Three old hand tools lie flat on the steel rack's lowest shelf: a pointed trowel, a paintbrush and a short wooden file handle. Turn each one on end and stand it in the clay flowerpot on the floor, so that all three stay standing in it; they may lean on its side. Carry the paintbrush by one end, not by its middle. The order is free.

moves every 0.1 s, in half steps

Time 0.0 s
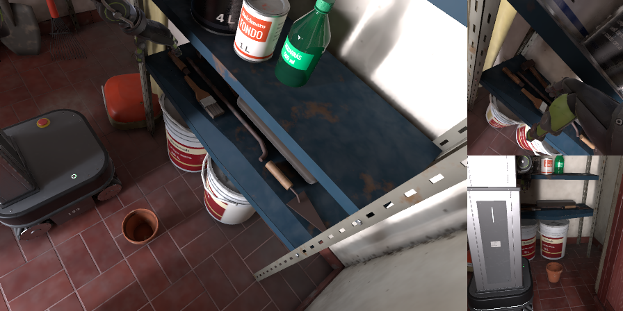C557 R470640415500600500579500562083t516498613i525600610m507602614r489602610l471598591e419529370

R498498500
hold
Rr499492502l500498501
Rr498467499l501481506
Ri501500500r499446480l502457498
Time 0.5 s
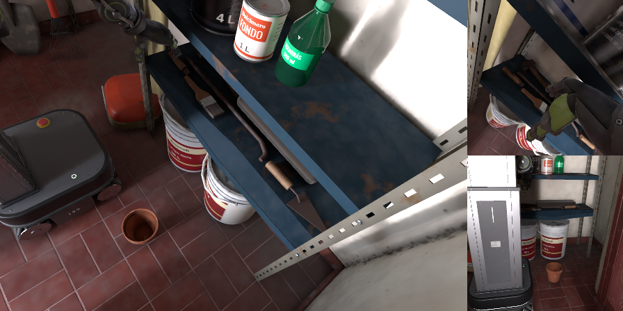C557 R470640415500600500579500562083t516498613i525600610m507602614r488591612l471593593e419529370

Rr500454457l503449477
Rr501476455l503464464
hold
Rl500500485
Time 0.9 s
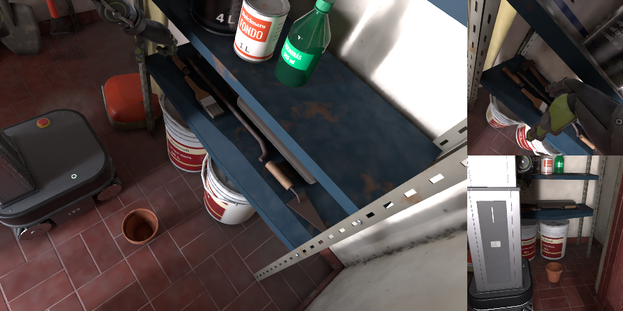C557 R470640415500600500579500562083t516498613i526600610m507602614r488546567l474543564e419529370

R500500502r500500497l500501494
R500504502
R498516502r500500499e500516502
R498532500e498532498
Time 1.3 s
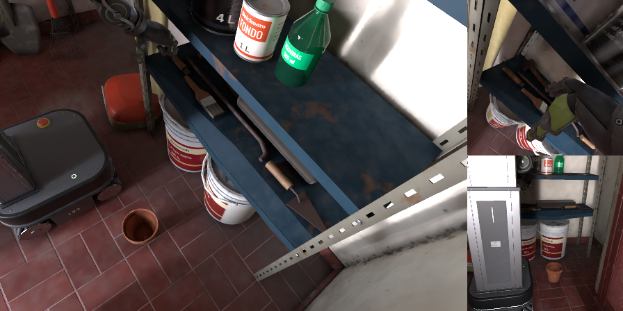C557 R470641415500600500579500562083t516498613i526600610m507602614r488546564l474544559e420530370

R498546500e500546500
R500556500e509550504
R498554502e509550504
R498548500e502548502
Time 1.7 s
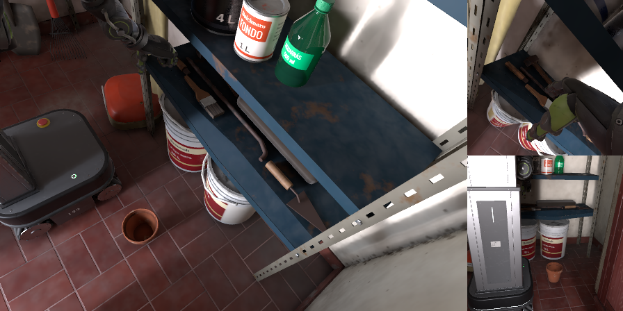C557 R470651415500600500579500562083t516498613i526600610m507602614r488546564l474544558e421540371

R498544500e498546500
R498544500e500546500
R498542500e500544500
R498540502e498542498
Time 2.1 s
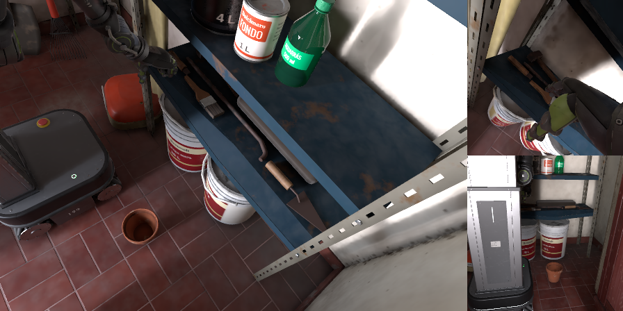C557 R470660415500600500579500562083t516498613i526600610m507602614r488546564l474544558e421549371

R500538500e495542497
R500530500e487540494
R500514500e489522494
Re495508497
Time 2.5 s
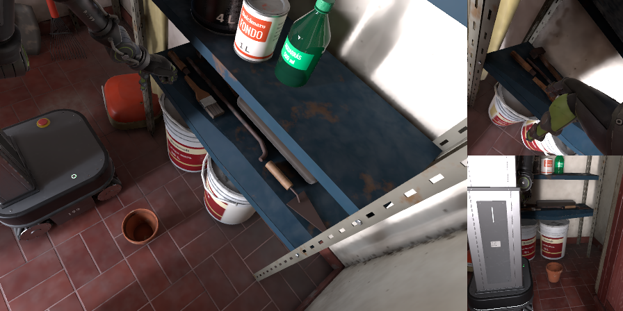C557 R470667415500600500579500562083t516498613i526600610m507602614r488546564l474544558e419556370

hold
hold
hold
hold
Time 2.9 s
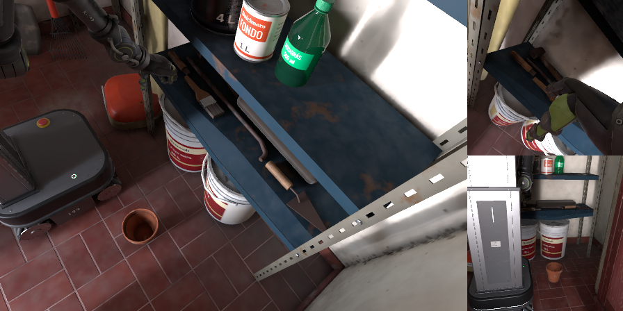C557 R470666415500600500579500562083t516498613i526600610m507602614r488546564l474544558e419556370

R503506516504500501500t500505500i500496501m500495500
R510514533509500504500t500511500i500491503m500489500
R518524552516498509500t500512500i500490503m500488500
R523528565523498512500t500511500m500488500
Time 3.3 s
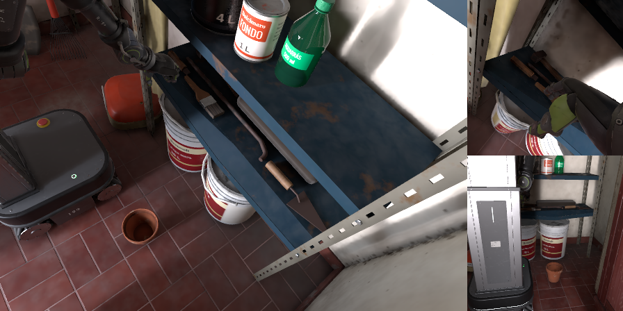C557 R472670423495600508578499562067t516508614i526592612m506592614r488546564l474544558e426559370

R523528577529498513500t500511500i500491502m500488500
R524526583533498514500t500510500i500488502m500488500
R523520587536498516500t500510500i500488501m500490500
R521514586536498516500t500508500i500495501m500495500
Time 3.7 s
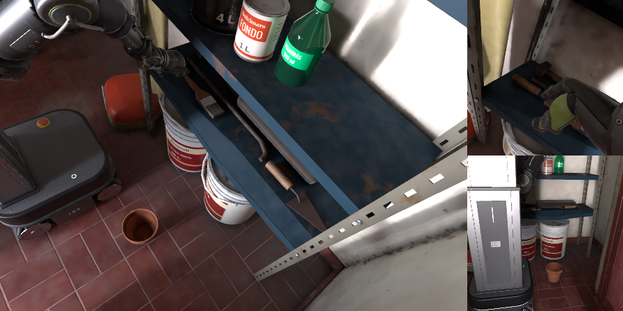C557 R477675440485595529578494563042t516519614i526578614m506578614r488546564l474544558e444572365

R518508582533498512500t500502500i500496500m500497500
R514504575530500508500t500503500
R513502557523502506500t501507498i499494500m500496499r500500499l500500499
R510500539517502505500t500502500i500501500m500499500r501500500
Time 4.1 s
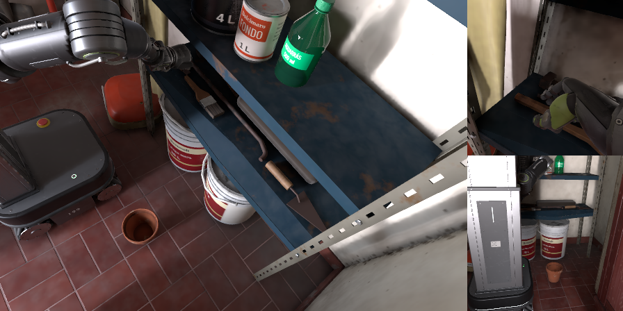C557 R480676453479587545578488561034t517525613i526575614m506575614r488546563l474544558e454587362

R505500524511500502500t500508498i500499500m500496499r500500499
R501498514506500501500t499498500i500501500m500501500r500500501
Rt500498500i500501500
Rl500500501
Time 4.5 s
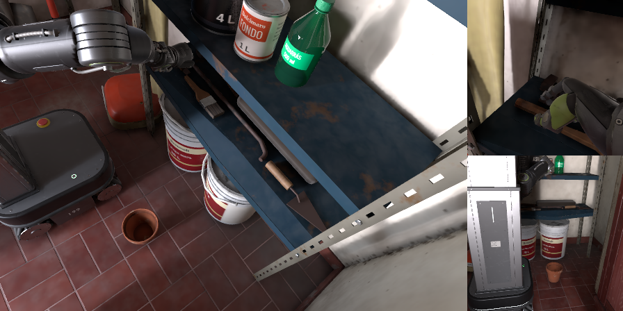C557 R480676456478585548578486561033t516525613i525575614m506575614r488546564l474544558e455591362

Rt500498501
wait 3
Rr500500499
R498498500
hold
hold
R503504506
R511510512
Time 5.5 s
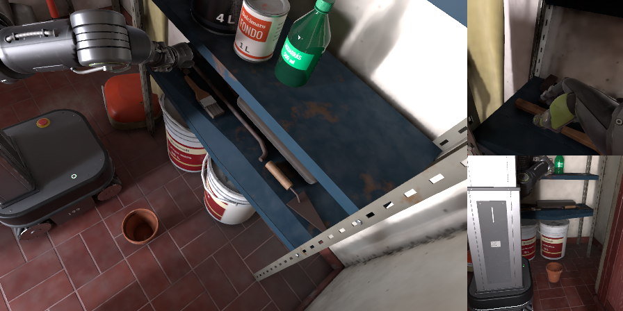C557 R480676456478585548578486561035t516524614i525575614m506576614r488546563l474544558e456591362

R518520519500498500500
R520526519
R515528513
R507526507
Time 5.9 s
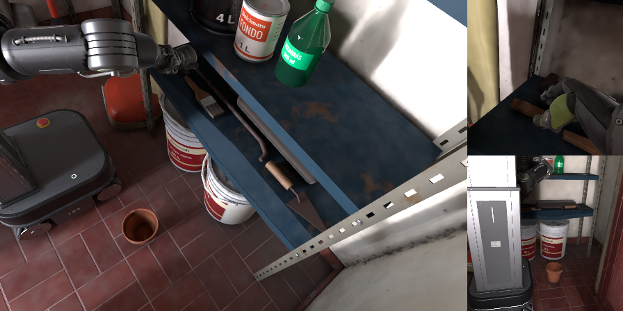C557 R484681460477585547578486561035t516524614i525575614m506576614r488546563l474544558e458597365

R501526504
R500526500
R500520500
R498514500
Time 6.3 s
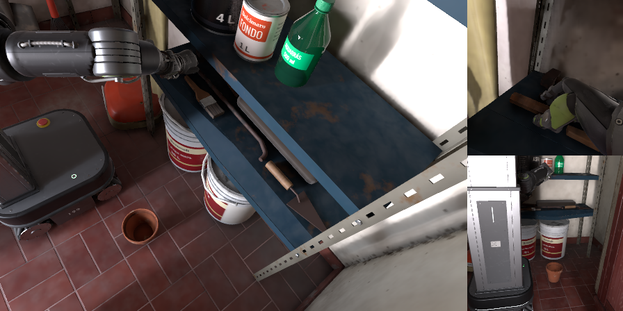C557 R484686460477585548578486561035t517524614i525575614m506576614r488546563l474544558e459602365

R498510500
hold
Rt499505500i500495500m500496501
hold
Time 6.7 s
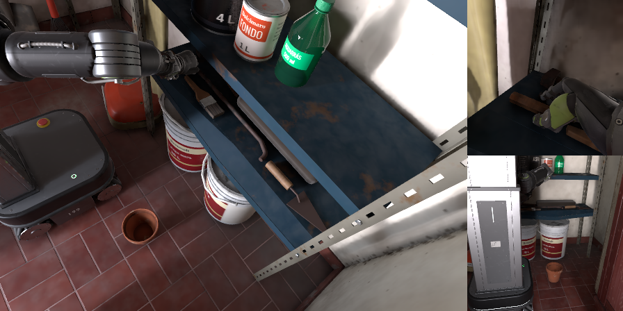C557 R484686460478585548578486561032t518525614i525573614m507574614r488546563l474544558e459602365

Rt499505500i500495500m500496500
Rt498505500i500495500m500494500
Rt498505500i500495500m500494500
Rt498505500i500495500m500495500
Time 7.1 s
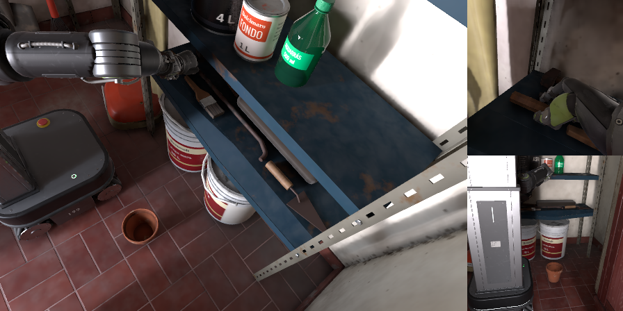C557 R484686460477585548578486561022t518529614i526567613m507568615r488546563l474544558e459602365

Rt498501500i501500500m500494500
Rt498500499m500494499
Rt498505499i500498500m500498499
Rt499513496i499496499m500496498r500500499l500500498
Rt500519495i499493499m500494498r500500498l501500498
Rt500520493i499492498m499492497
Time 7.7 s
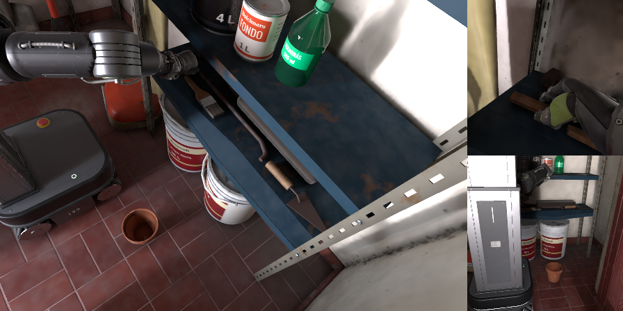C557 R484686460478585548578486561019t518531614i526566613m507566614r488546562l474544557e459602365

Rt500518494r500500498l501500498
Rr500500498
Rt501517494r500500498l500500498
hold
Rr500500498l500500498
R498506498
R498502498
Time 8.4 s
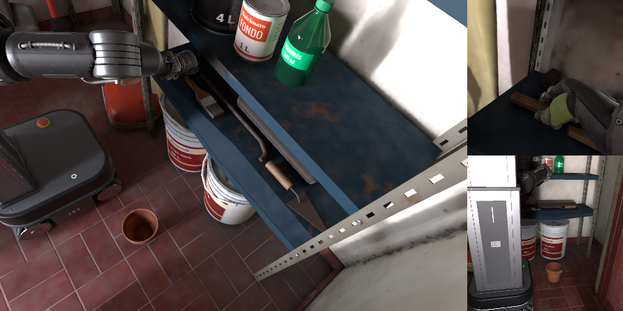C557 R484686460478585548578485561018t517532613i526566613m506566614r488546558l475544553e459602365

R498496498t502517494r500500498l500500498
R497486494
R496474489502500502500t502515496r500500498
R494464479505500503500t502512497i499494499m500494498r500501498l500501499
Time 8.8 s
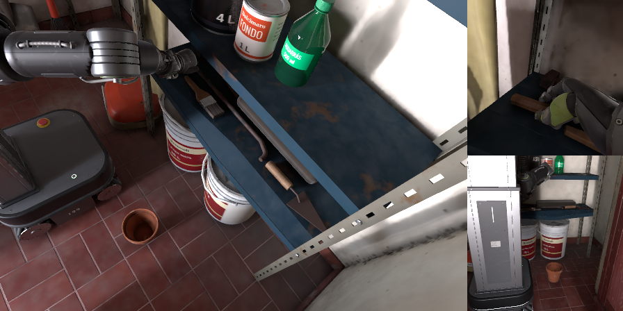C557 R484683458477584549578486561018t517532614i526565613m506566614r488546557l475544552e459600364

R492460471505500503500
R491464473505500503500
R492472479503500504500t501514496m500493498r500501499l500501500
R494486489t501512496m500494498
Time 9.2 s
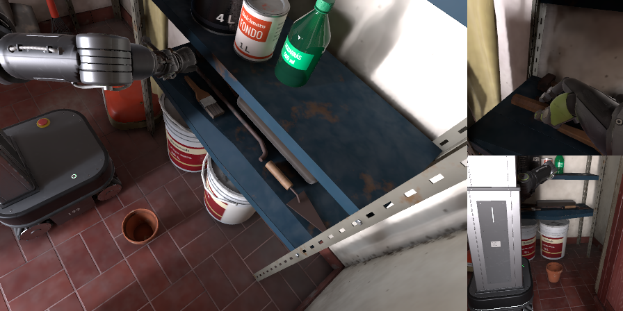C557 R483677454475582551579486560018t518532614i526565613m506566615r488548555l474545551e457597356

hold
R498498500
hold
hold
R496494491498500502500
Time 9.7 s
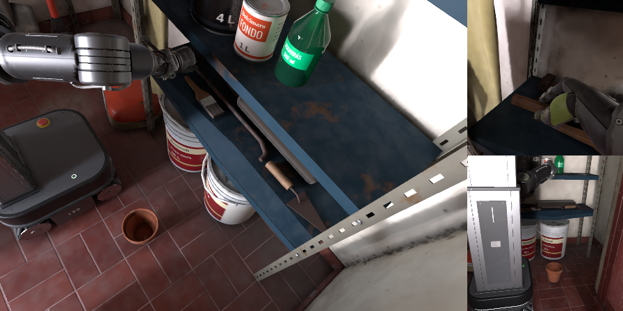C557 R482677453475582551579486560018t518532614i526565613m506566615r488548555l474545551e457597355

R490488480497502505500
R485482464491504508500
R479480453487506509500
R474478438481506510500t502514496m500493498
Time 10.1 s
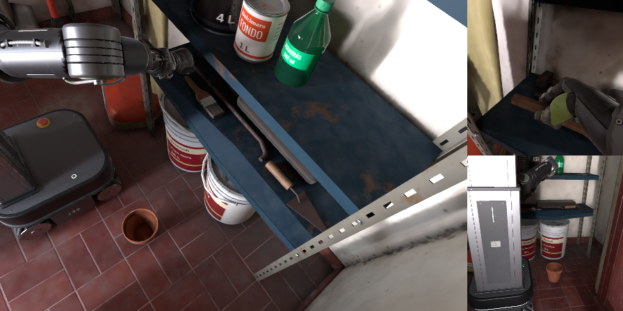C557 R480674447473584548580493559018t518532614i526565613m506566615r488548555l474545551e453590353

R469480424476508511500t502516495i498493499m500492497
R469488414469508510500t502517494i498492498
R470496408465508507500
R471508404462508505500i499493499m500492497
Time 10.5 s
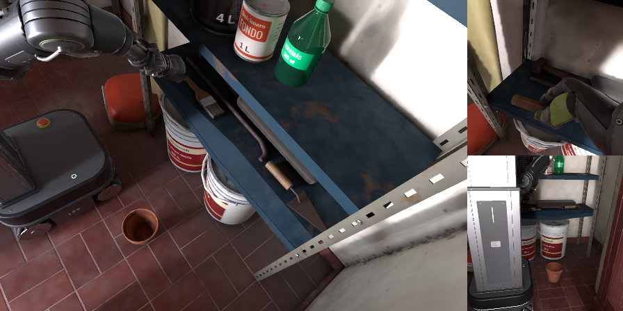C557 R474672430470589533584508554017t518531614i525564613m506566614r488548555l474545551e443574353

R473518403460506502500i500495499
R477532403459504498500
R481540402458502496500
R483546401460502493500
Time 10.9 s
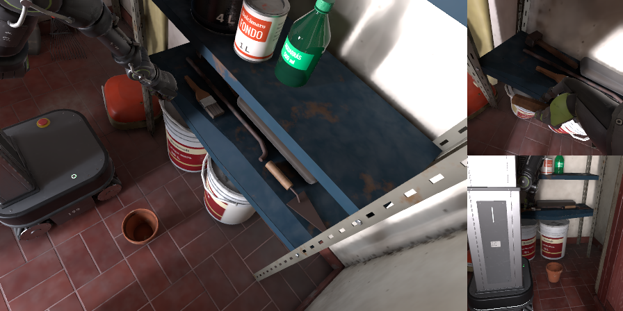C557 R470677410471595510586521547017t518532613i526565613m506566614r488548555l474545551e434564361

R485550401460502493500
R487556403462502491500
R489558402464500491500i499493498
R489560402466500490500
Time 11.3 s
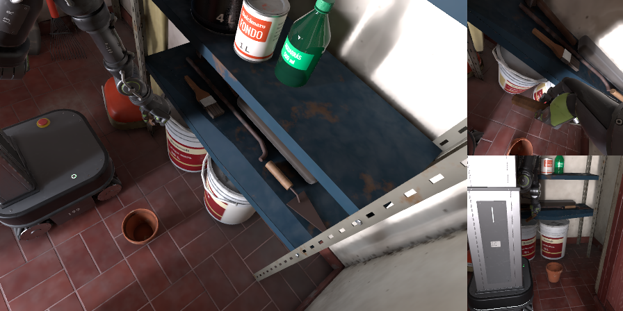C557 R468688390477596486588527540017t518532613i526565613m506566614r488548555l474545551e434564375

R491560402467502488500
R492562404469502488500
R490562404469502488500
R490564404469504488500
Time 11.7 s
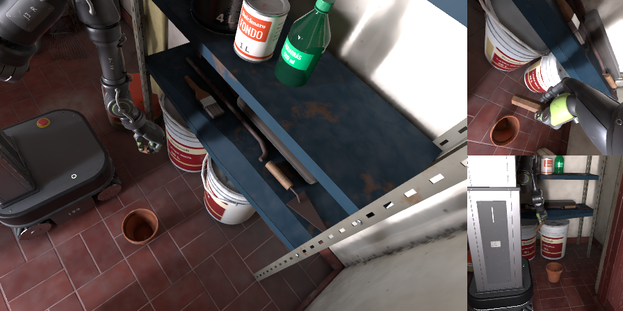C557 R466701370483593466590528533017t518532613i526565613m506566614r488548555l474545551e441576389

R490562404471504485500
R486564405473506485500
R482564406472506483500
R478564408474510483500
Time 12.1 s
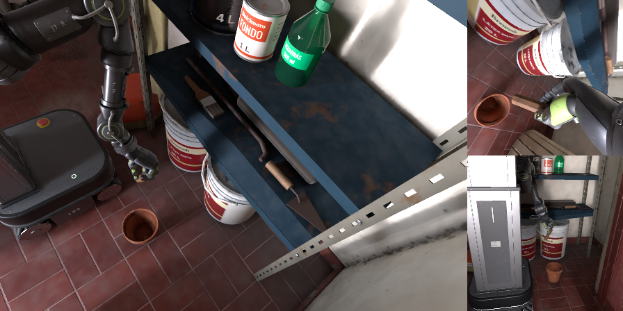C557 R464713351490586450594524524017t518532613i526565613m506566614r488548555l474545551e449597398

R475562411474510483500
R473556422478512482500
R471548434482512483500
R474534452487510486500
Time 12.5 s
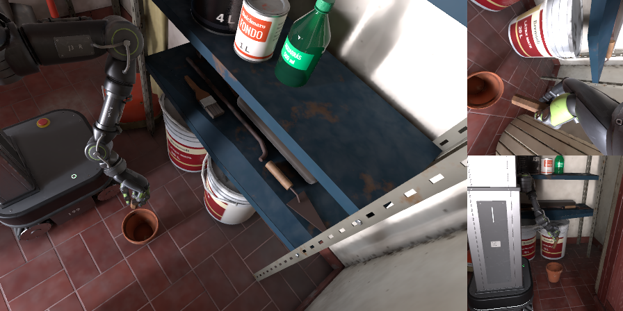C557 R459724334496578438598516514017t518532613i526565613m506566614r488548555l474545551e452620398

R480524469490506492500
R489512484495504495500
R494506491t501512497i499495499m500494498
R497502496500502498500
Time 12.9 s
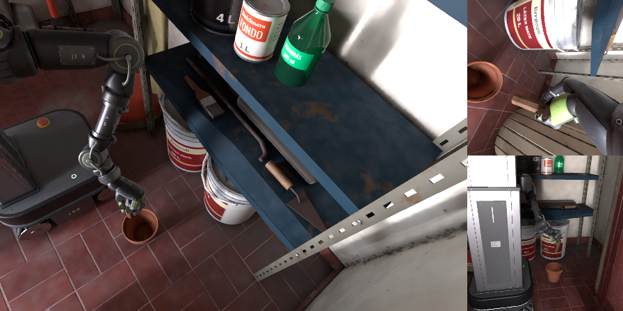C557 R457728330497576435599512510017t518532613i526565613m506566614r488548555l474545551e451627397

hold
hold
hold
R500500502
R500510502e503510495
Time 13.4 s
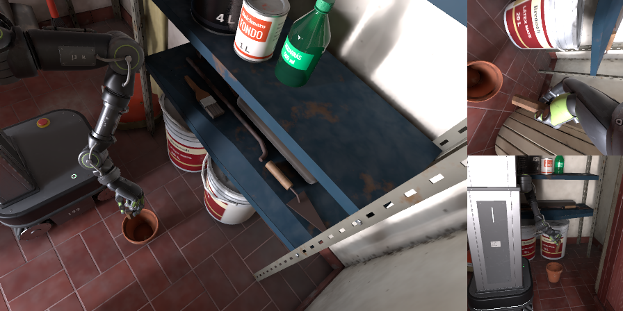C557 R457728330497576435599512509017t518531614i526565613m506566614r488548555l474545551e451628397

R500526500e503526495
R500542500e501542496
R500552500e499552496
R498552500e500552498
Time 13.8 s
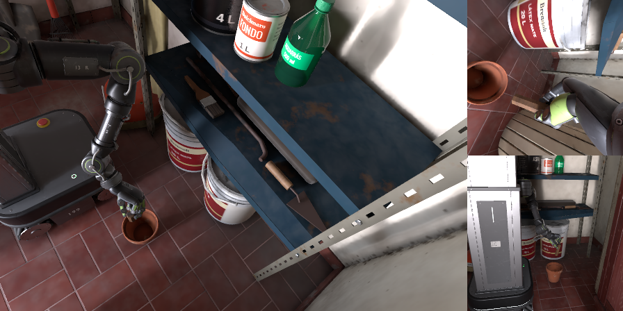C557 R457737330497576435599512509017t518531614i526565613m506566614r488548555l474545551e452635396

R498546500e500548500
R498544500e500546500
R500544502e500546500
R500548502e500548500
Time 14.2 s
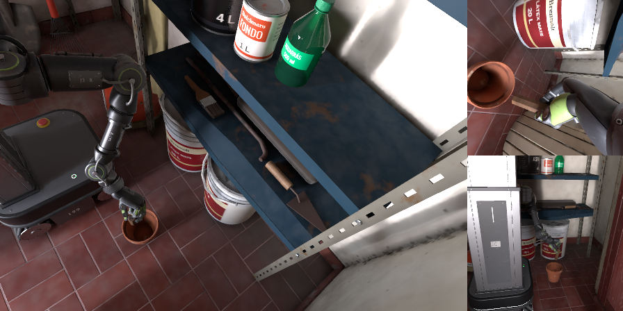C557 R457747330497576435599512509017t518531614i526565613m506566614r488548555l474545551e452645396

R500542500e500546500
R500544500e500546500
R500542500e500546500
R498544502e500546500
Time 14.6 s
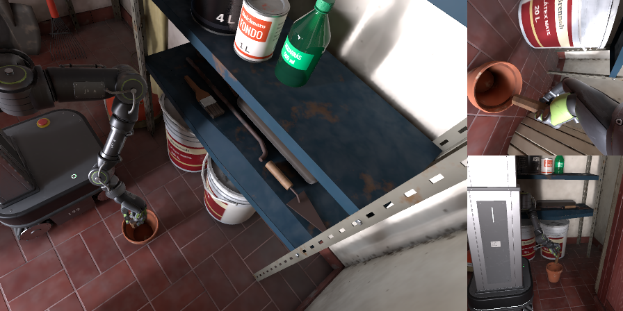C557 R457756330497576435599512509017t518531614i526565613m506566614r488548555l474545551e452654396

R498536500e500540502
R500524500e502528502
hold
R500500500
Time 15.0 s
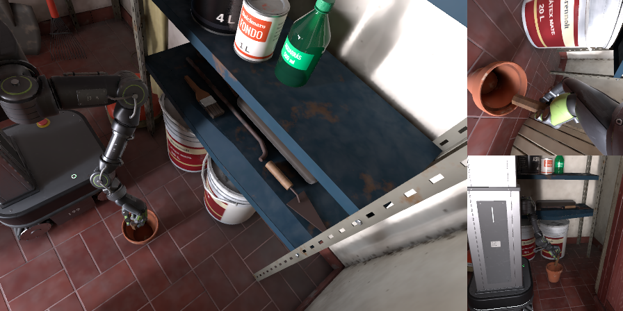C557 R457760330497576435599512509017t518531614i526565613m506566614r488548555l474545551e452660396

hold
hold
hold
R500510502500506502500
R501524504503510504500
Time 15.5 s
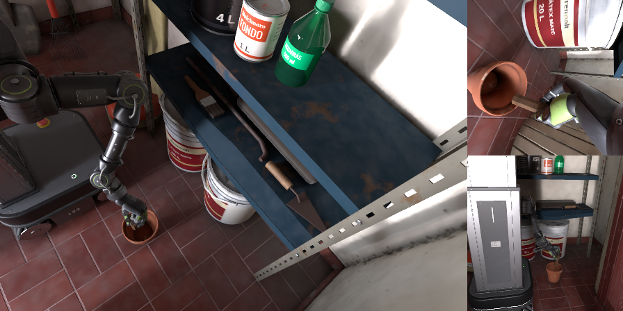C557 R457761330496576435599512508017t518531614i526565613m506566614r488548555l474545551e452660396

R501544506503512504500
R499558506503512504500
R499568504t501514495i499494499
R500574502t502516495m500493498
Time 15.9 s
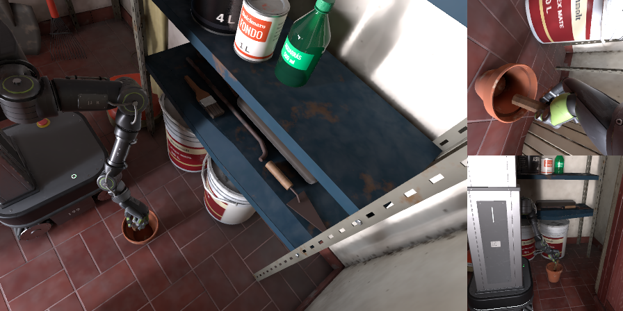C557 R457772331489577437599515501017t518532614i526565613m506566614r488548555l474545551e451666394

R500576500t502517494i499493498m500492497
R500576502
R498568502
R498560502
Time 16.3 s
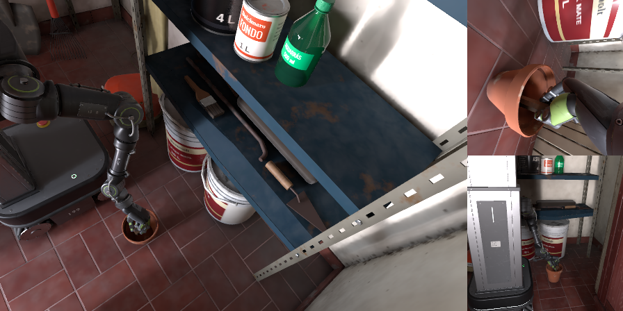C557 R457787331489577437599515501017t518532614i526565613m507566614r488548555l474545551e447679391

R500546500
R500536500
R500526500
R500518500t501513496i499494499m500494498
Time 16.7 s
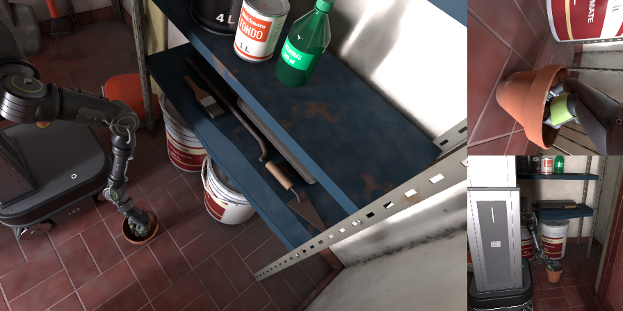C557 R457795331489577437599515501017t518532614i526565613m507566614r488548555l474545551e444685388

R500510500t500504499i500498500m500498499
Rt500499500i500501500m500501500
R500500500t500499500i500501500m500501500
Rt500498500i500502500m500502500
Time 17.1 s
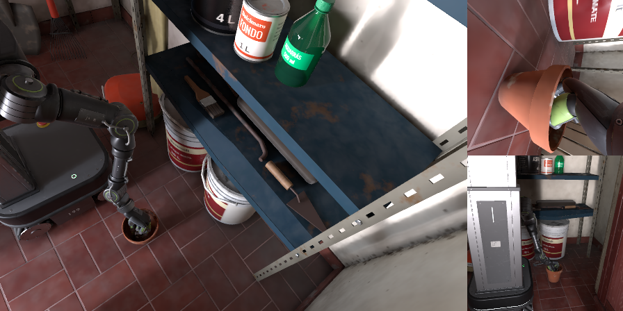C557 R457797331489577437599515501020t518530614i526565613m507568615r488548555l474545551e443686387

Rt500498500i500504501m500502500
Rt500495500i500509501m500507500r500500501l500500501
Rt499493500i500514501m500509500l500499503
Ri500510501r500499505
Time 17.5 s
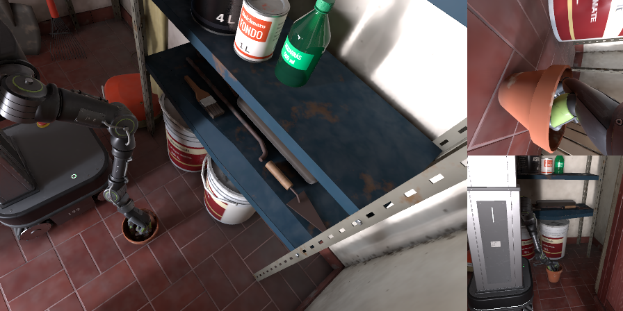C557 R457797331489577437599515501030t518526614i526572614m507573615r488548556l474545552e443686387

Rt498496499i500505500r500499503l500499505
Rr500499506
hold
Rr500499504l500500502
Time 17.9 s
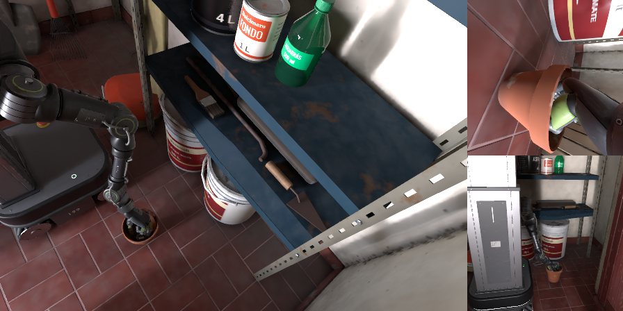C557 R457797331489577437599515501039t516522613i526577614m507577615r488547561l474544557e443686387

hold
hold
R501490504i500501500
R502478508
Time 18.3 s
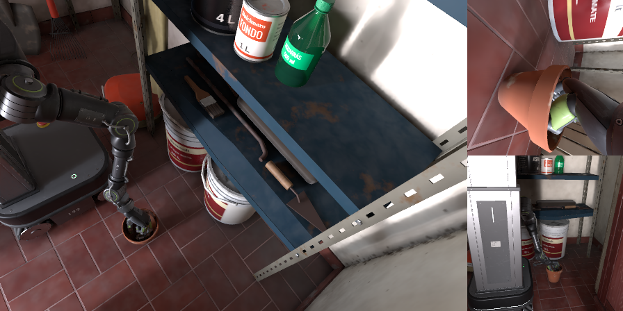C557 R457796331489577437599515501039t516522613i526577614m507577615r488546563l474544558e443686388

R504464511
R507456515
R510448519
R510442520500502498500
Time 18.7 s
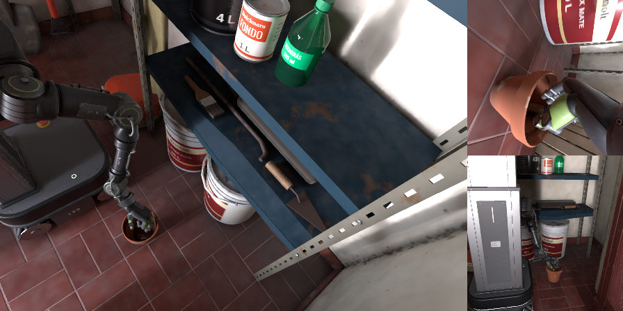C557 R458787334489577437599514501039t516522613i526578614m507577615r488546563l474544558e447679392

R515434524497504493500
R517428525495508487500
R519422533492510479500
R516414540491510475500
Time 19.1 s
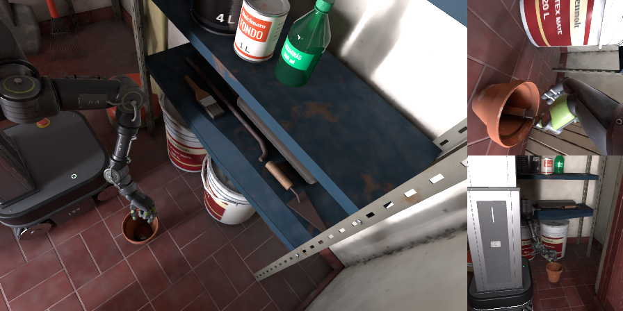C557 R462772340494576435600504495039t516522613i526578614m507577615r488546563l474544558e449667398

R512406553490508471500
R505404558491508473500t500502500m500497500
R498404565491506475500t500503500i500498500
R492406567490504478500
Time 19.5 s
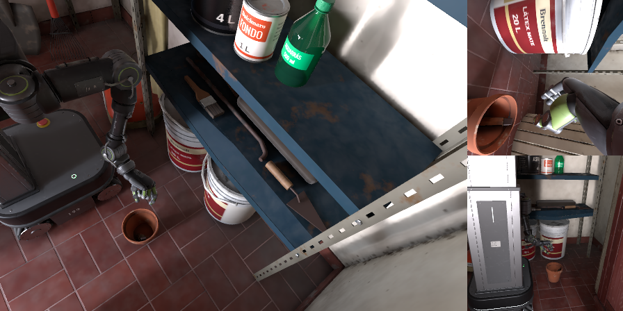C557 R463753352504573431599486491036t516524613i526577614m507575615r488546563l474544558e446652407

R487406570490500481500i500498500
R483406572493498485500i500502500m500499499
R481408573493496487500t500506499i500499500m500497499r500500499l500500499e480414504
R482410575494496489500t500501500m500501500r500500501l500499500e482416493
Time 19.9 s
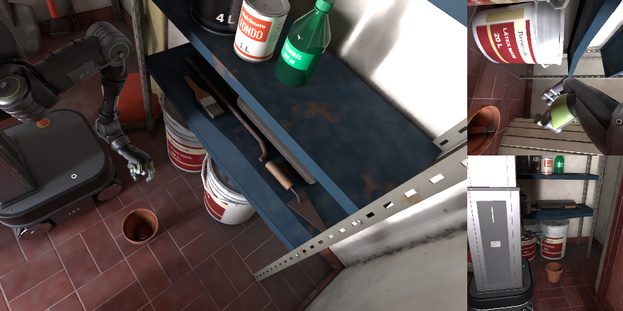C557 R460735366513569428597475494032t516527613i526577614m507573614r488546563l474544558e439636412

R482414577496496491500t500504499i500499500m500498500r500501500l500500499e478416490
R481412579497494493500t500498501m500502501r500500501l500500501
R481412579497492496500t500500501i500501500m500499500
R483414579500490498500t501506499i500498500m500497499r500500499l500500499
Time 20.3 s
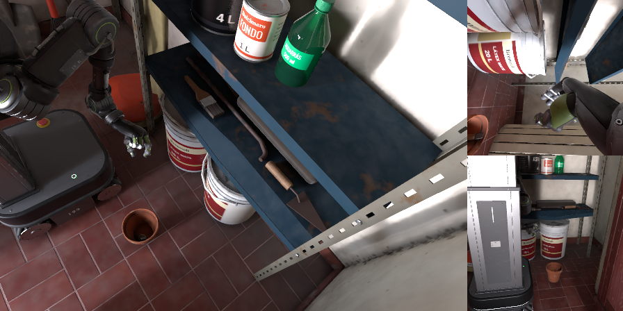C557 R456717381520567428596471499032t516527613i526576614m507574614r488546564l474544558e434619410

R485414582502488500500t500499500i500499500m500501500r499500500l500500501
R487414582502488502500l500499500
R494414583503486506500r500500501l500500501
R497414582505484507500
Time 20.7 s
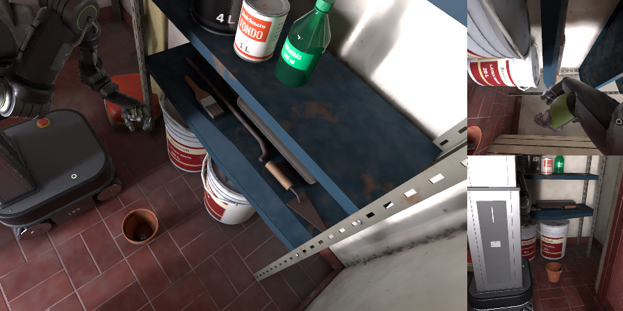C557 R455700397525569432596473508032t516527613i526575614m507574614r488546564l474544558e427604401

R504416583510480510500
R512422581514478511500
R521428577517474515500
R528436572519474515500e512478416
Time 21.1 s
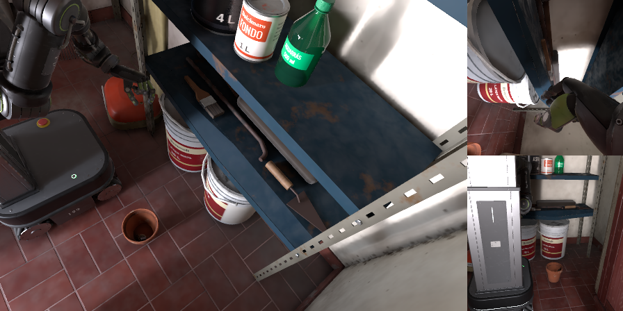C557 R458686413528577443596480521032t516526613i526575614m507575614r488546564l474544558e425594386

R534444563521474516500e539498409
R539456556524474518500e557518405
R545468544524474518500e552524411
R548476538524474518500e547534416
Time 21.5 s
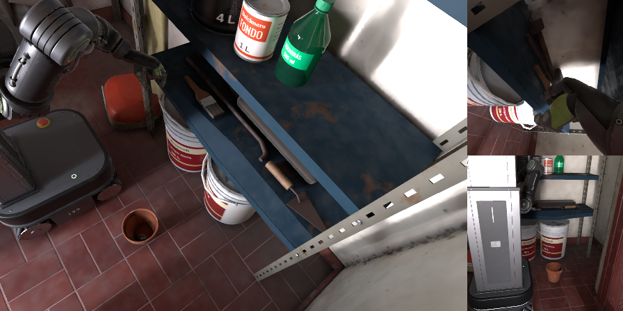C557 R466678424527588461593487535032t516526613i526575614m507575614r488546564l474544558e433596368

R549482533526476517500e545542418
R550490529526476519500e541548425
R554496526526478519500e532548433
R554500524528478517500e527548438
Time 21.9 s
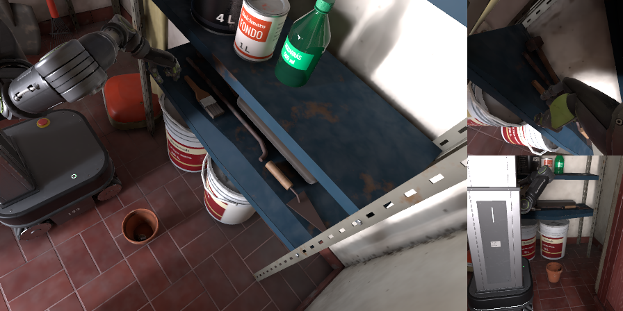C557 R476676430519596481588492548032t516526613i526575614m507575614r488546564l474544558e441605353

R553504520528478517500e524550444
R554508518528478517500
R552510516528480517500
R545510514525484515500
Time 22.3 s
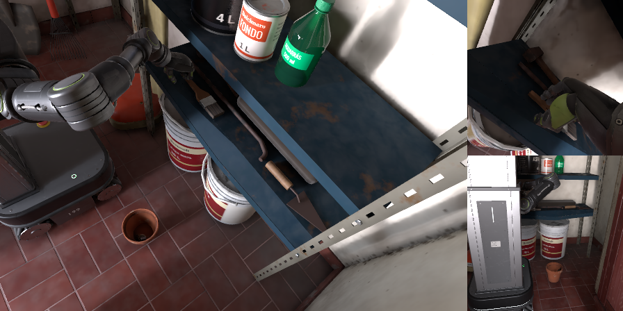C557 R487678435508600502581492559032t516526613i526575614m507575614r488546564l474544558e446614344

R534508510519488513500
R524508508514492508500
R513504506
R507502503504498501500
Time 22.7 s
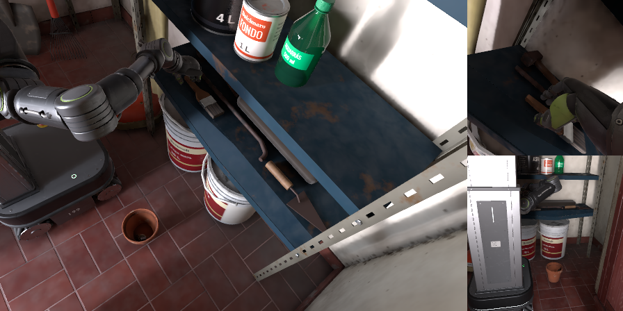C557 R491679436503599510578491562032t516526613i526575614m507575614r488546564l474544558e448619341

hold
hold
hold
R505504505498500502500
R512510512
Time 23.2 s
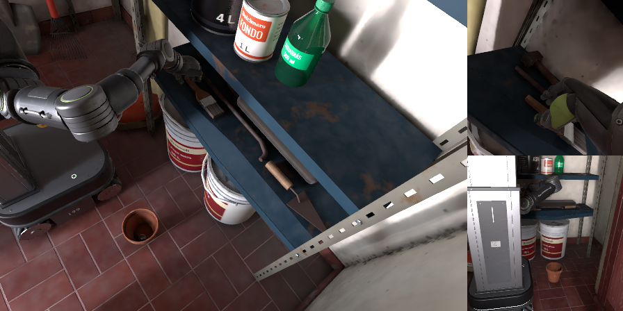C557 R491680436502599510578492562032t516526613i526575614m507575614r488546564l474544558e448620342

R520518519496500503500
R520522521496498503500
R513526516
R505526507
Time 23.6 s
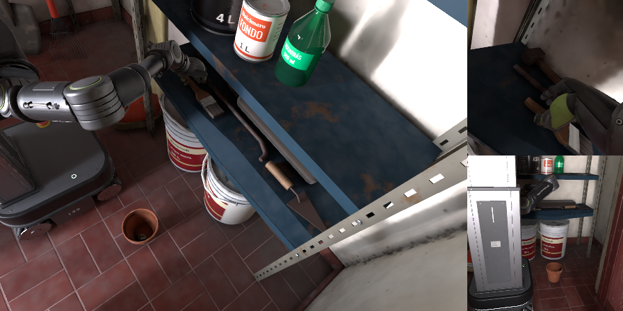C557 R495684440500600508577495563032t516526613i526575614m507575614r488546564l474544558e450619348

R500522502
R500516500
hold
hold
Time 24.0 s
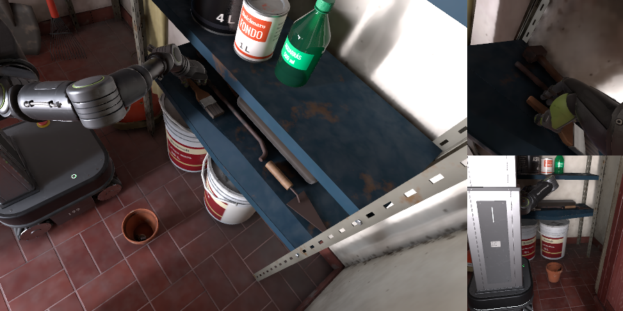C557 R495687440500600509577495563033t516526613i526575614m507575614r488546564l474544558e451619349

Rt501502500m500497500
Rt500504500i500497500m500495500
Rm500495500
Rt500504500m500495500
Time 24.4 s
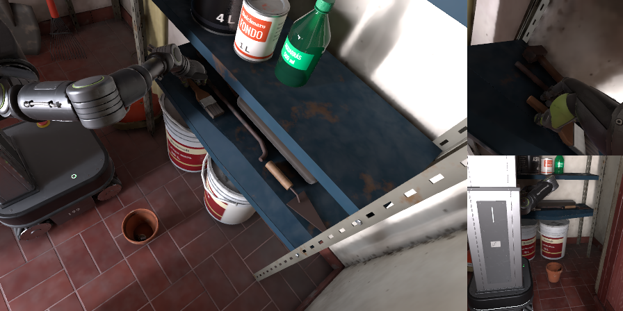C557 R495687440500600508577495563029t516527613i526573614m507570614r488546564l474544558e451619349

Rt501505500i500496500m500495500
Ri500495500m500494500
Rt501501500m500500499
R500510500500502500500i500495499
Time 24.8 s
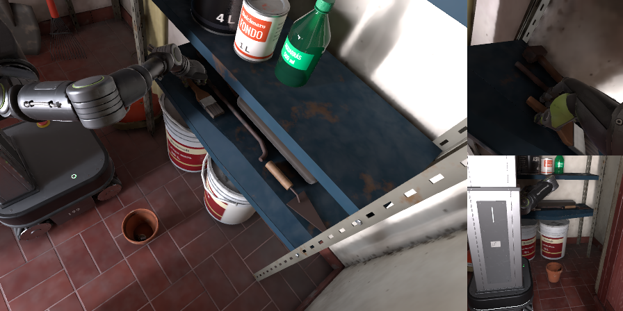C557 R495686440500600509577495563025t516527614i525567613m507569615r488546564l474544558e451619349

Ri500495499m500501499
Rt501502500i500499500m500499500
Rt502514497i500497500m499495499r500500499l500500499
Rt503525492i499493498m499490497r500500497l500500498
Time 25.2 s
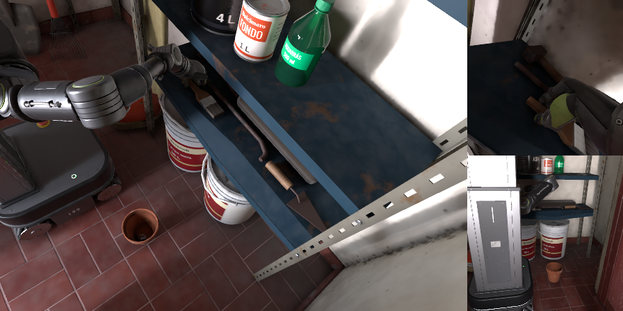C557 R495687440499600509578495563023t515527614i526565613m507568614r488546564l474544558e451619349

Rt504532487i498487496m499487495l501500498
R502508500l501500498
Rt505530488r500500498l501500498
Rr500500498
Rr500500498l500500498
Rr500500498l500500498
R502506500
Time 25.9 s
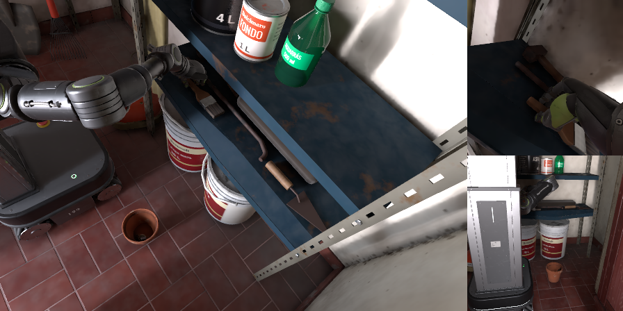C557 R495687440499600508578495563020t515529613i525564613m507567614r488546559l475544554e451619349

R502502500r500500498l500500498
R502494500500500498500
R500486498499500496500
R491472494498500492500m499487495r500501498
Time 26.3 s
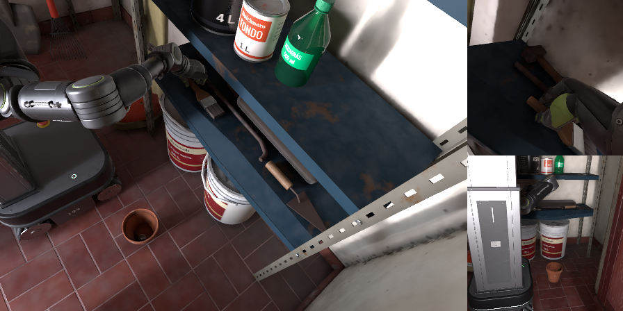C557 R495685440501600508578495563020t515529613i525564613m507567614r488546557l475544552e450619348

R482460489495500485500
R477458486493498483500
R477464488493498483500
R484476491494500489500
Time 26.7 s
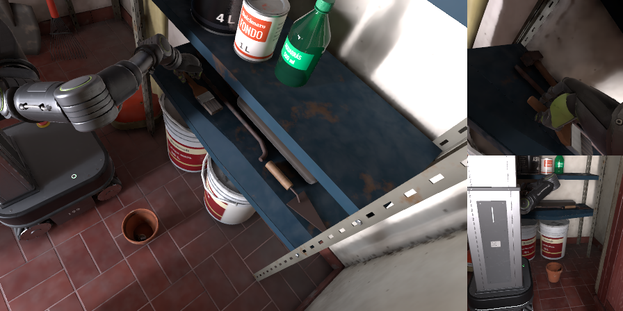C557 R492678437511599504576489563020t515529613i525564613m506567614r488547556l475544552e447616345

R491486496
hold
hold
R498498500500500498500
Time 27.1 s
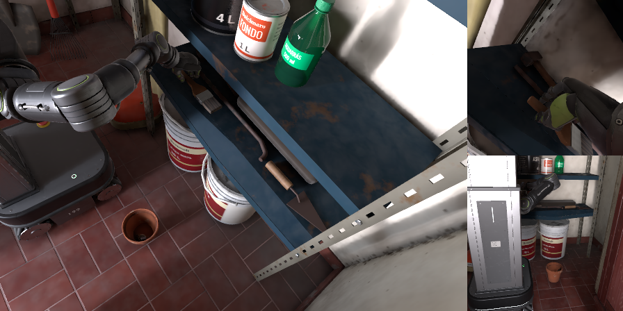C557 R491677436512599503577489563020t515529613i525564613m506567614r488547556l475544552e447616344

hold
hold
R498498498500506500500
R493496495500512500500
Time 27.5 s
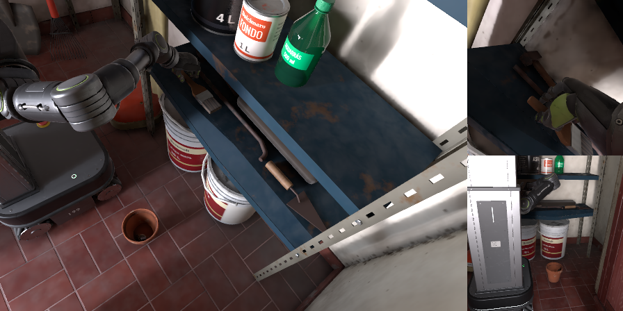C557 R491677436513599503578488561020t515529613i525564613m506567614r488547556l475544552e447615344

R488492490502518500500
R485490487504524499500
R484488483504532501500
R482490481504538501500
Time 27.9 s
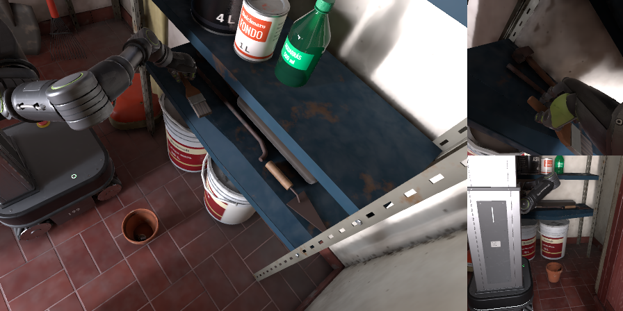C557 R488676433513599504588487546020t515529613i525564613m506567614r488547556l475544552e445614344

R482488481504540501500
R482490479506540499500
R480492479506540499500
R481494477506538497500
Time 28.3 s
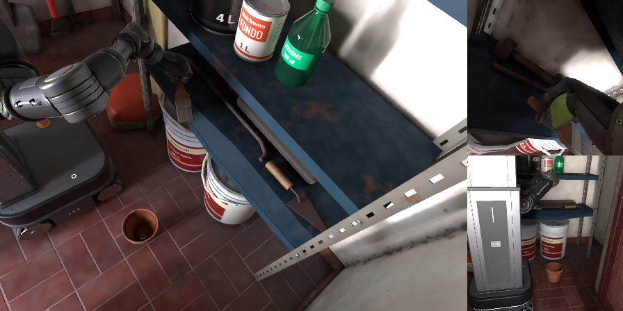C557 R485674429514599505597485519020t515529613i525564613m506567614r488547556l475544552e444610345

R481494477507538497500e500494508
R483496477507538497500e507508505
R483498477509540496500e508506509
R483500477509540494500e503496514
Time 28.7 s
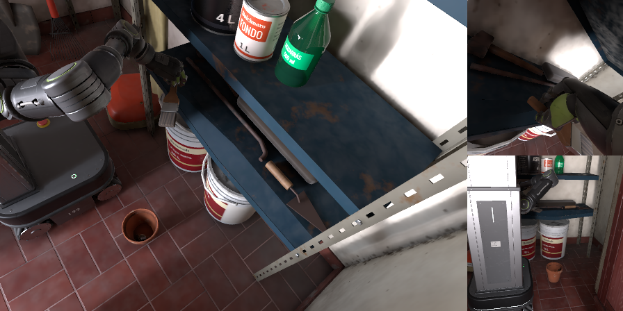C557 R482673424519598507598482492020t515529613i525564613m506567614r488547556l475544552e444611347

R483500477509538492500
R483502477509538492500
R485504474510538490500
R485506474510536490500
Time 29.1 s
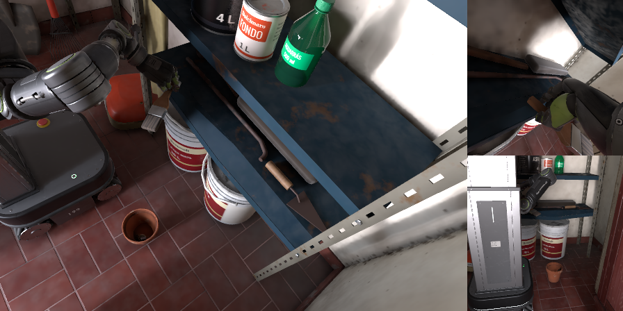C557 R479674419527596509591478465020t515529613i525564613m506567614r488547556l475544552e444608350

R485508472510536488500
R486510472512536488500
R486512470511536486500
R488516470511536486500
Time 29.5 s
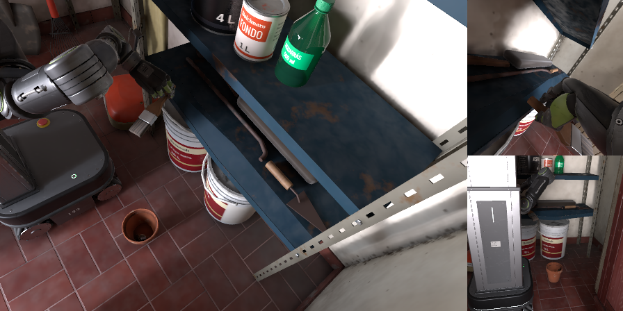C557 R477676413538592509577474442020t515529613i525564613m506567614r488547556l475544552e444607354

R488518468511536484500t504528489m500487495r500501499l500501499e502492530
R489522465511534484500e502494530
R489524463511534482500
R490528461513534481500
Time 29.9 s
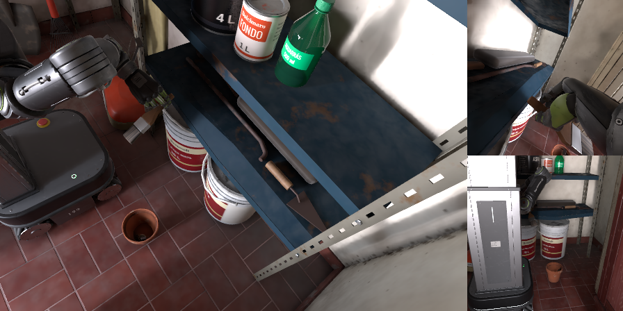C557 R475681406550586506558472423020t515529613i525564613m506567614r488548555l475545551e445607360

R490530459512532479500e501498536
R492534457512530479500e493490546
R493540452512530477500e499498547
R494546446514528475500e512514540
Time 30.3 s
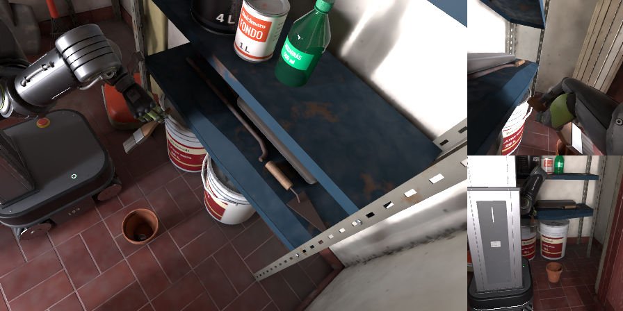C557 R474688397564577502536472411020t515529613i525564613m506567614r488548555l475545551e445606368

R495552440513526473500e511518547
R496556438513524473500e514524550
R497562431514520475500e520538543
R498566425514516475500
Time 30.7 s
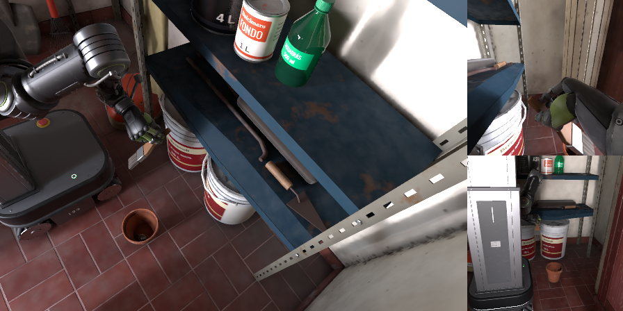C557 R474700383577564498517476404020t515529613i525564613m506567614r488548555l475545551e448612377

R497572419515510475500
R498574415515506475500
R497574413518500476500
R497574411518494478500
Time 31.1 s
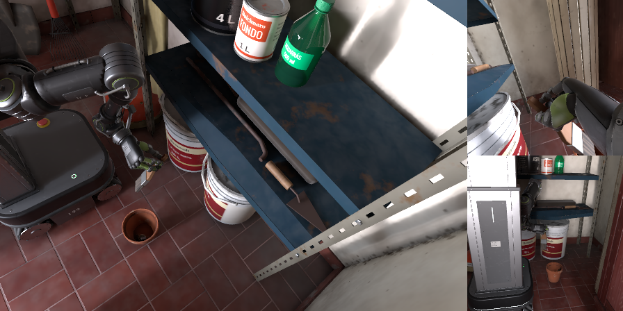C557 R474715367587550503512485402020t515529613i525564613m506567614r488548555l475545551e455626382

R495574409519488480500
R492572408521484482500
R489568412523478483500
R489560421524476487500
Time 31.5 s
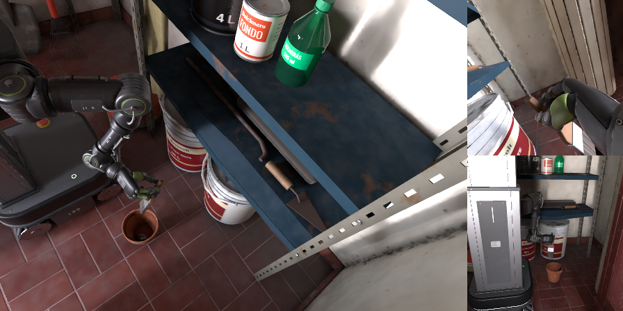C557 R473729349591536521524497403020t514529613i525564613m506567614r488548555l475545551e459648381

R489550433520476490500
R489540445519480492500
R490528461513484495500
R493518475510488498500
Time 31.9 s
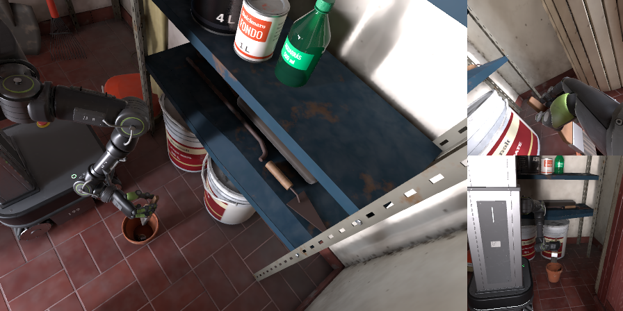C557 R472737340588528537537507407020t514529613i525564613m506567614r488548555l475545551e457665376

R495508487
R499502494502498500500
R500500498
hold
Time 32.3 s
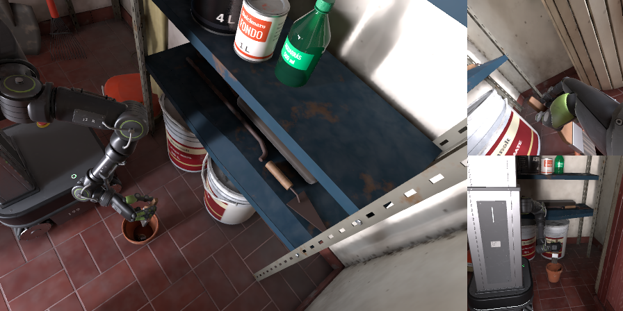C557 R471738338588527539538508408020t514529613i525564613m506568614r488548555l475545551e457667374

hold
hold
R497504505502496498500
R495514505503490495500
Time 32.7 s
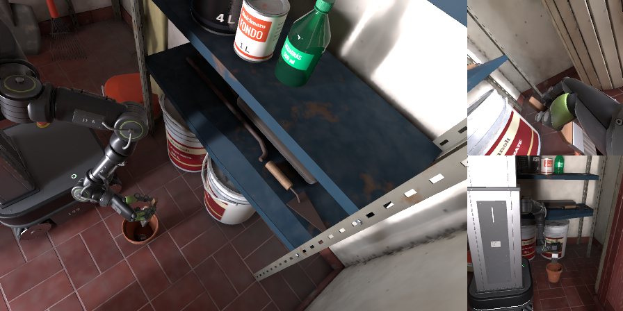C557 R471738339587526541540509409020t514529613i525564613m506567614r488548555l475545551e457668374

R493528507505486493500t506528489m500486495l500501500
R491540506503484493500
R493554505501488496500
R494562501502494498500
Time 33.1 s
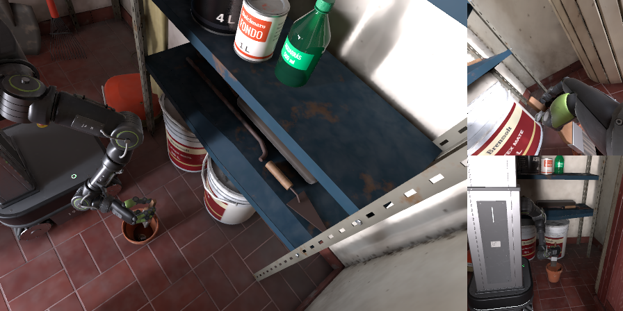C557 R470747340584522549549509413020t515529613i525564613m508567614r488548555l474546551e452678372

R498566500
R498568500
R500568502
R498566500
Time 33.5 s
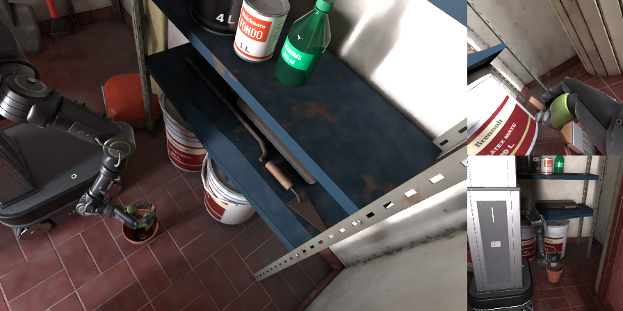C557 R470761340584520550549509413020t515529613i525564613m508567614r488548555l474546551e446687370

R500558500
R498548500
R500538500
R498530500
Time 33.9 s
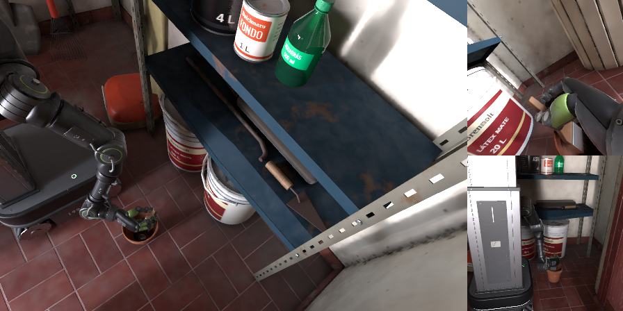C557 R470771340584521550549509413020t515529613i525564613m508567614r488548555l474546551e439694368

R500522500
R500516500t505522493i499490498m498489496
R500508500t502508498i500497499m499496499
R500502500t500499500i500501500m500501500
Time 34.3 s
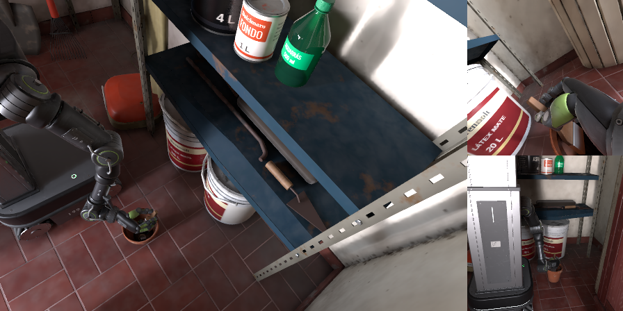C557 R470774340584521549549509413021t515528613i525564613m507568614r488548555l474546551e436697367

Rt500499500
Rt500499500i500502501m501502500
Rt500498500i500502501m501502500
Rt500497500i500503501m500504500
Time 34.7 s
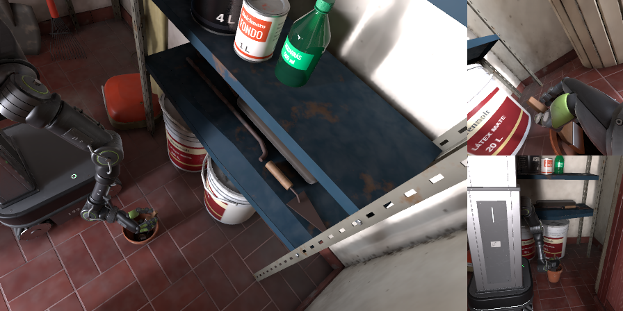C557 R470774340584521549549509413026t515526613i525567613m508570614r488548555l474546551e437697367

hold
Ri500503500m500503500r500500501l500500501
Rt501501500i500504500m500502500l500500502
Rm499501500r500499505l500500503
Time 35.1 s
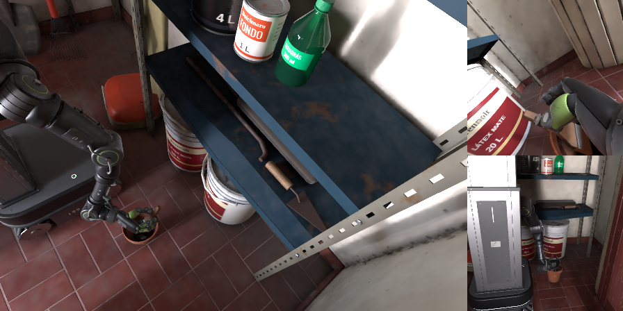C557 R470774340584521549549509413030t515524613i525567613m508574614r488548556l474546552e437697367

Rt501502500i500506501r500499503l500499504
Rr500499505
Rr500499504
Rr500499504l500499503
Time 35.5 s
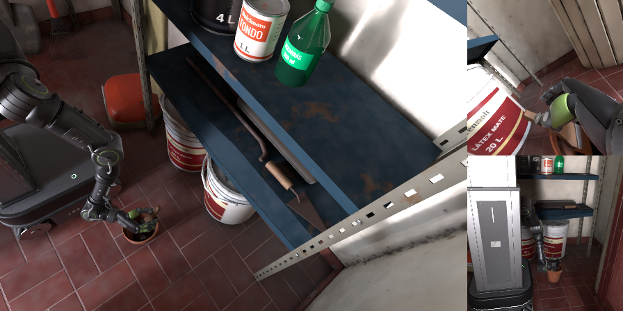C557 R470774340584521549549509413031t516526613i525573614m507574614r488546562l474545556e437697367

hold
hold
R497490496
R492480491
R489466484
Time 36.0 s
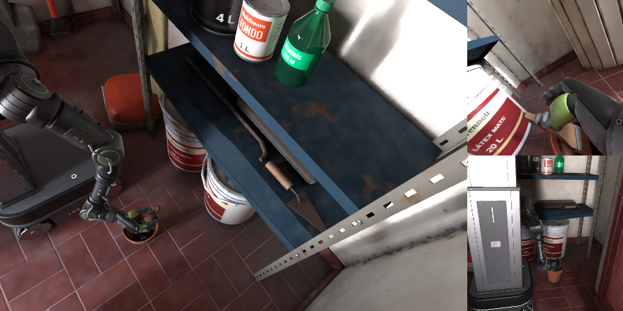C557 R469772339584521549549509413031t516526613i525573614m507574614r488546563l474544558e438696367

R486456480
R485448476498500498500
R483448477496498501500e521478502
R487448474491494504500e519478504
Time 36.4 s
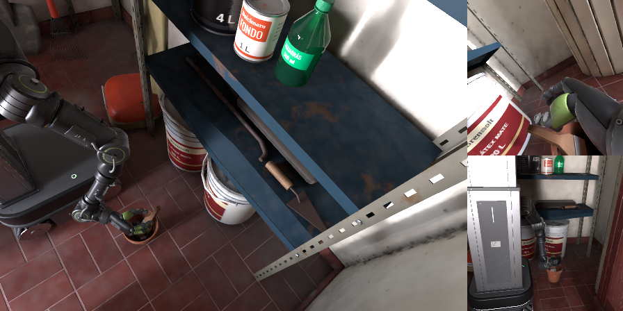C557 R466763335584523549549508413031t516526613i525573614m507574614r488546563l474544558e443691367

R493450477485492505500
R504450477479488508500
R512448479473484509500
R522442477467482510500
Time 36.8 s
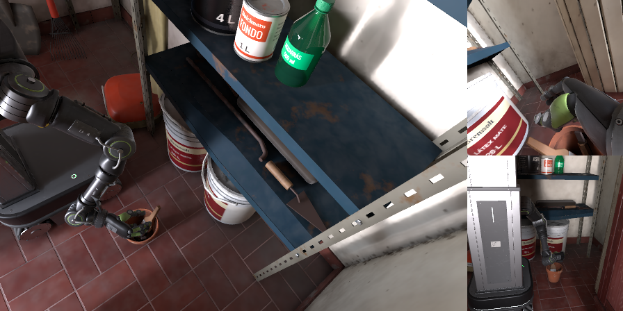C557 R466753330578534552555500417031t516526613i525573614m507574614r488546563l474544558e447686368

R532438476465480509500t500497500i501504500m500503500
R542432474467480506500t500495500i501506500m500505500
R548428476466478504500m500505500
R555422477466478503500i500503500e515470528
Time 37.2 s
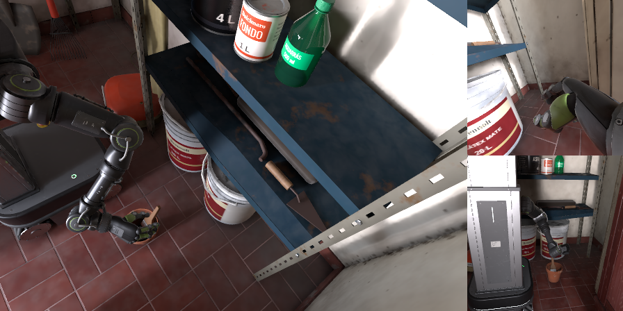C557 R473741325568551552567485427039t516522613i526578614m507578614r488546563l474544558e452678372

R559420480466478503500
R564416484466478503500
R569414487465478501500
R571414490467478498500
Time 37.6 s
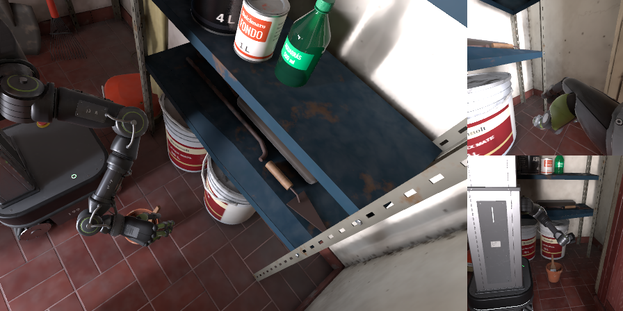C557 R486725321559565548578471444042t516521613i526579614m507579614r488546563l474544558e454672378

R576416493467478498500e502484522
R579418499467478498500e500490520
R580418503465478499500
R581418507465478499500
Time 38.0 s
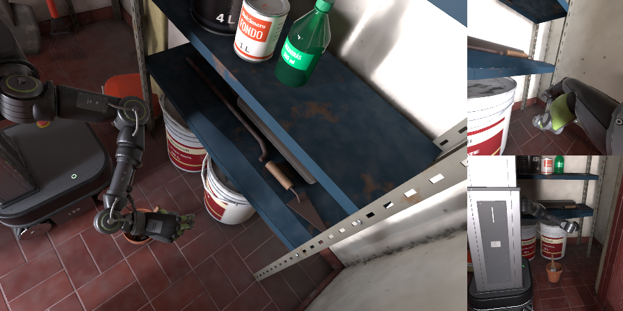C557 R501709320552575541585460465042t516521613i526579614m507579614r488546563l474544558e455669382

R583420510465478499500
R582426515465478499500
R583428519465478497500e502494500
R584432523465480497500e502496498
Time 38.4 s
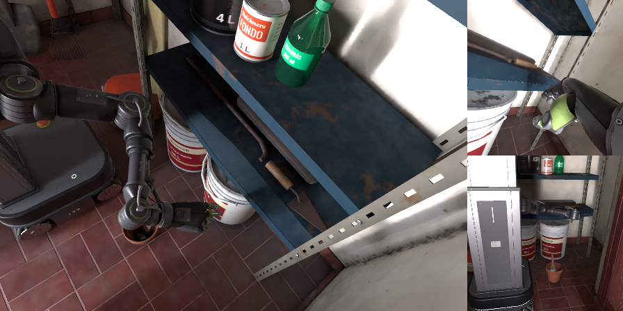C557 R518694323547583530588454489042t516521613i526579614m507579614r488546563l474544558e455667382

R585436526465480497500e503494493
R583442531465480497500e504492491
R582446533465480497500e506492487
R582452535464482495500
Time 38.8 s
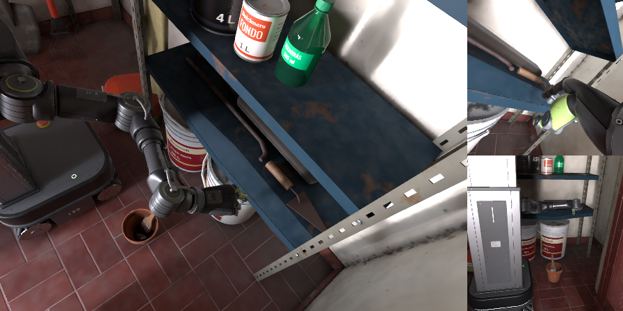C557 R535683328544588515588454514042t516521613i526579614m507579614r488546563l474544558e456665380

R581456537464482495500
R579464540464482493500
R577470542464482493500
R575478542464482493500e504490479
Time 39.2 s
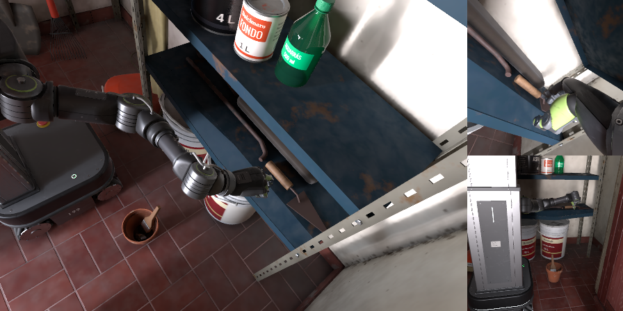C557 R551675336546589499583457536042t516521613i526579614m507579614r488546563l474544558e458662377

R573482543464484493500e507490472
R567490542466484492500
R559494540470486492500
R545498530478488492500
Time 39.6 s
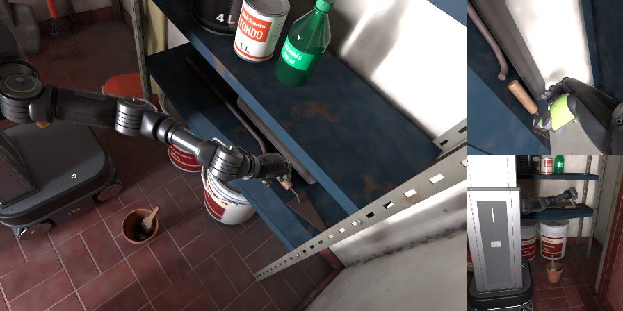C557 R565673344550585484576465554042t516521613i526579614m507579614r488546563l474544558e459659372

R530498521485492495500
R516498509491496496500
R505498505
R500498502
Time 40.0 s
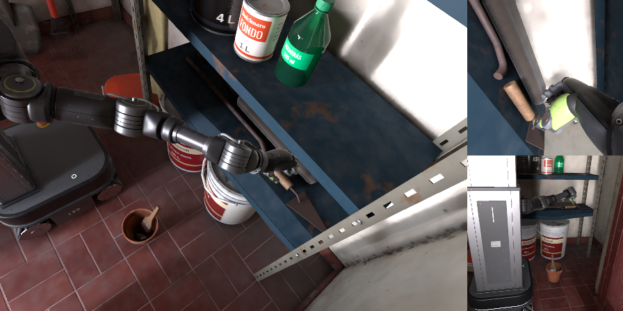C557 R569673346553582479573468560042t516521613i526579614m507579614r488546563l474544558e460657370

hold
hold
hold
R505504505
R512512510500500502500
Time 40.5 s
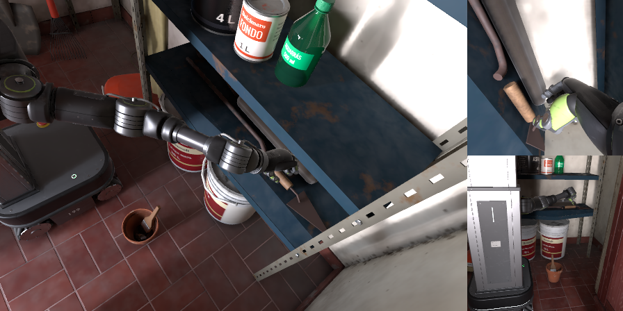C557 R570674347553582479573468560042t516521613i526579614m507579614r488546563l474544558e460657370

R515522513503500504500
R514524511
R510528508
R503528504500500500500
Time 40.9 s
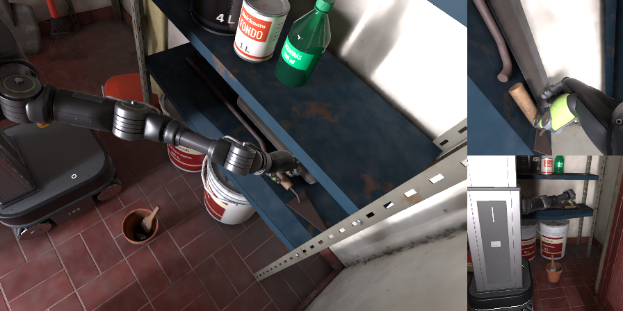C557 R573680349552583480574468559042t516521613i526579614m507579614r488546563l474544558e460655366

R498528500
R498526500
R498520500
R498516500
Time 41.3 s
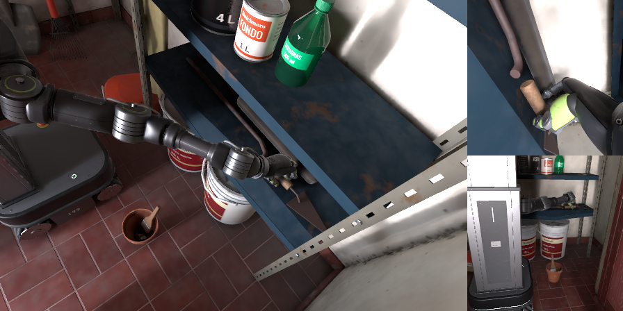C557 R573685349552583480574468559041t515522613i526579614m507579614r488546563l474544558e460657366

hold
Rt501499500
Rt502498500
Rt502505500i500497500m500495500
Rt502504501
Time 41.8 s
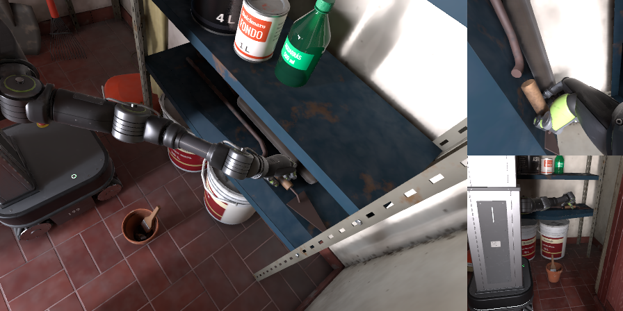C557 R573685349552583479574469559037t515524613i526578614m507577614r488546563l474544558e460658366

R500504502i500497500m500495500
Rt501503500i500497500m500495500
Rt501504500m500495500
Rt501505500i500498500m500495500
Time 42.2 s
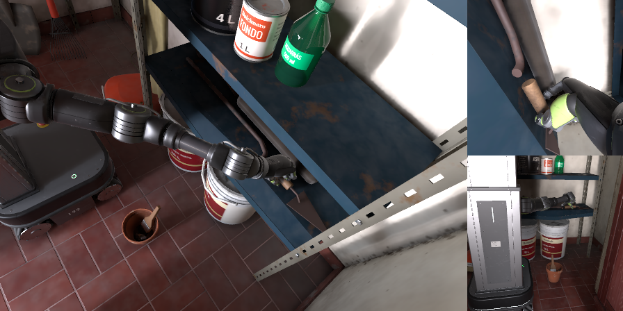C557 R573685349552583480574469559029t514528613i526575614m507571614r488546563l474544558e460658365

Rt502499500i500498500m500494500
Ri500498500m500494500
Ri500497500m500499500
Ri500497500m500501499
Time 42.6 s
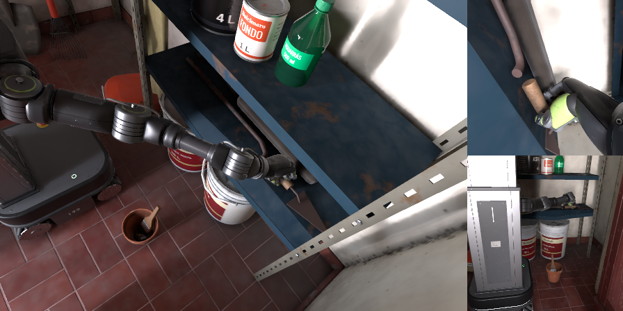C557 R573685349552583480574468560026t514528613i526572614m507568615r488546563l474544558e460657365

Ri500496499
Ri500495500
hold
Rt502500500i500504500
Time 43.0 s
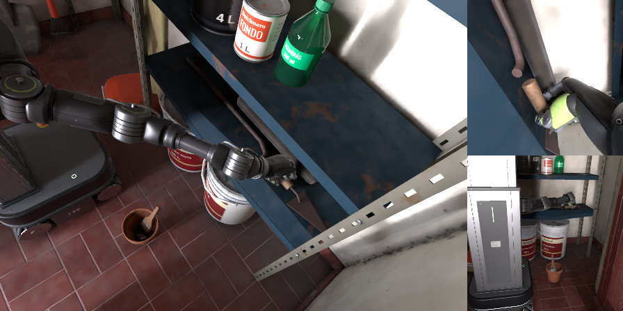C557 R573685349552583480574468559025t515528613i526569614m507570614r488546563l474544558e460658365

Rt503511498i499499500m499495499r500500499l500500499
Rt504521493i499494499m499490497r500500498l500500498
Rt505528489i499488498m499486495
Rr500500498l501500498
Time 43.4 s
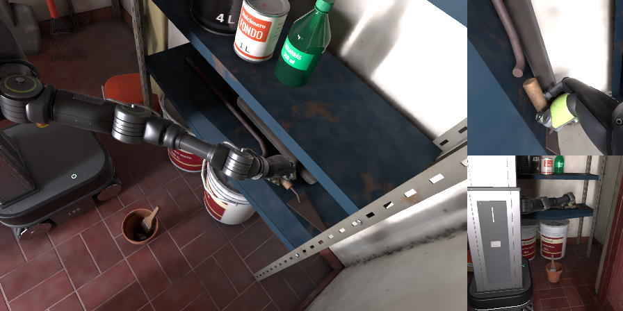C557 R573686349552583480574468560021t515532612i525569614m507569614r488546561l474544556e460658365

Rt503519494i499492499m499488496r500500498l501500498
Rt503517495r500500498
Rt503517494r500500498l500500498
Rt503521492i499491498m500488496r500500498l500500498
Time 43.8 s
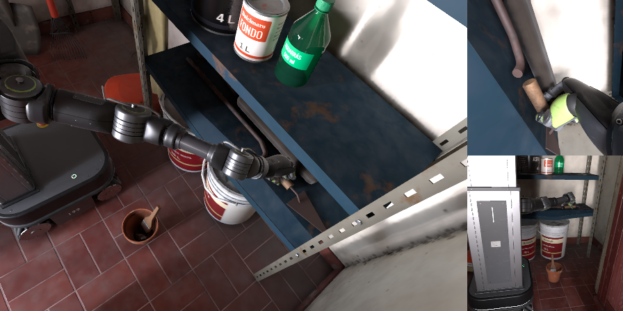C557 R573686349552583480574468559021t515531613i525568614m506568614r488546559l475544554e460658365

Rt504525490i499491498m500487495r500500498
Rt504527489i499489498m500486495r500500498l500500498
R498494500t504524490i499491498m500487495r500500498
R498488500t503518494i500493499m500490497
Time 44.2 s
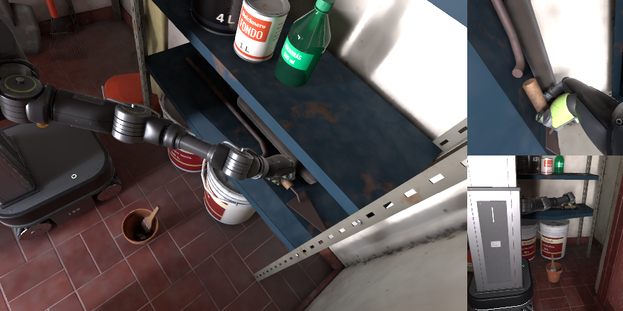C557 R573685349552583480574469560021t515531613i525568613m507568614r488546557l475544552e460658366

R494480503t503520493m499489496r500501498l500501499
R487472507t504524491i500492499m499488496
R474468513t504527489i499491498m499487495
R465466517t505528488m499486495r499501499e491528551
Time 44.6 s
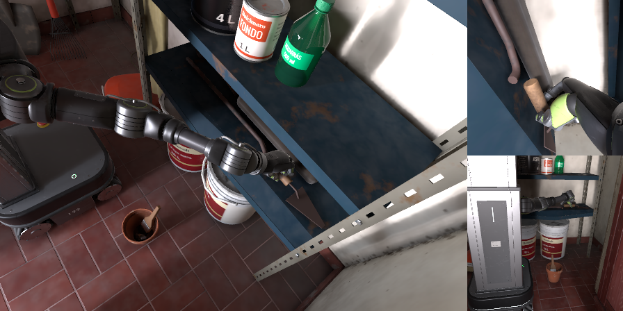C557 R570681351552583480574468559021t515531613i526568614m507568614r488547555l475545551e459659371

R457466520
R457468520i499490498
R463474517
R472480512
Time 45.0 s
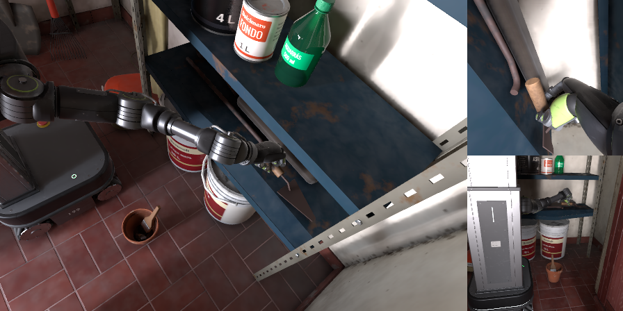C557 R562676355552583480574468559021t515531612i526569614m507568615r488548555l475545551e457664381

R483486505
hold
hold
hold
hold
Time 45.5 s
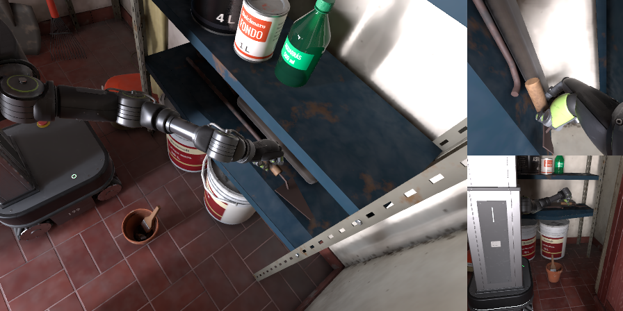C557 R561675355552583480574468559021t515531612i526569614m507568615r488548555l474545551e456664382

Rt503526489m499485494l500501500
R498494500
R498492500
hold
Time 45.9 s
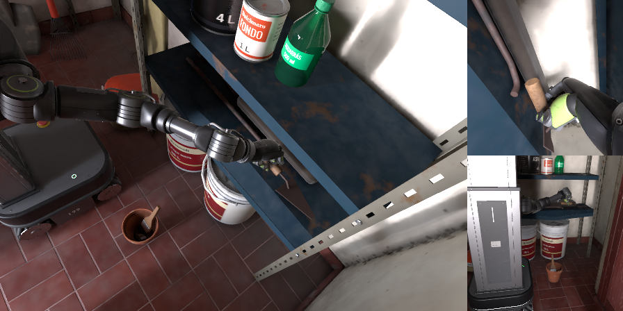C557 R561675355552583480574468559021t515531612i526568614m507569614r488548555l474546551e456664382

R498494500
hold
hold
R485488497500504500500
R472480491500508502500
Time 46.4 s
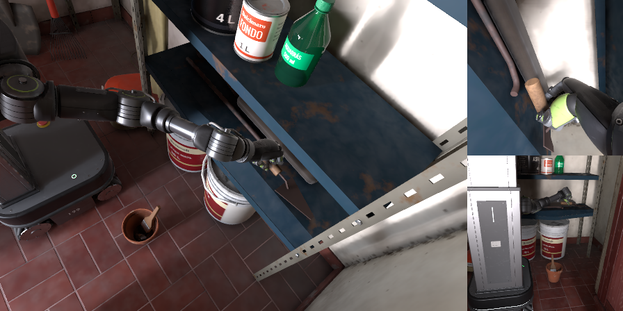C557 R560674354551584479575469558021t514531612i526568614m507569614r488548555l474546551e456664383

R454474484501514504500
R441472479502518508500e487512527
R426474474506522509500e484514532
R415478470509526513500e482514532
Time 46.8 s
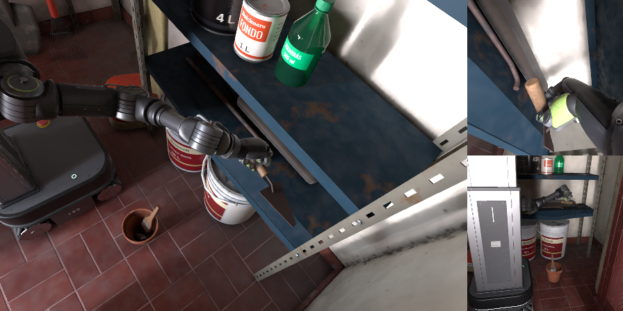C557 R548670350544586476583471547021t514531612i526568614m507569614r488548555l474546551e453666389

R405494470515528513500e480514534
R403508470519528513500e479516530
R403524472523526512500e479516528
R407536473525526514500e478516525
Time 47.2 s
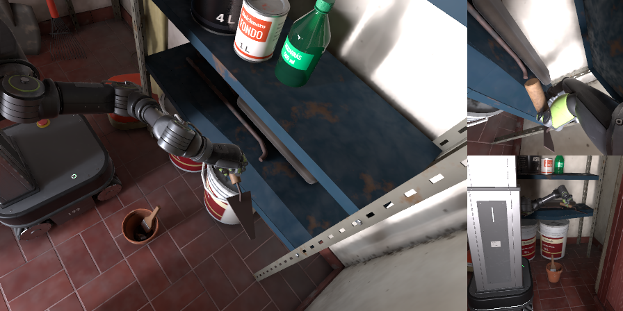C557 R529673344533592481592473527021t514531612i526568614m507569615r488548555l474546551e449670396

R410546477529524513500t505526489m498484493e478514525
R408554479531524510500e478514523
R411562483530522508500e478516523
R412566486532522508500e477514521
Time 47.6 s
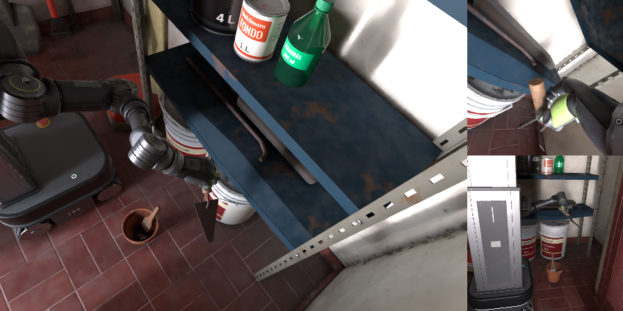C557 R511684340525597496597475507018t515532612i526568614m506565613r488548555l474546551e444673401

R415568490532520508500i498489498m500489496e481510518
R415568490532520506500t505527488i498486497m500489496e483508516
R417570492534520506500t505522491i498484496m500493498e486508511
R419574493534520506500t502510496m500494499e487508509
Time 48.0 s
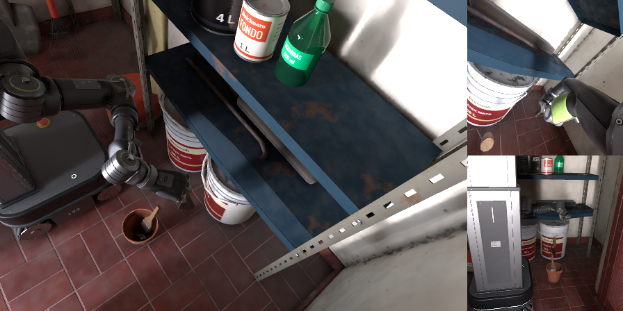C557 R494698339523596514597479487000t518551605i525559612m506555610r488548555l474546551e440675404

R420574495533520504500i499493498e491506506
R435558498527516503500t499486508i501500500m501505504r500499509l500498507e494506503
R463530499t499488508m501503504e500502500
Rt499490506i501496499m501502503e500502500
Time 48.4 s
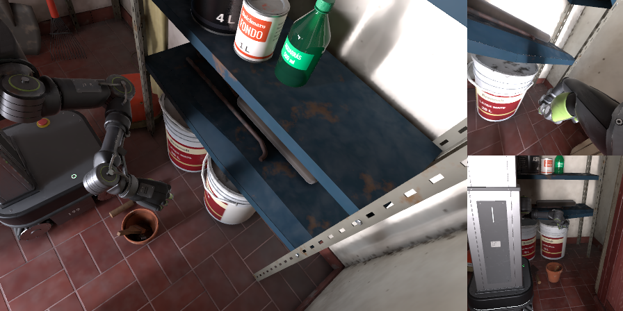C557 R484708339523594527596483476000t517542613i525557611m506558614r488546562l474544557e439676405

Rt499500502i500497499m501498501
Rt500507499m500498499
R500498500500500500500t502517494i499494498m499493497r500500498l500500499
Rt504528487i498490496m498488494l500500498
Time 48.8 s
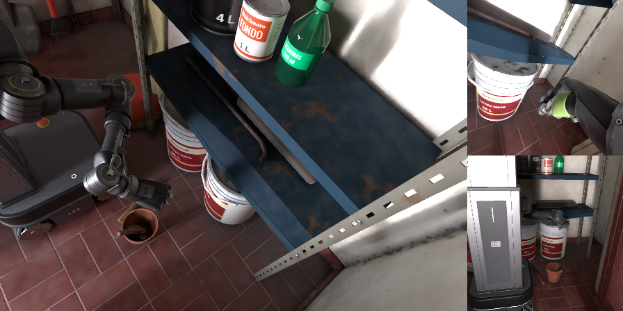C557 R484708338523594527596483476000t516546613i525553610m506555613r488547563l474544557e439676404

Rl501500498
R498504500t503515494i498495498m499494497r500500498l501500498
R498516500t501506498i498500500m498498500r500500498l501500498e500518500
R498534502t501501499i499502500m498500500r500500498e500536500
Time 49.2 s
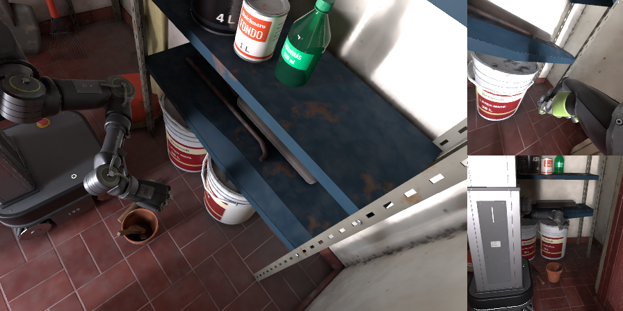C557 R484710338523594527596483476000t516546612i526554611m506554614r488547560l475544555e439677404

R500546502r500500498l500500498e500548500
R500548500t501502499r500500498e500546500
R500542500e500544500
R498530500l500501500e502536500
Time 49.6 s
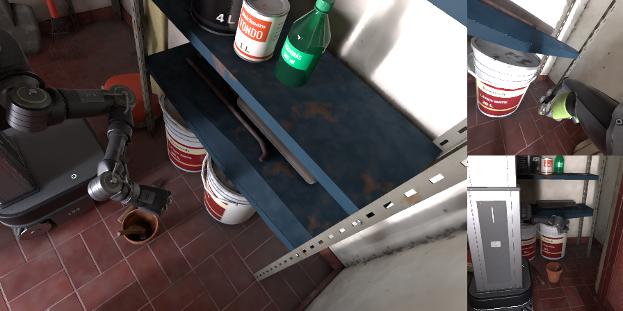C557 R484720338523594527596483476000t516544612i525553610m506554613r488547559l475544553e439686404

hold
hold
R500496500m501499500
Rt501503499
hold
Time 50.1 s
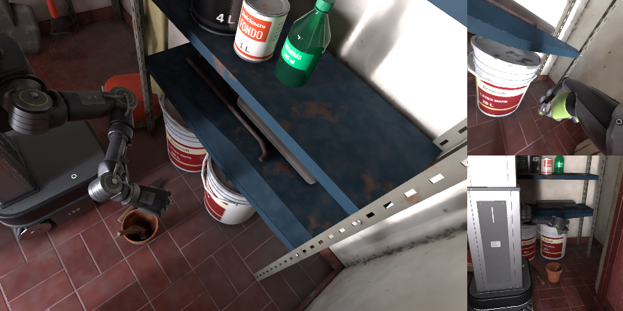C557 R484720338523594527596483476000t516544613i525553610m507554614r488547558l475545554e439688405

hold
R494510501504504497500t500499500i501505501m500504500r500500501l500500501
R489524504507508493500t500487502i503515504m501514502r500500502l500499502
R479540508512514489500t500478501i502521504m501522501l500499503
R473552509516518487500t500479500i502523503m500520500l500499503
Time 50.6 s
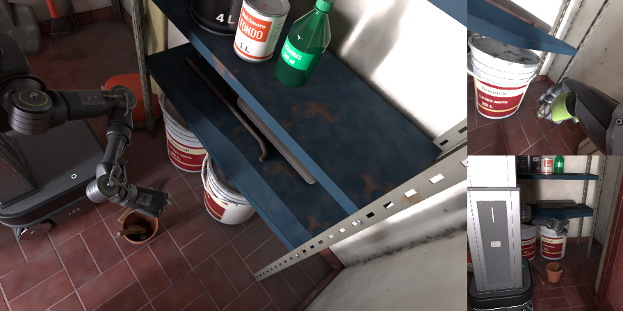C557 R482725339528591530594481470013t516535614i527563613m507565615r488547560l475544555e438687406

R470560512518526488500i500516501r500500502l500500503e497480515
R470562516519530490500i498508500e511460512
R473560519519534494500e522444508
R476556521520536500500t500499500m500501500r500500502e518448507
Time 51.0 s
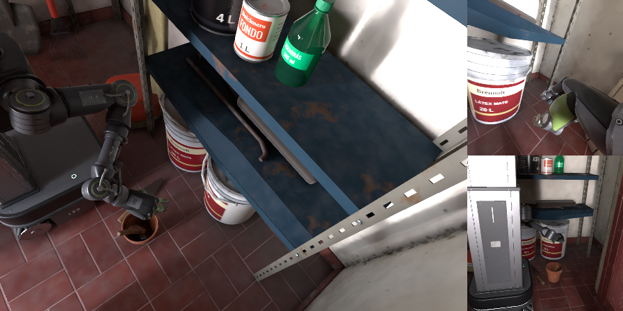C557 R477737342541585534584479450039t516522613i526576614m507578614r488547562l474544558e440681408

R480548522519536504500e517446505
R480542524518536507500i500502500e516444501
R482538524516536509500t500501500
R482536524516536511500
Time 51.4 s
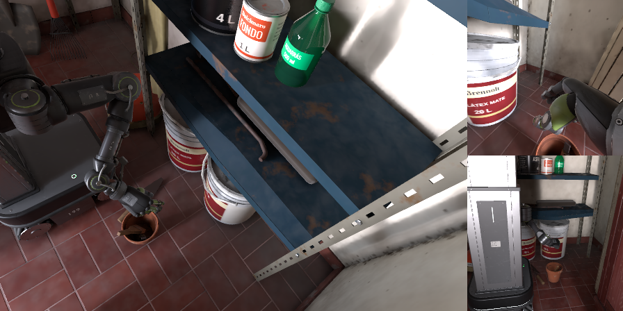C557 R473746347547582534569490428040t516521613i526577614m507578614r488547563l474544558e443670409

R486532521514534511500
R486530521514534511500
R486528523515534513500
R486528523515536513500
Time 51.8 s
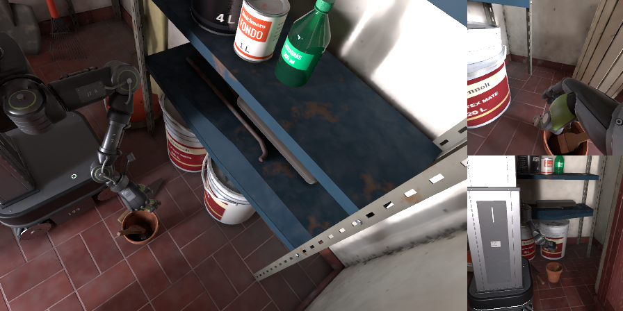C557 R470752351548582531550503414039t516522613i526577614m507578614r488547563l474544558e444662410

R488526523515536515500
R488524521513536516500
R488522521513536516500e503460493
R487522519513534516500e502470491
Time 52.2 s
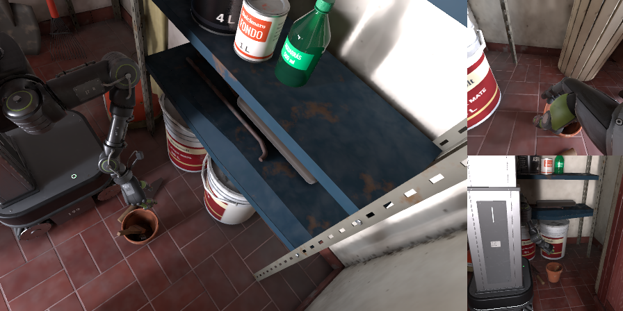C557 R467758355547584527526516405039t516522613i526577614m507578614r488547563l474544558e445653408

R489522518513534516500
R489522518513536516500
R489520518513536516500
R487520519513536516500
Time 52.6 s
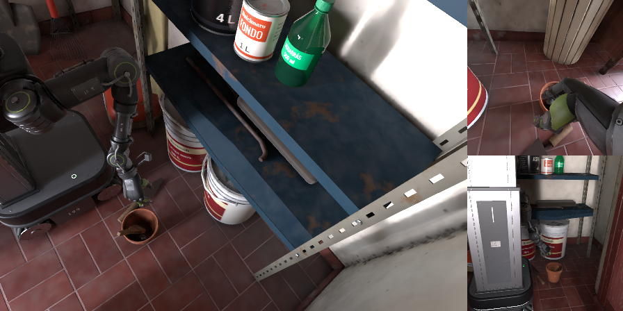C557 R465762359544586524500527404039t516522613i526577614m507578614r488547563l474544558e446648405

R489520516513534514500
R489520516513534514500
R488520512513536514500
R488520512511536514500
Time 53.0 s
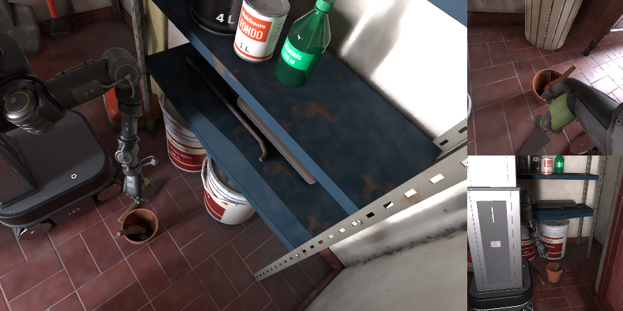C557 R463767362541589521474534410039t516522613i526577614m507578614r488547563l474544558e448646402

R488520512511536514500
R488518512511536514500
R488518511513536514500
R488520511512538512500
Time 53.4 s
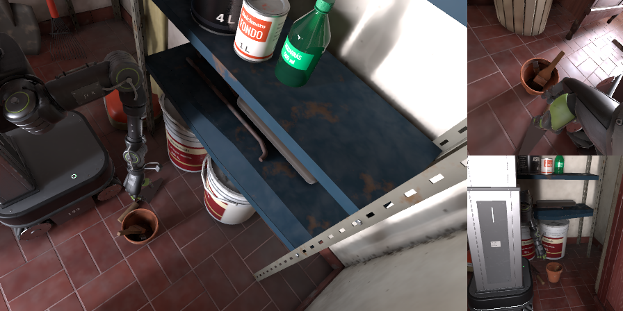C557 R460771364538591518449537422039t516522613i526577614m507578614r488547563l474544558e449647400

R488520511511538512500
R488520511511538512500
R487520509510538510500
R487520505510538508500
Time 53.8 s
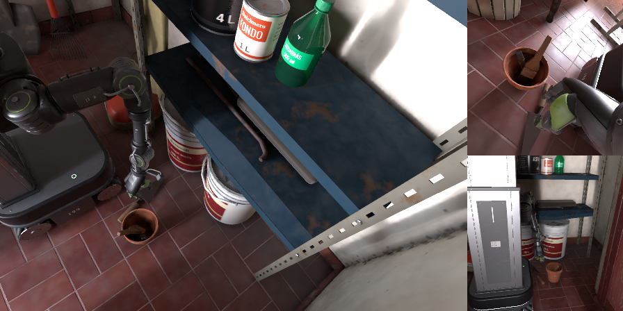C557 R458776366535593515427537442039t516522613i526577614m507578614r488547563l474544558e452650397

R487520505508538509500
R485520505508538511500e518518468
R487520505508538509500e518518466
R487522505507540507500e516520466
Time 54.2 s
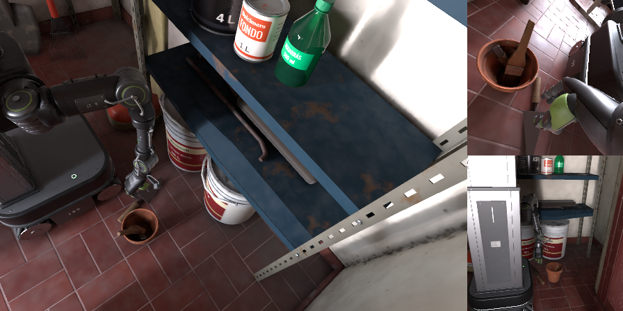C557 R455780367532594511413534465039t516522613i526577614m507578614r488547563l474544558e455654392

R487522505507540507500e513520471
R486522501507540507500e512520469
R486520501505538505500
R484522499505540505500
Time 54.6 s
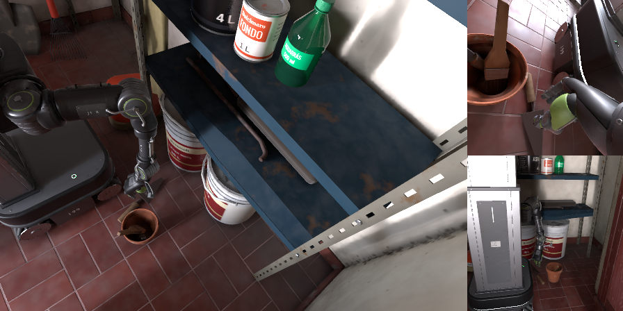C557 R452785367531595506405531492039t516522613i526577614m507578614r488547563l474544558e457658386

R486522501503540504500
R485522499503540504500
R485522497503540504500
R485522495502540502500
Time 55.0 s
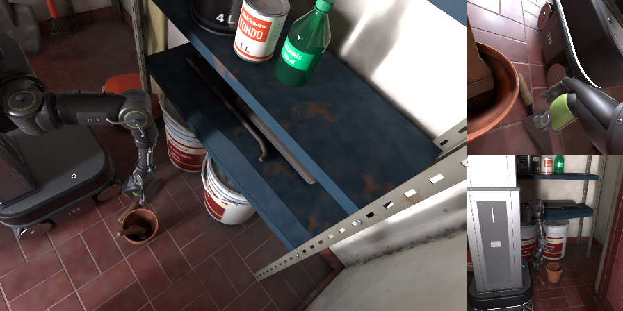C557 R449789367529596500406528520039t516522613i526577614m507578614r488547563l474544558e459663380

R485524495500540502500
R483524495498540502500
R485522495498538500500
R487520494498536500500
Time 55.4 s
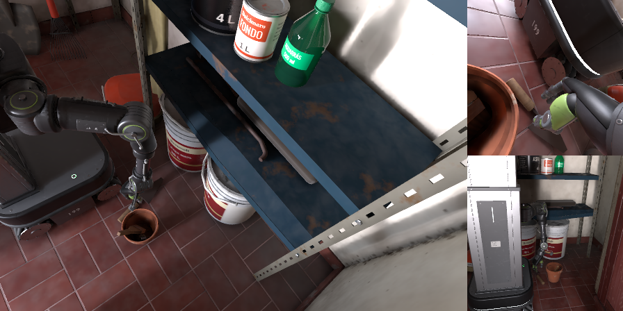C557 R446794365527596492415527545039t516522613i526577614m507578614r488547563l474544558e460667372

R489516494498528500500
R493512495498520500500
R496506499500512500500
hold
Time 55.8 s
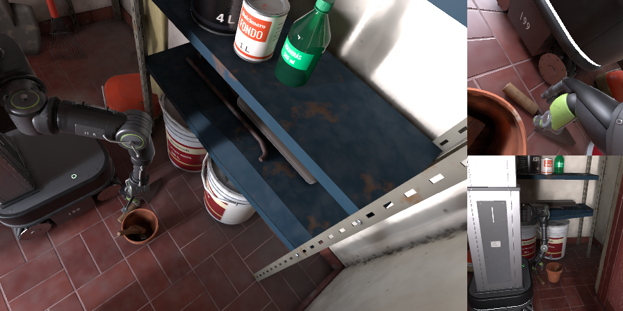C557 R444797364525596487423528557039t516522613i526577614m507578614r488547563l474544558e460670368

R498500500500502500500
hold
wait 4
R500500500
R500502500
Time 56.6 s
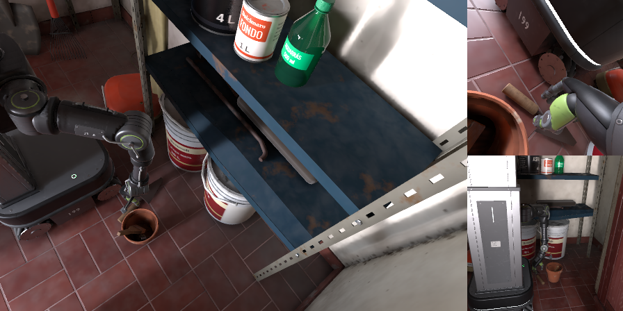C557 R444797364524596486423528558039t516522613i526577614m507578614r488547563l474544558e460670368

hold
hold
hold
R500510500498498500500
R498522498498496500500
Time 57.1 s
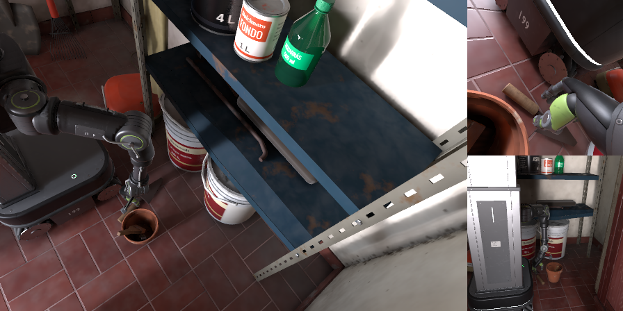C557 R444798364524596486423528557039t516522613i526577614m507578614r488547563l474544558e459671368

R495536497496494503500
R495542495496494503500
R495542497
R498536498498498500500
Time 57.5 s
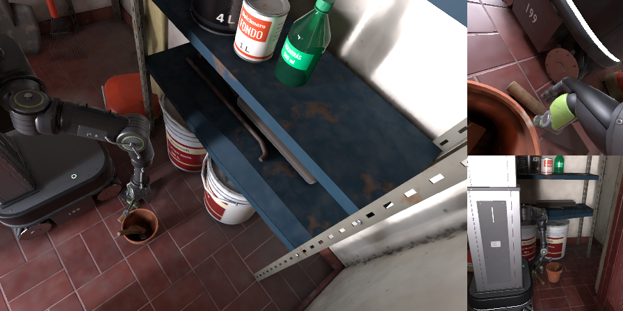C557 R443806363523596485420528554039t516522613i526577614m507578614r488547563l474544558e457680372

R500532500
R500530500
R500524500
R500518500
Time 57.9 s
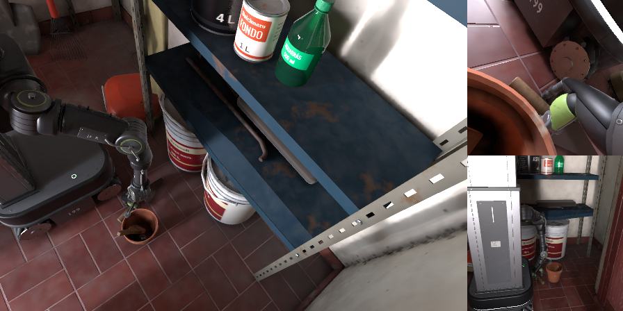C557 R443812363523596485420528553039t516522613i526577614m507578614r488547563l474544558e455686373

hold
R502506500t500502500i500497500m500499501
Rt500504500i500495500m500497501
Rt500504500i500495500m500497501
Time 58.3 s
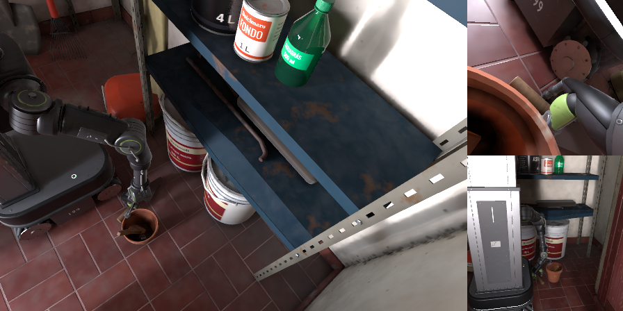C557 R443813364522596485420527554035t516523613i526575614m507575614r488547563l474544558e454687373

Rt500504501i500495500m500496501
Rt500503501i500495500m500496501
Rt500504500i500495499
Rt500506500i500499500m500496500
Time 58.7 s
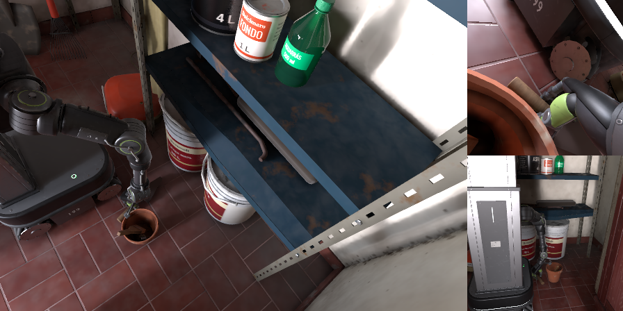C557 R442813364522596486420526554027t516527614i526570614m507572614r488547563l474544558e454687373

Rt500506500i500501500m500495500
Rt500501500i500504501
Rt500503499i499500500m499500500
Rt501513496i499495500m499495499r500500499l500500499
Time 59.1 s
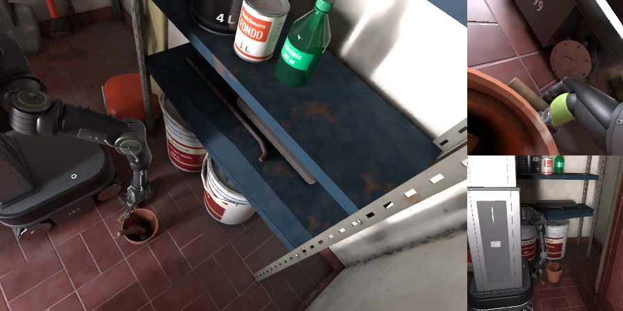C557 R443813364523596486420527554026t516529614i525572614m507571614r488547563l474544558e454687373

Rt503524491i499489499m499490497r500500498l500500498
Rt504530487i499486497m499486495
Rr500500498l501500498
Rm499486495r500500498l501500498
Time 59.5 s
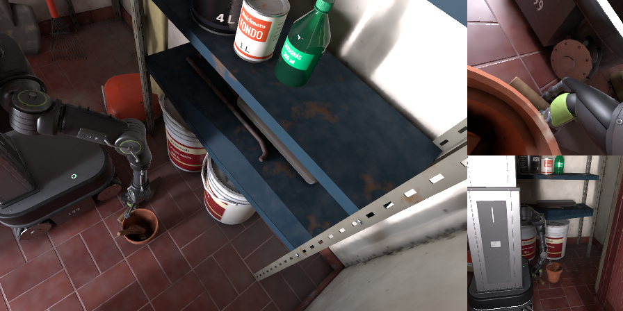C557 R443813364523596485420527554022t515533613i525570614m507571614r488547561l475544556e454687373

Rr500500498
Rr500500498l500500498
hold
R504500497m500486496r500500498l500500498
R504498497
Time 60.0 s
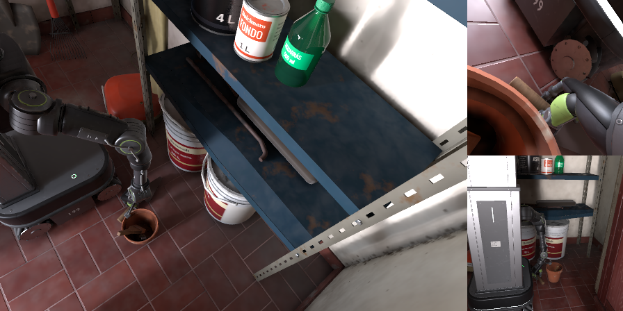C557 R443813364523596485420527554021t515533613i525570614m507571614r488547559l475544553e454687373

R504490497
R502480498r500500498l500500498
R500468500
R500460500
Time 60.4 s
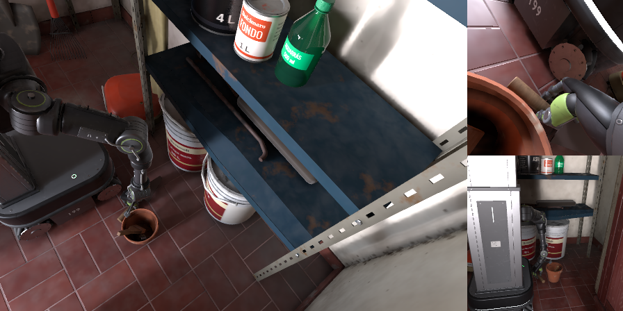C557 R443809363523596485420528553021t515532613i525570613m507571614r488546557l475544551e456684373

R500458500
R498464502t505527488r500501499l500501500
R498474500
hold
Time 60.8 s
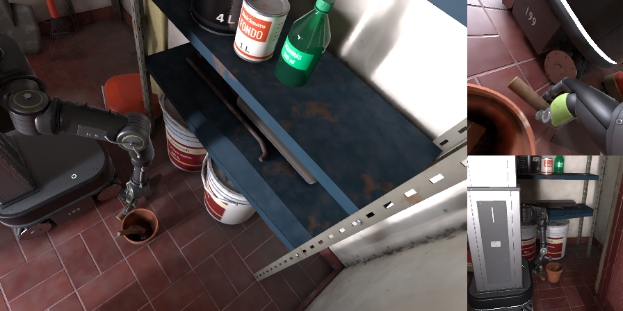C557 R443803363523596485420528553021t515532613i525570613m507571614r488547556l474545551e458677371

hold
hold
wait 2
R505494507500494498500
R509488515499488496500
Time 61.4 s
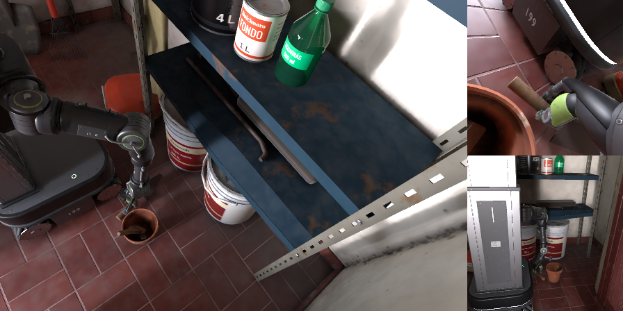C557 R443803364524596485420528553021t516532613i525570613m507571614r488547556l474545551e458676372

R515484524500482492500
R517480527500476490500
R521476535498470488500
R526474538497466486500
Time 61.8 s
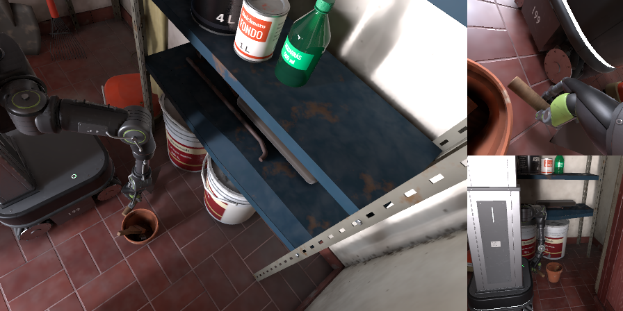C557 R447800369532594489414534539021t516532613i525570613m507571614r488547556l474545551e459672375

R528472539497464484500
R528470537495464485500
R528470537493464483500
R527470534493464483500
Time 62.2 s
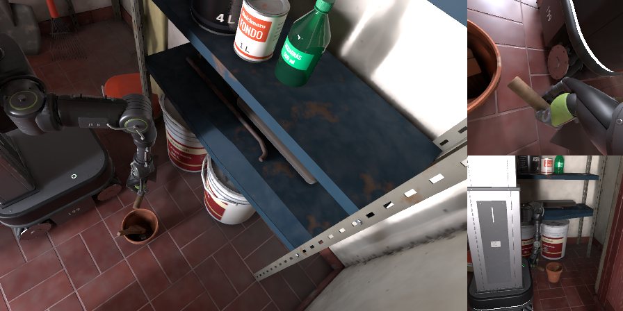C557 R453794377544590495412544516021t516532613i525570613m507571614r488547556l474545551e459665380

R528470529491466483500
R527466525488468482500
R528464517484468481500
R525460512482470481500
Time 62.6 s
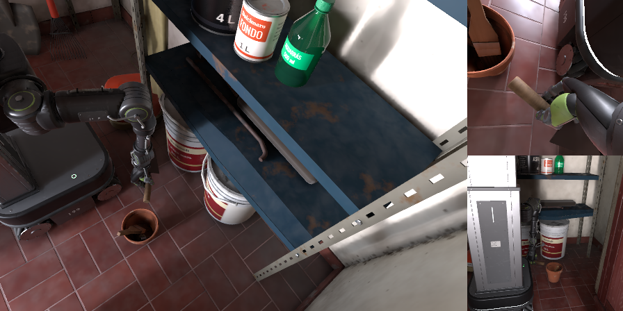C557 R459788382555584500417555492021t516532613i525570613m507571614r488547556l474545551e458659386

R523456502478474480500
R519452492475480478500
R516448477472488479500t506527489m499486495r500501499
R512446465470494479500
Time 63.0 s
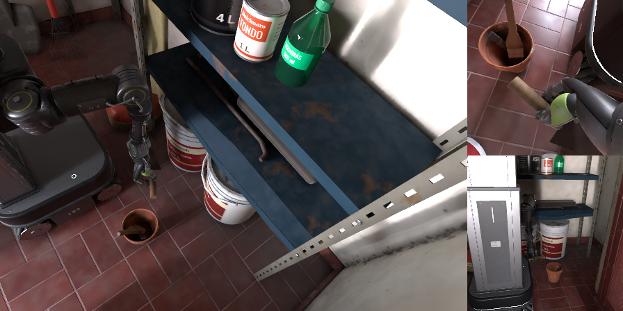C557 R463779380566575496427562470021t516532613i525570613m507571614r488548556l474545551e453653395

R508444456470502481500
R503446451468510482500
R498448449468518484500
R496450448469522486500
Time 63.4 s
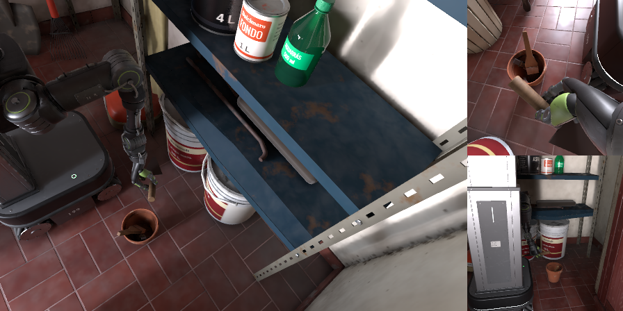C557 R464768371574564478433563460021t517532613i525570613m508570614r488548555l474545551e447648403

R496450450471524487500
R499452453471526489500
R502454457470526494500
R506454458467526500500
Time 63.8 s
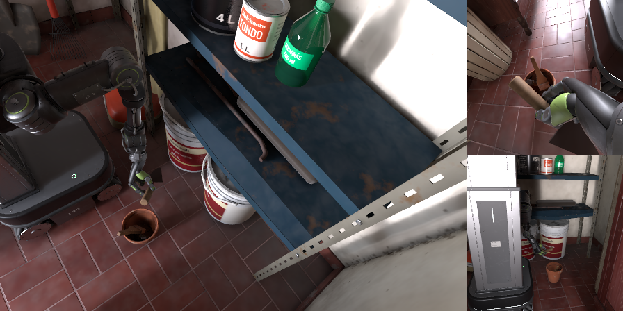C557 R464759360572552454431560460021t517532613i525570613m508570614r488548555l474545551e448645401

R506456458468524504500
R506456456467522508500
R503458453468520512500
R503458451469520516500
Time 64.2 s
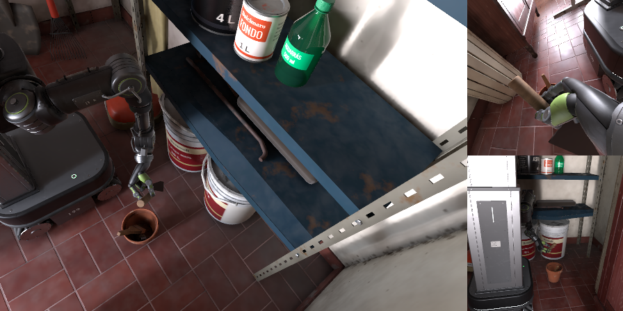C557 R465750351560543433421546459021t517532613i525570613m508570614r488548555l474545551e452645394

R500458447471520518500
R498458447471520518500
R492460449471520520500
R490462449474520521500t504527488
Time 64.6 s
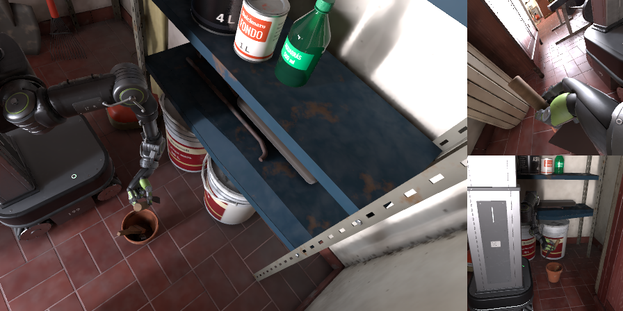C557 R464742340544535418411527463021t517532613i525570613m508570614r488548555l474545551e455647388

R489468453477518519500
R490474461481516516500
R492484471484512511500
R494492481489510508500
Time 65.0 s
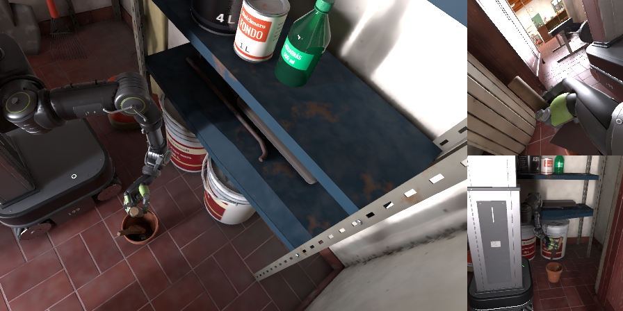C557 R462737332531528409405512471021t516532613i525570613m508570614r488548555l474545551e457651384

R496496491
R497498496498502500500
hold
hold
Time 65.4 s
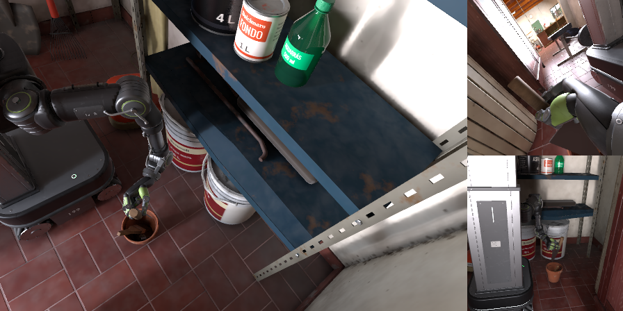C557 R462737330528526408404509474021t516532613i525570613m508570614r488548555l474545551e458652383

hold
R500506498498498500500
R500518498498494502500
R502534498498492502500
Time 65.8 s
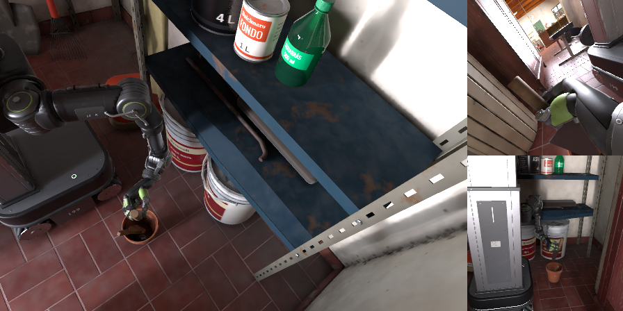C557 R462739330530525408405508471021t516532613i525570613m508570614r488548555l474545551e458654383

R502546498498492502500
R502558498498494500500
R500564500
R500566500500498500500
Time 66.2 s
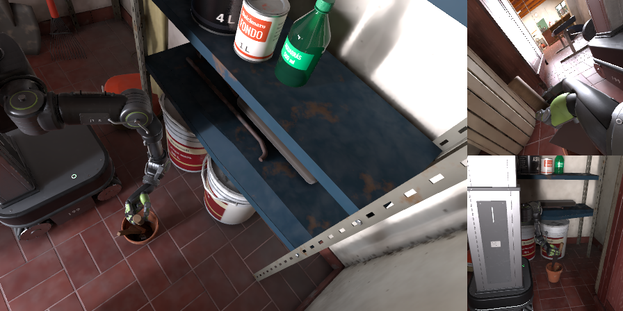C557 R462752329533524409406507468021t516532613i525570613m508570614r488548555l474545551e458666384

R500568500
R500568500
R498564500
R498558500
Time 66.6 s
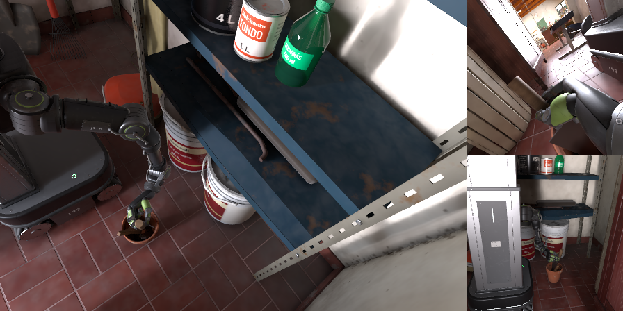C557 R462765329533524409406506468021t516532613i525570613m508570614r488548555l474545551e455681383

R500550500
R500538500
R500530502
R500520502
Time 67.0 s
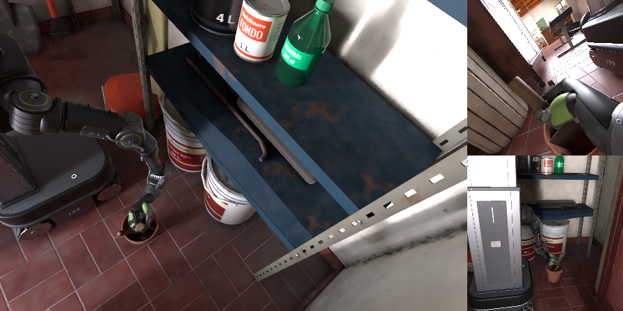C557 R462773329533524409406507468021t516532613i525570613m508570614r488548555l474545551e451690382

R500516500t503521492i499491498m499490496
Rt501507498i500497500m500496499
R500506502t500499500i500501500m500501500
Rt499498500m500501500
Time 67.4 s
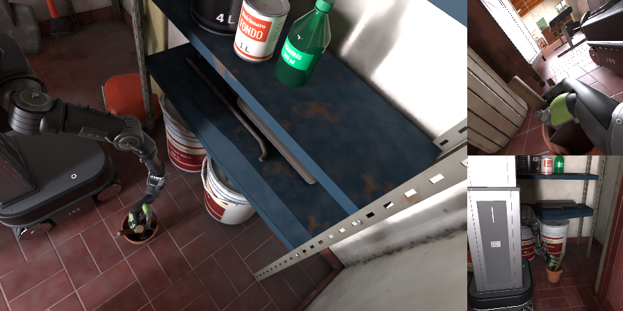C557 R462775329533524409406507468024t517531613i526571614m508572614r488548555l474545551e449693381

Rt499498500i500501500m500501500
Rt499498500i500502500m500502500
Rt500493500i500507500m500505500r500500501l500500501
Rt500491500i500511500m499507500r500501503
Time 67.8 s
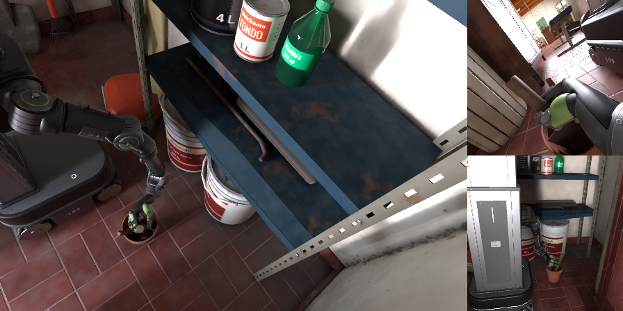C557 R462775329533525409406507468031t516527614i526573614m508575614r488548556l474545551e449693381

Rt500493500i500513499m499504500r500499504l500499504
Rr500498506l500499503
Rt500499500i500503500r500498503
Ri500499500r500500502l500500501
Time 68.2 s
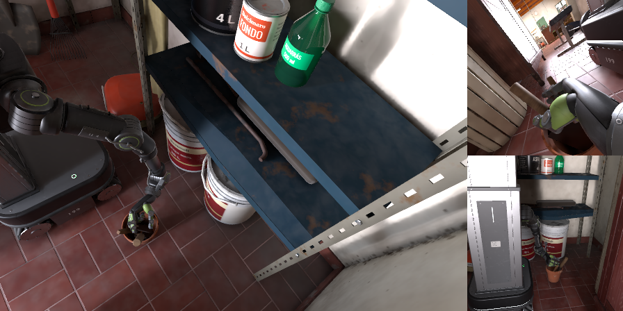C557 R462775329533525409406507468042t516522614i526581614m507578614r488547561l474544555e449693381

Ri500497500r500500503l500500503
hold
Ri500498500r500499502l500500503
hold
hold
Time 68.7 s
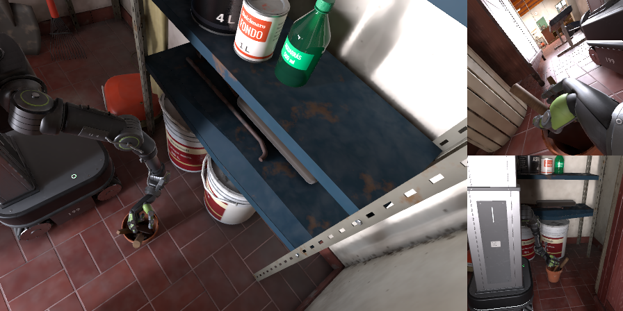C557 R462775329533525409406507468040t516522614i525578614m507578614r488546563l474544558e449693381

R497490505
R492482510
R489472514
R483466519e512460522
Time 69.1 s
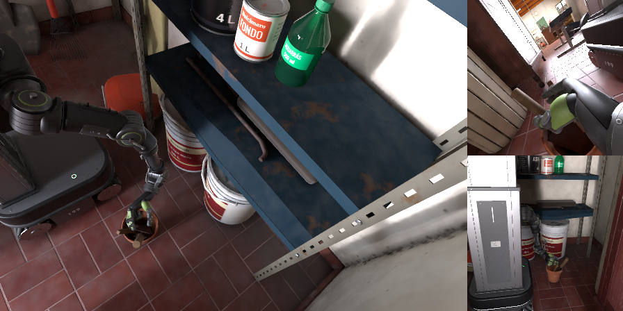C557 R461771331533525409406507467040t516522614i525578614m507578614r488546563l474544558e451689383

R481458526
R477452529t500497500i500504500m500504500
R475448529t500491500i500509499m500509500
R474444532t500486500i500514498m500514500
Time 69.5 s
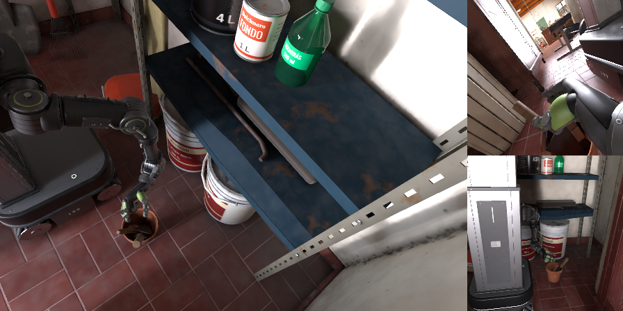C557 R456762337533525409406507467050t516517614i525583614m507584614r488546563l474544558e454679387

R472438536t500482500i500515497m500517500
R473434538t500483500i500516496m500516500
R472434536
R474440534
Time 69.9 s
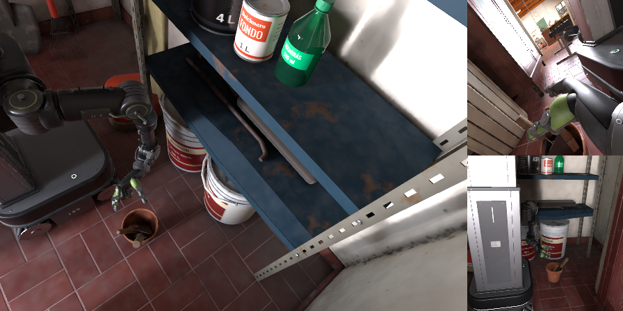C557 R451749344534525409406507467083t516499614i525597611m507601614r488546563l474544558e455665391

R479452527
R483466519
R492482510
R496492503
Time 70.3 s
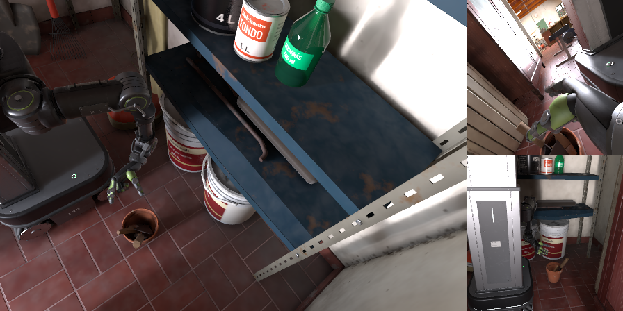C557 R448743348533525409406507467083t516498614i525598611m507602614r488546563l474544558e455658393

hold
hold
hold
hold
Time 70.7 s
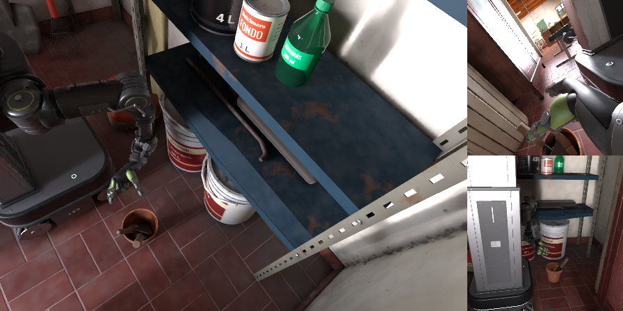C557 R448743348533525409406507468083t516498614i525598610m507602614r488546563l474544558e455658393

hold
hold
hold
hold
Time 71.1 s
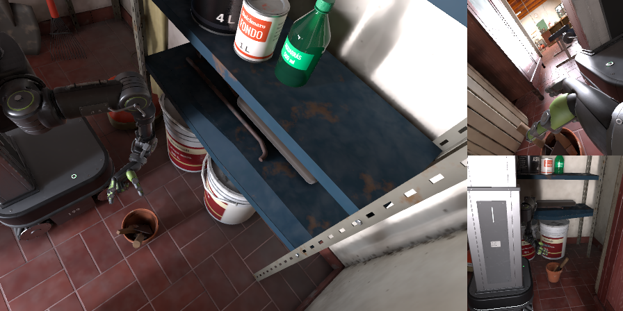C557 R448743348533525409406507468083t516498614i525598610m507602614r488546563l474544558e455658393

done
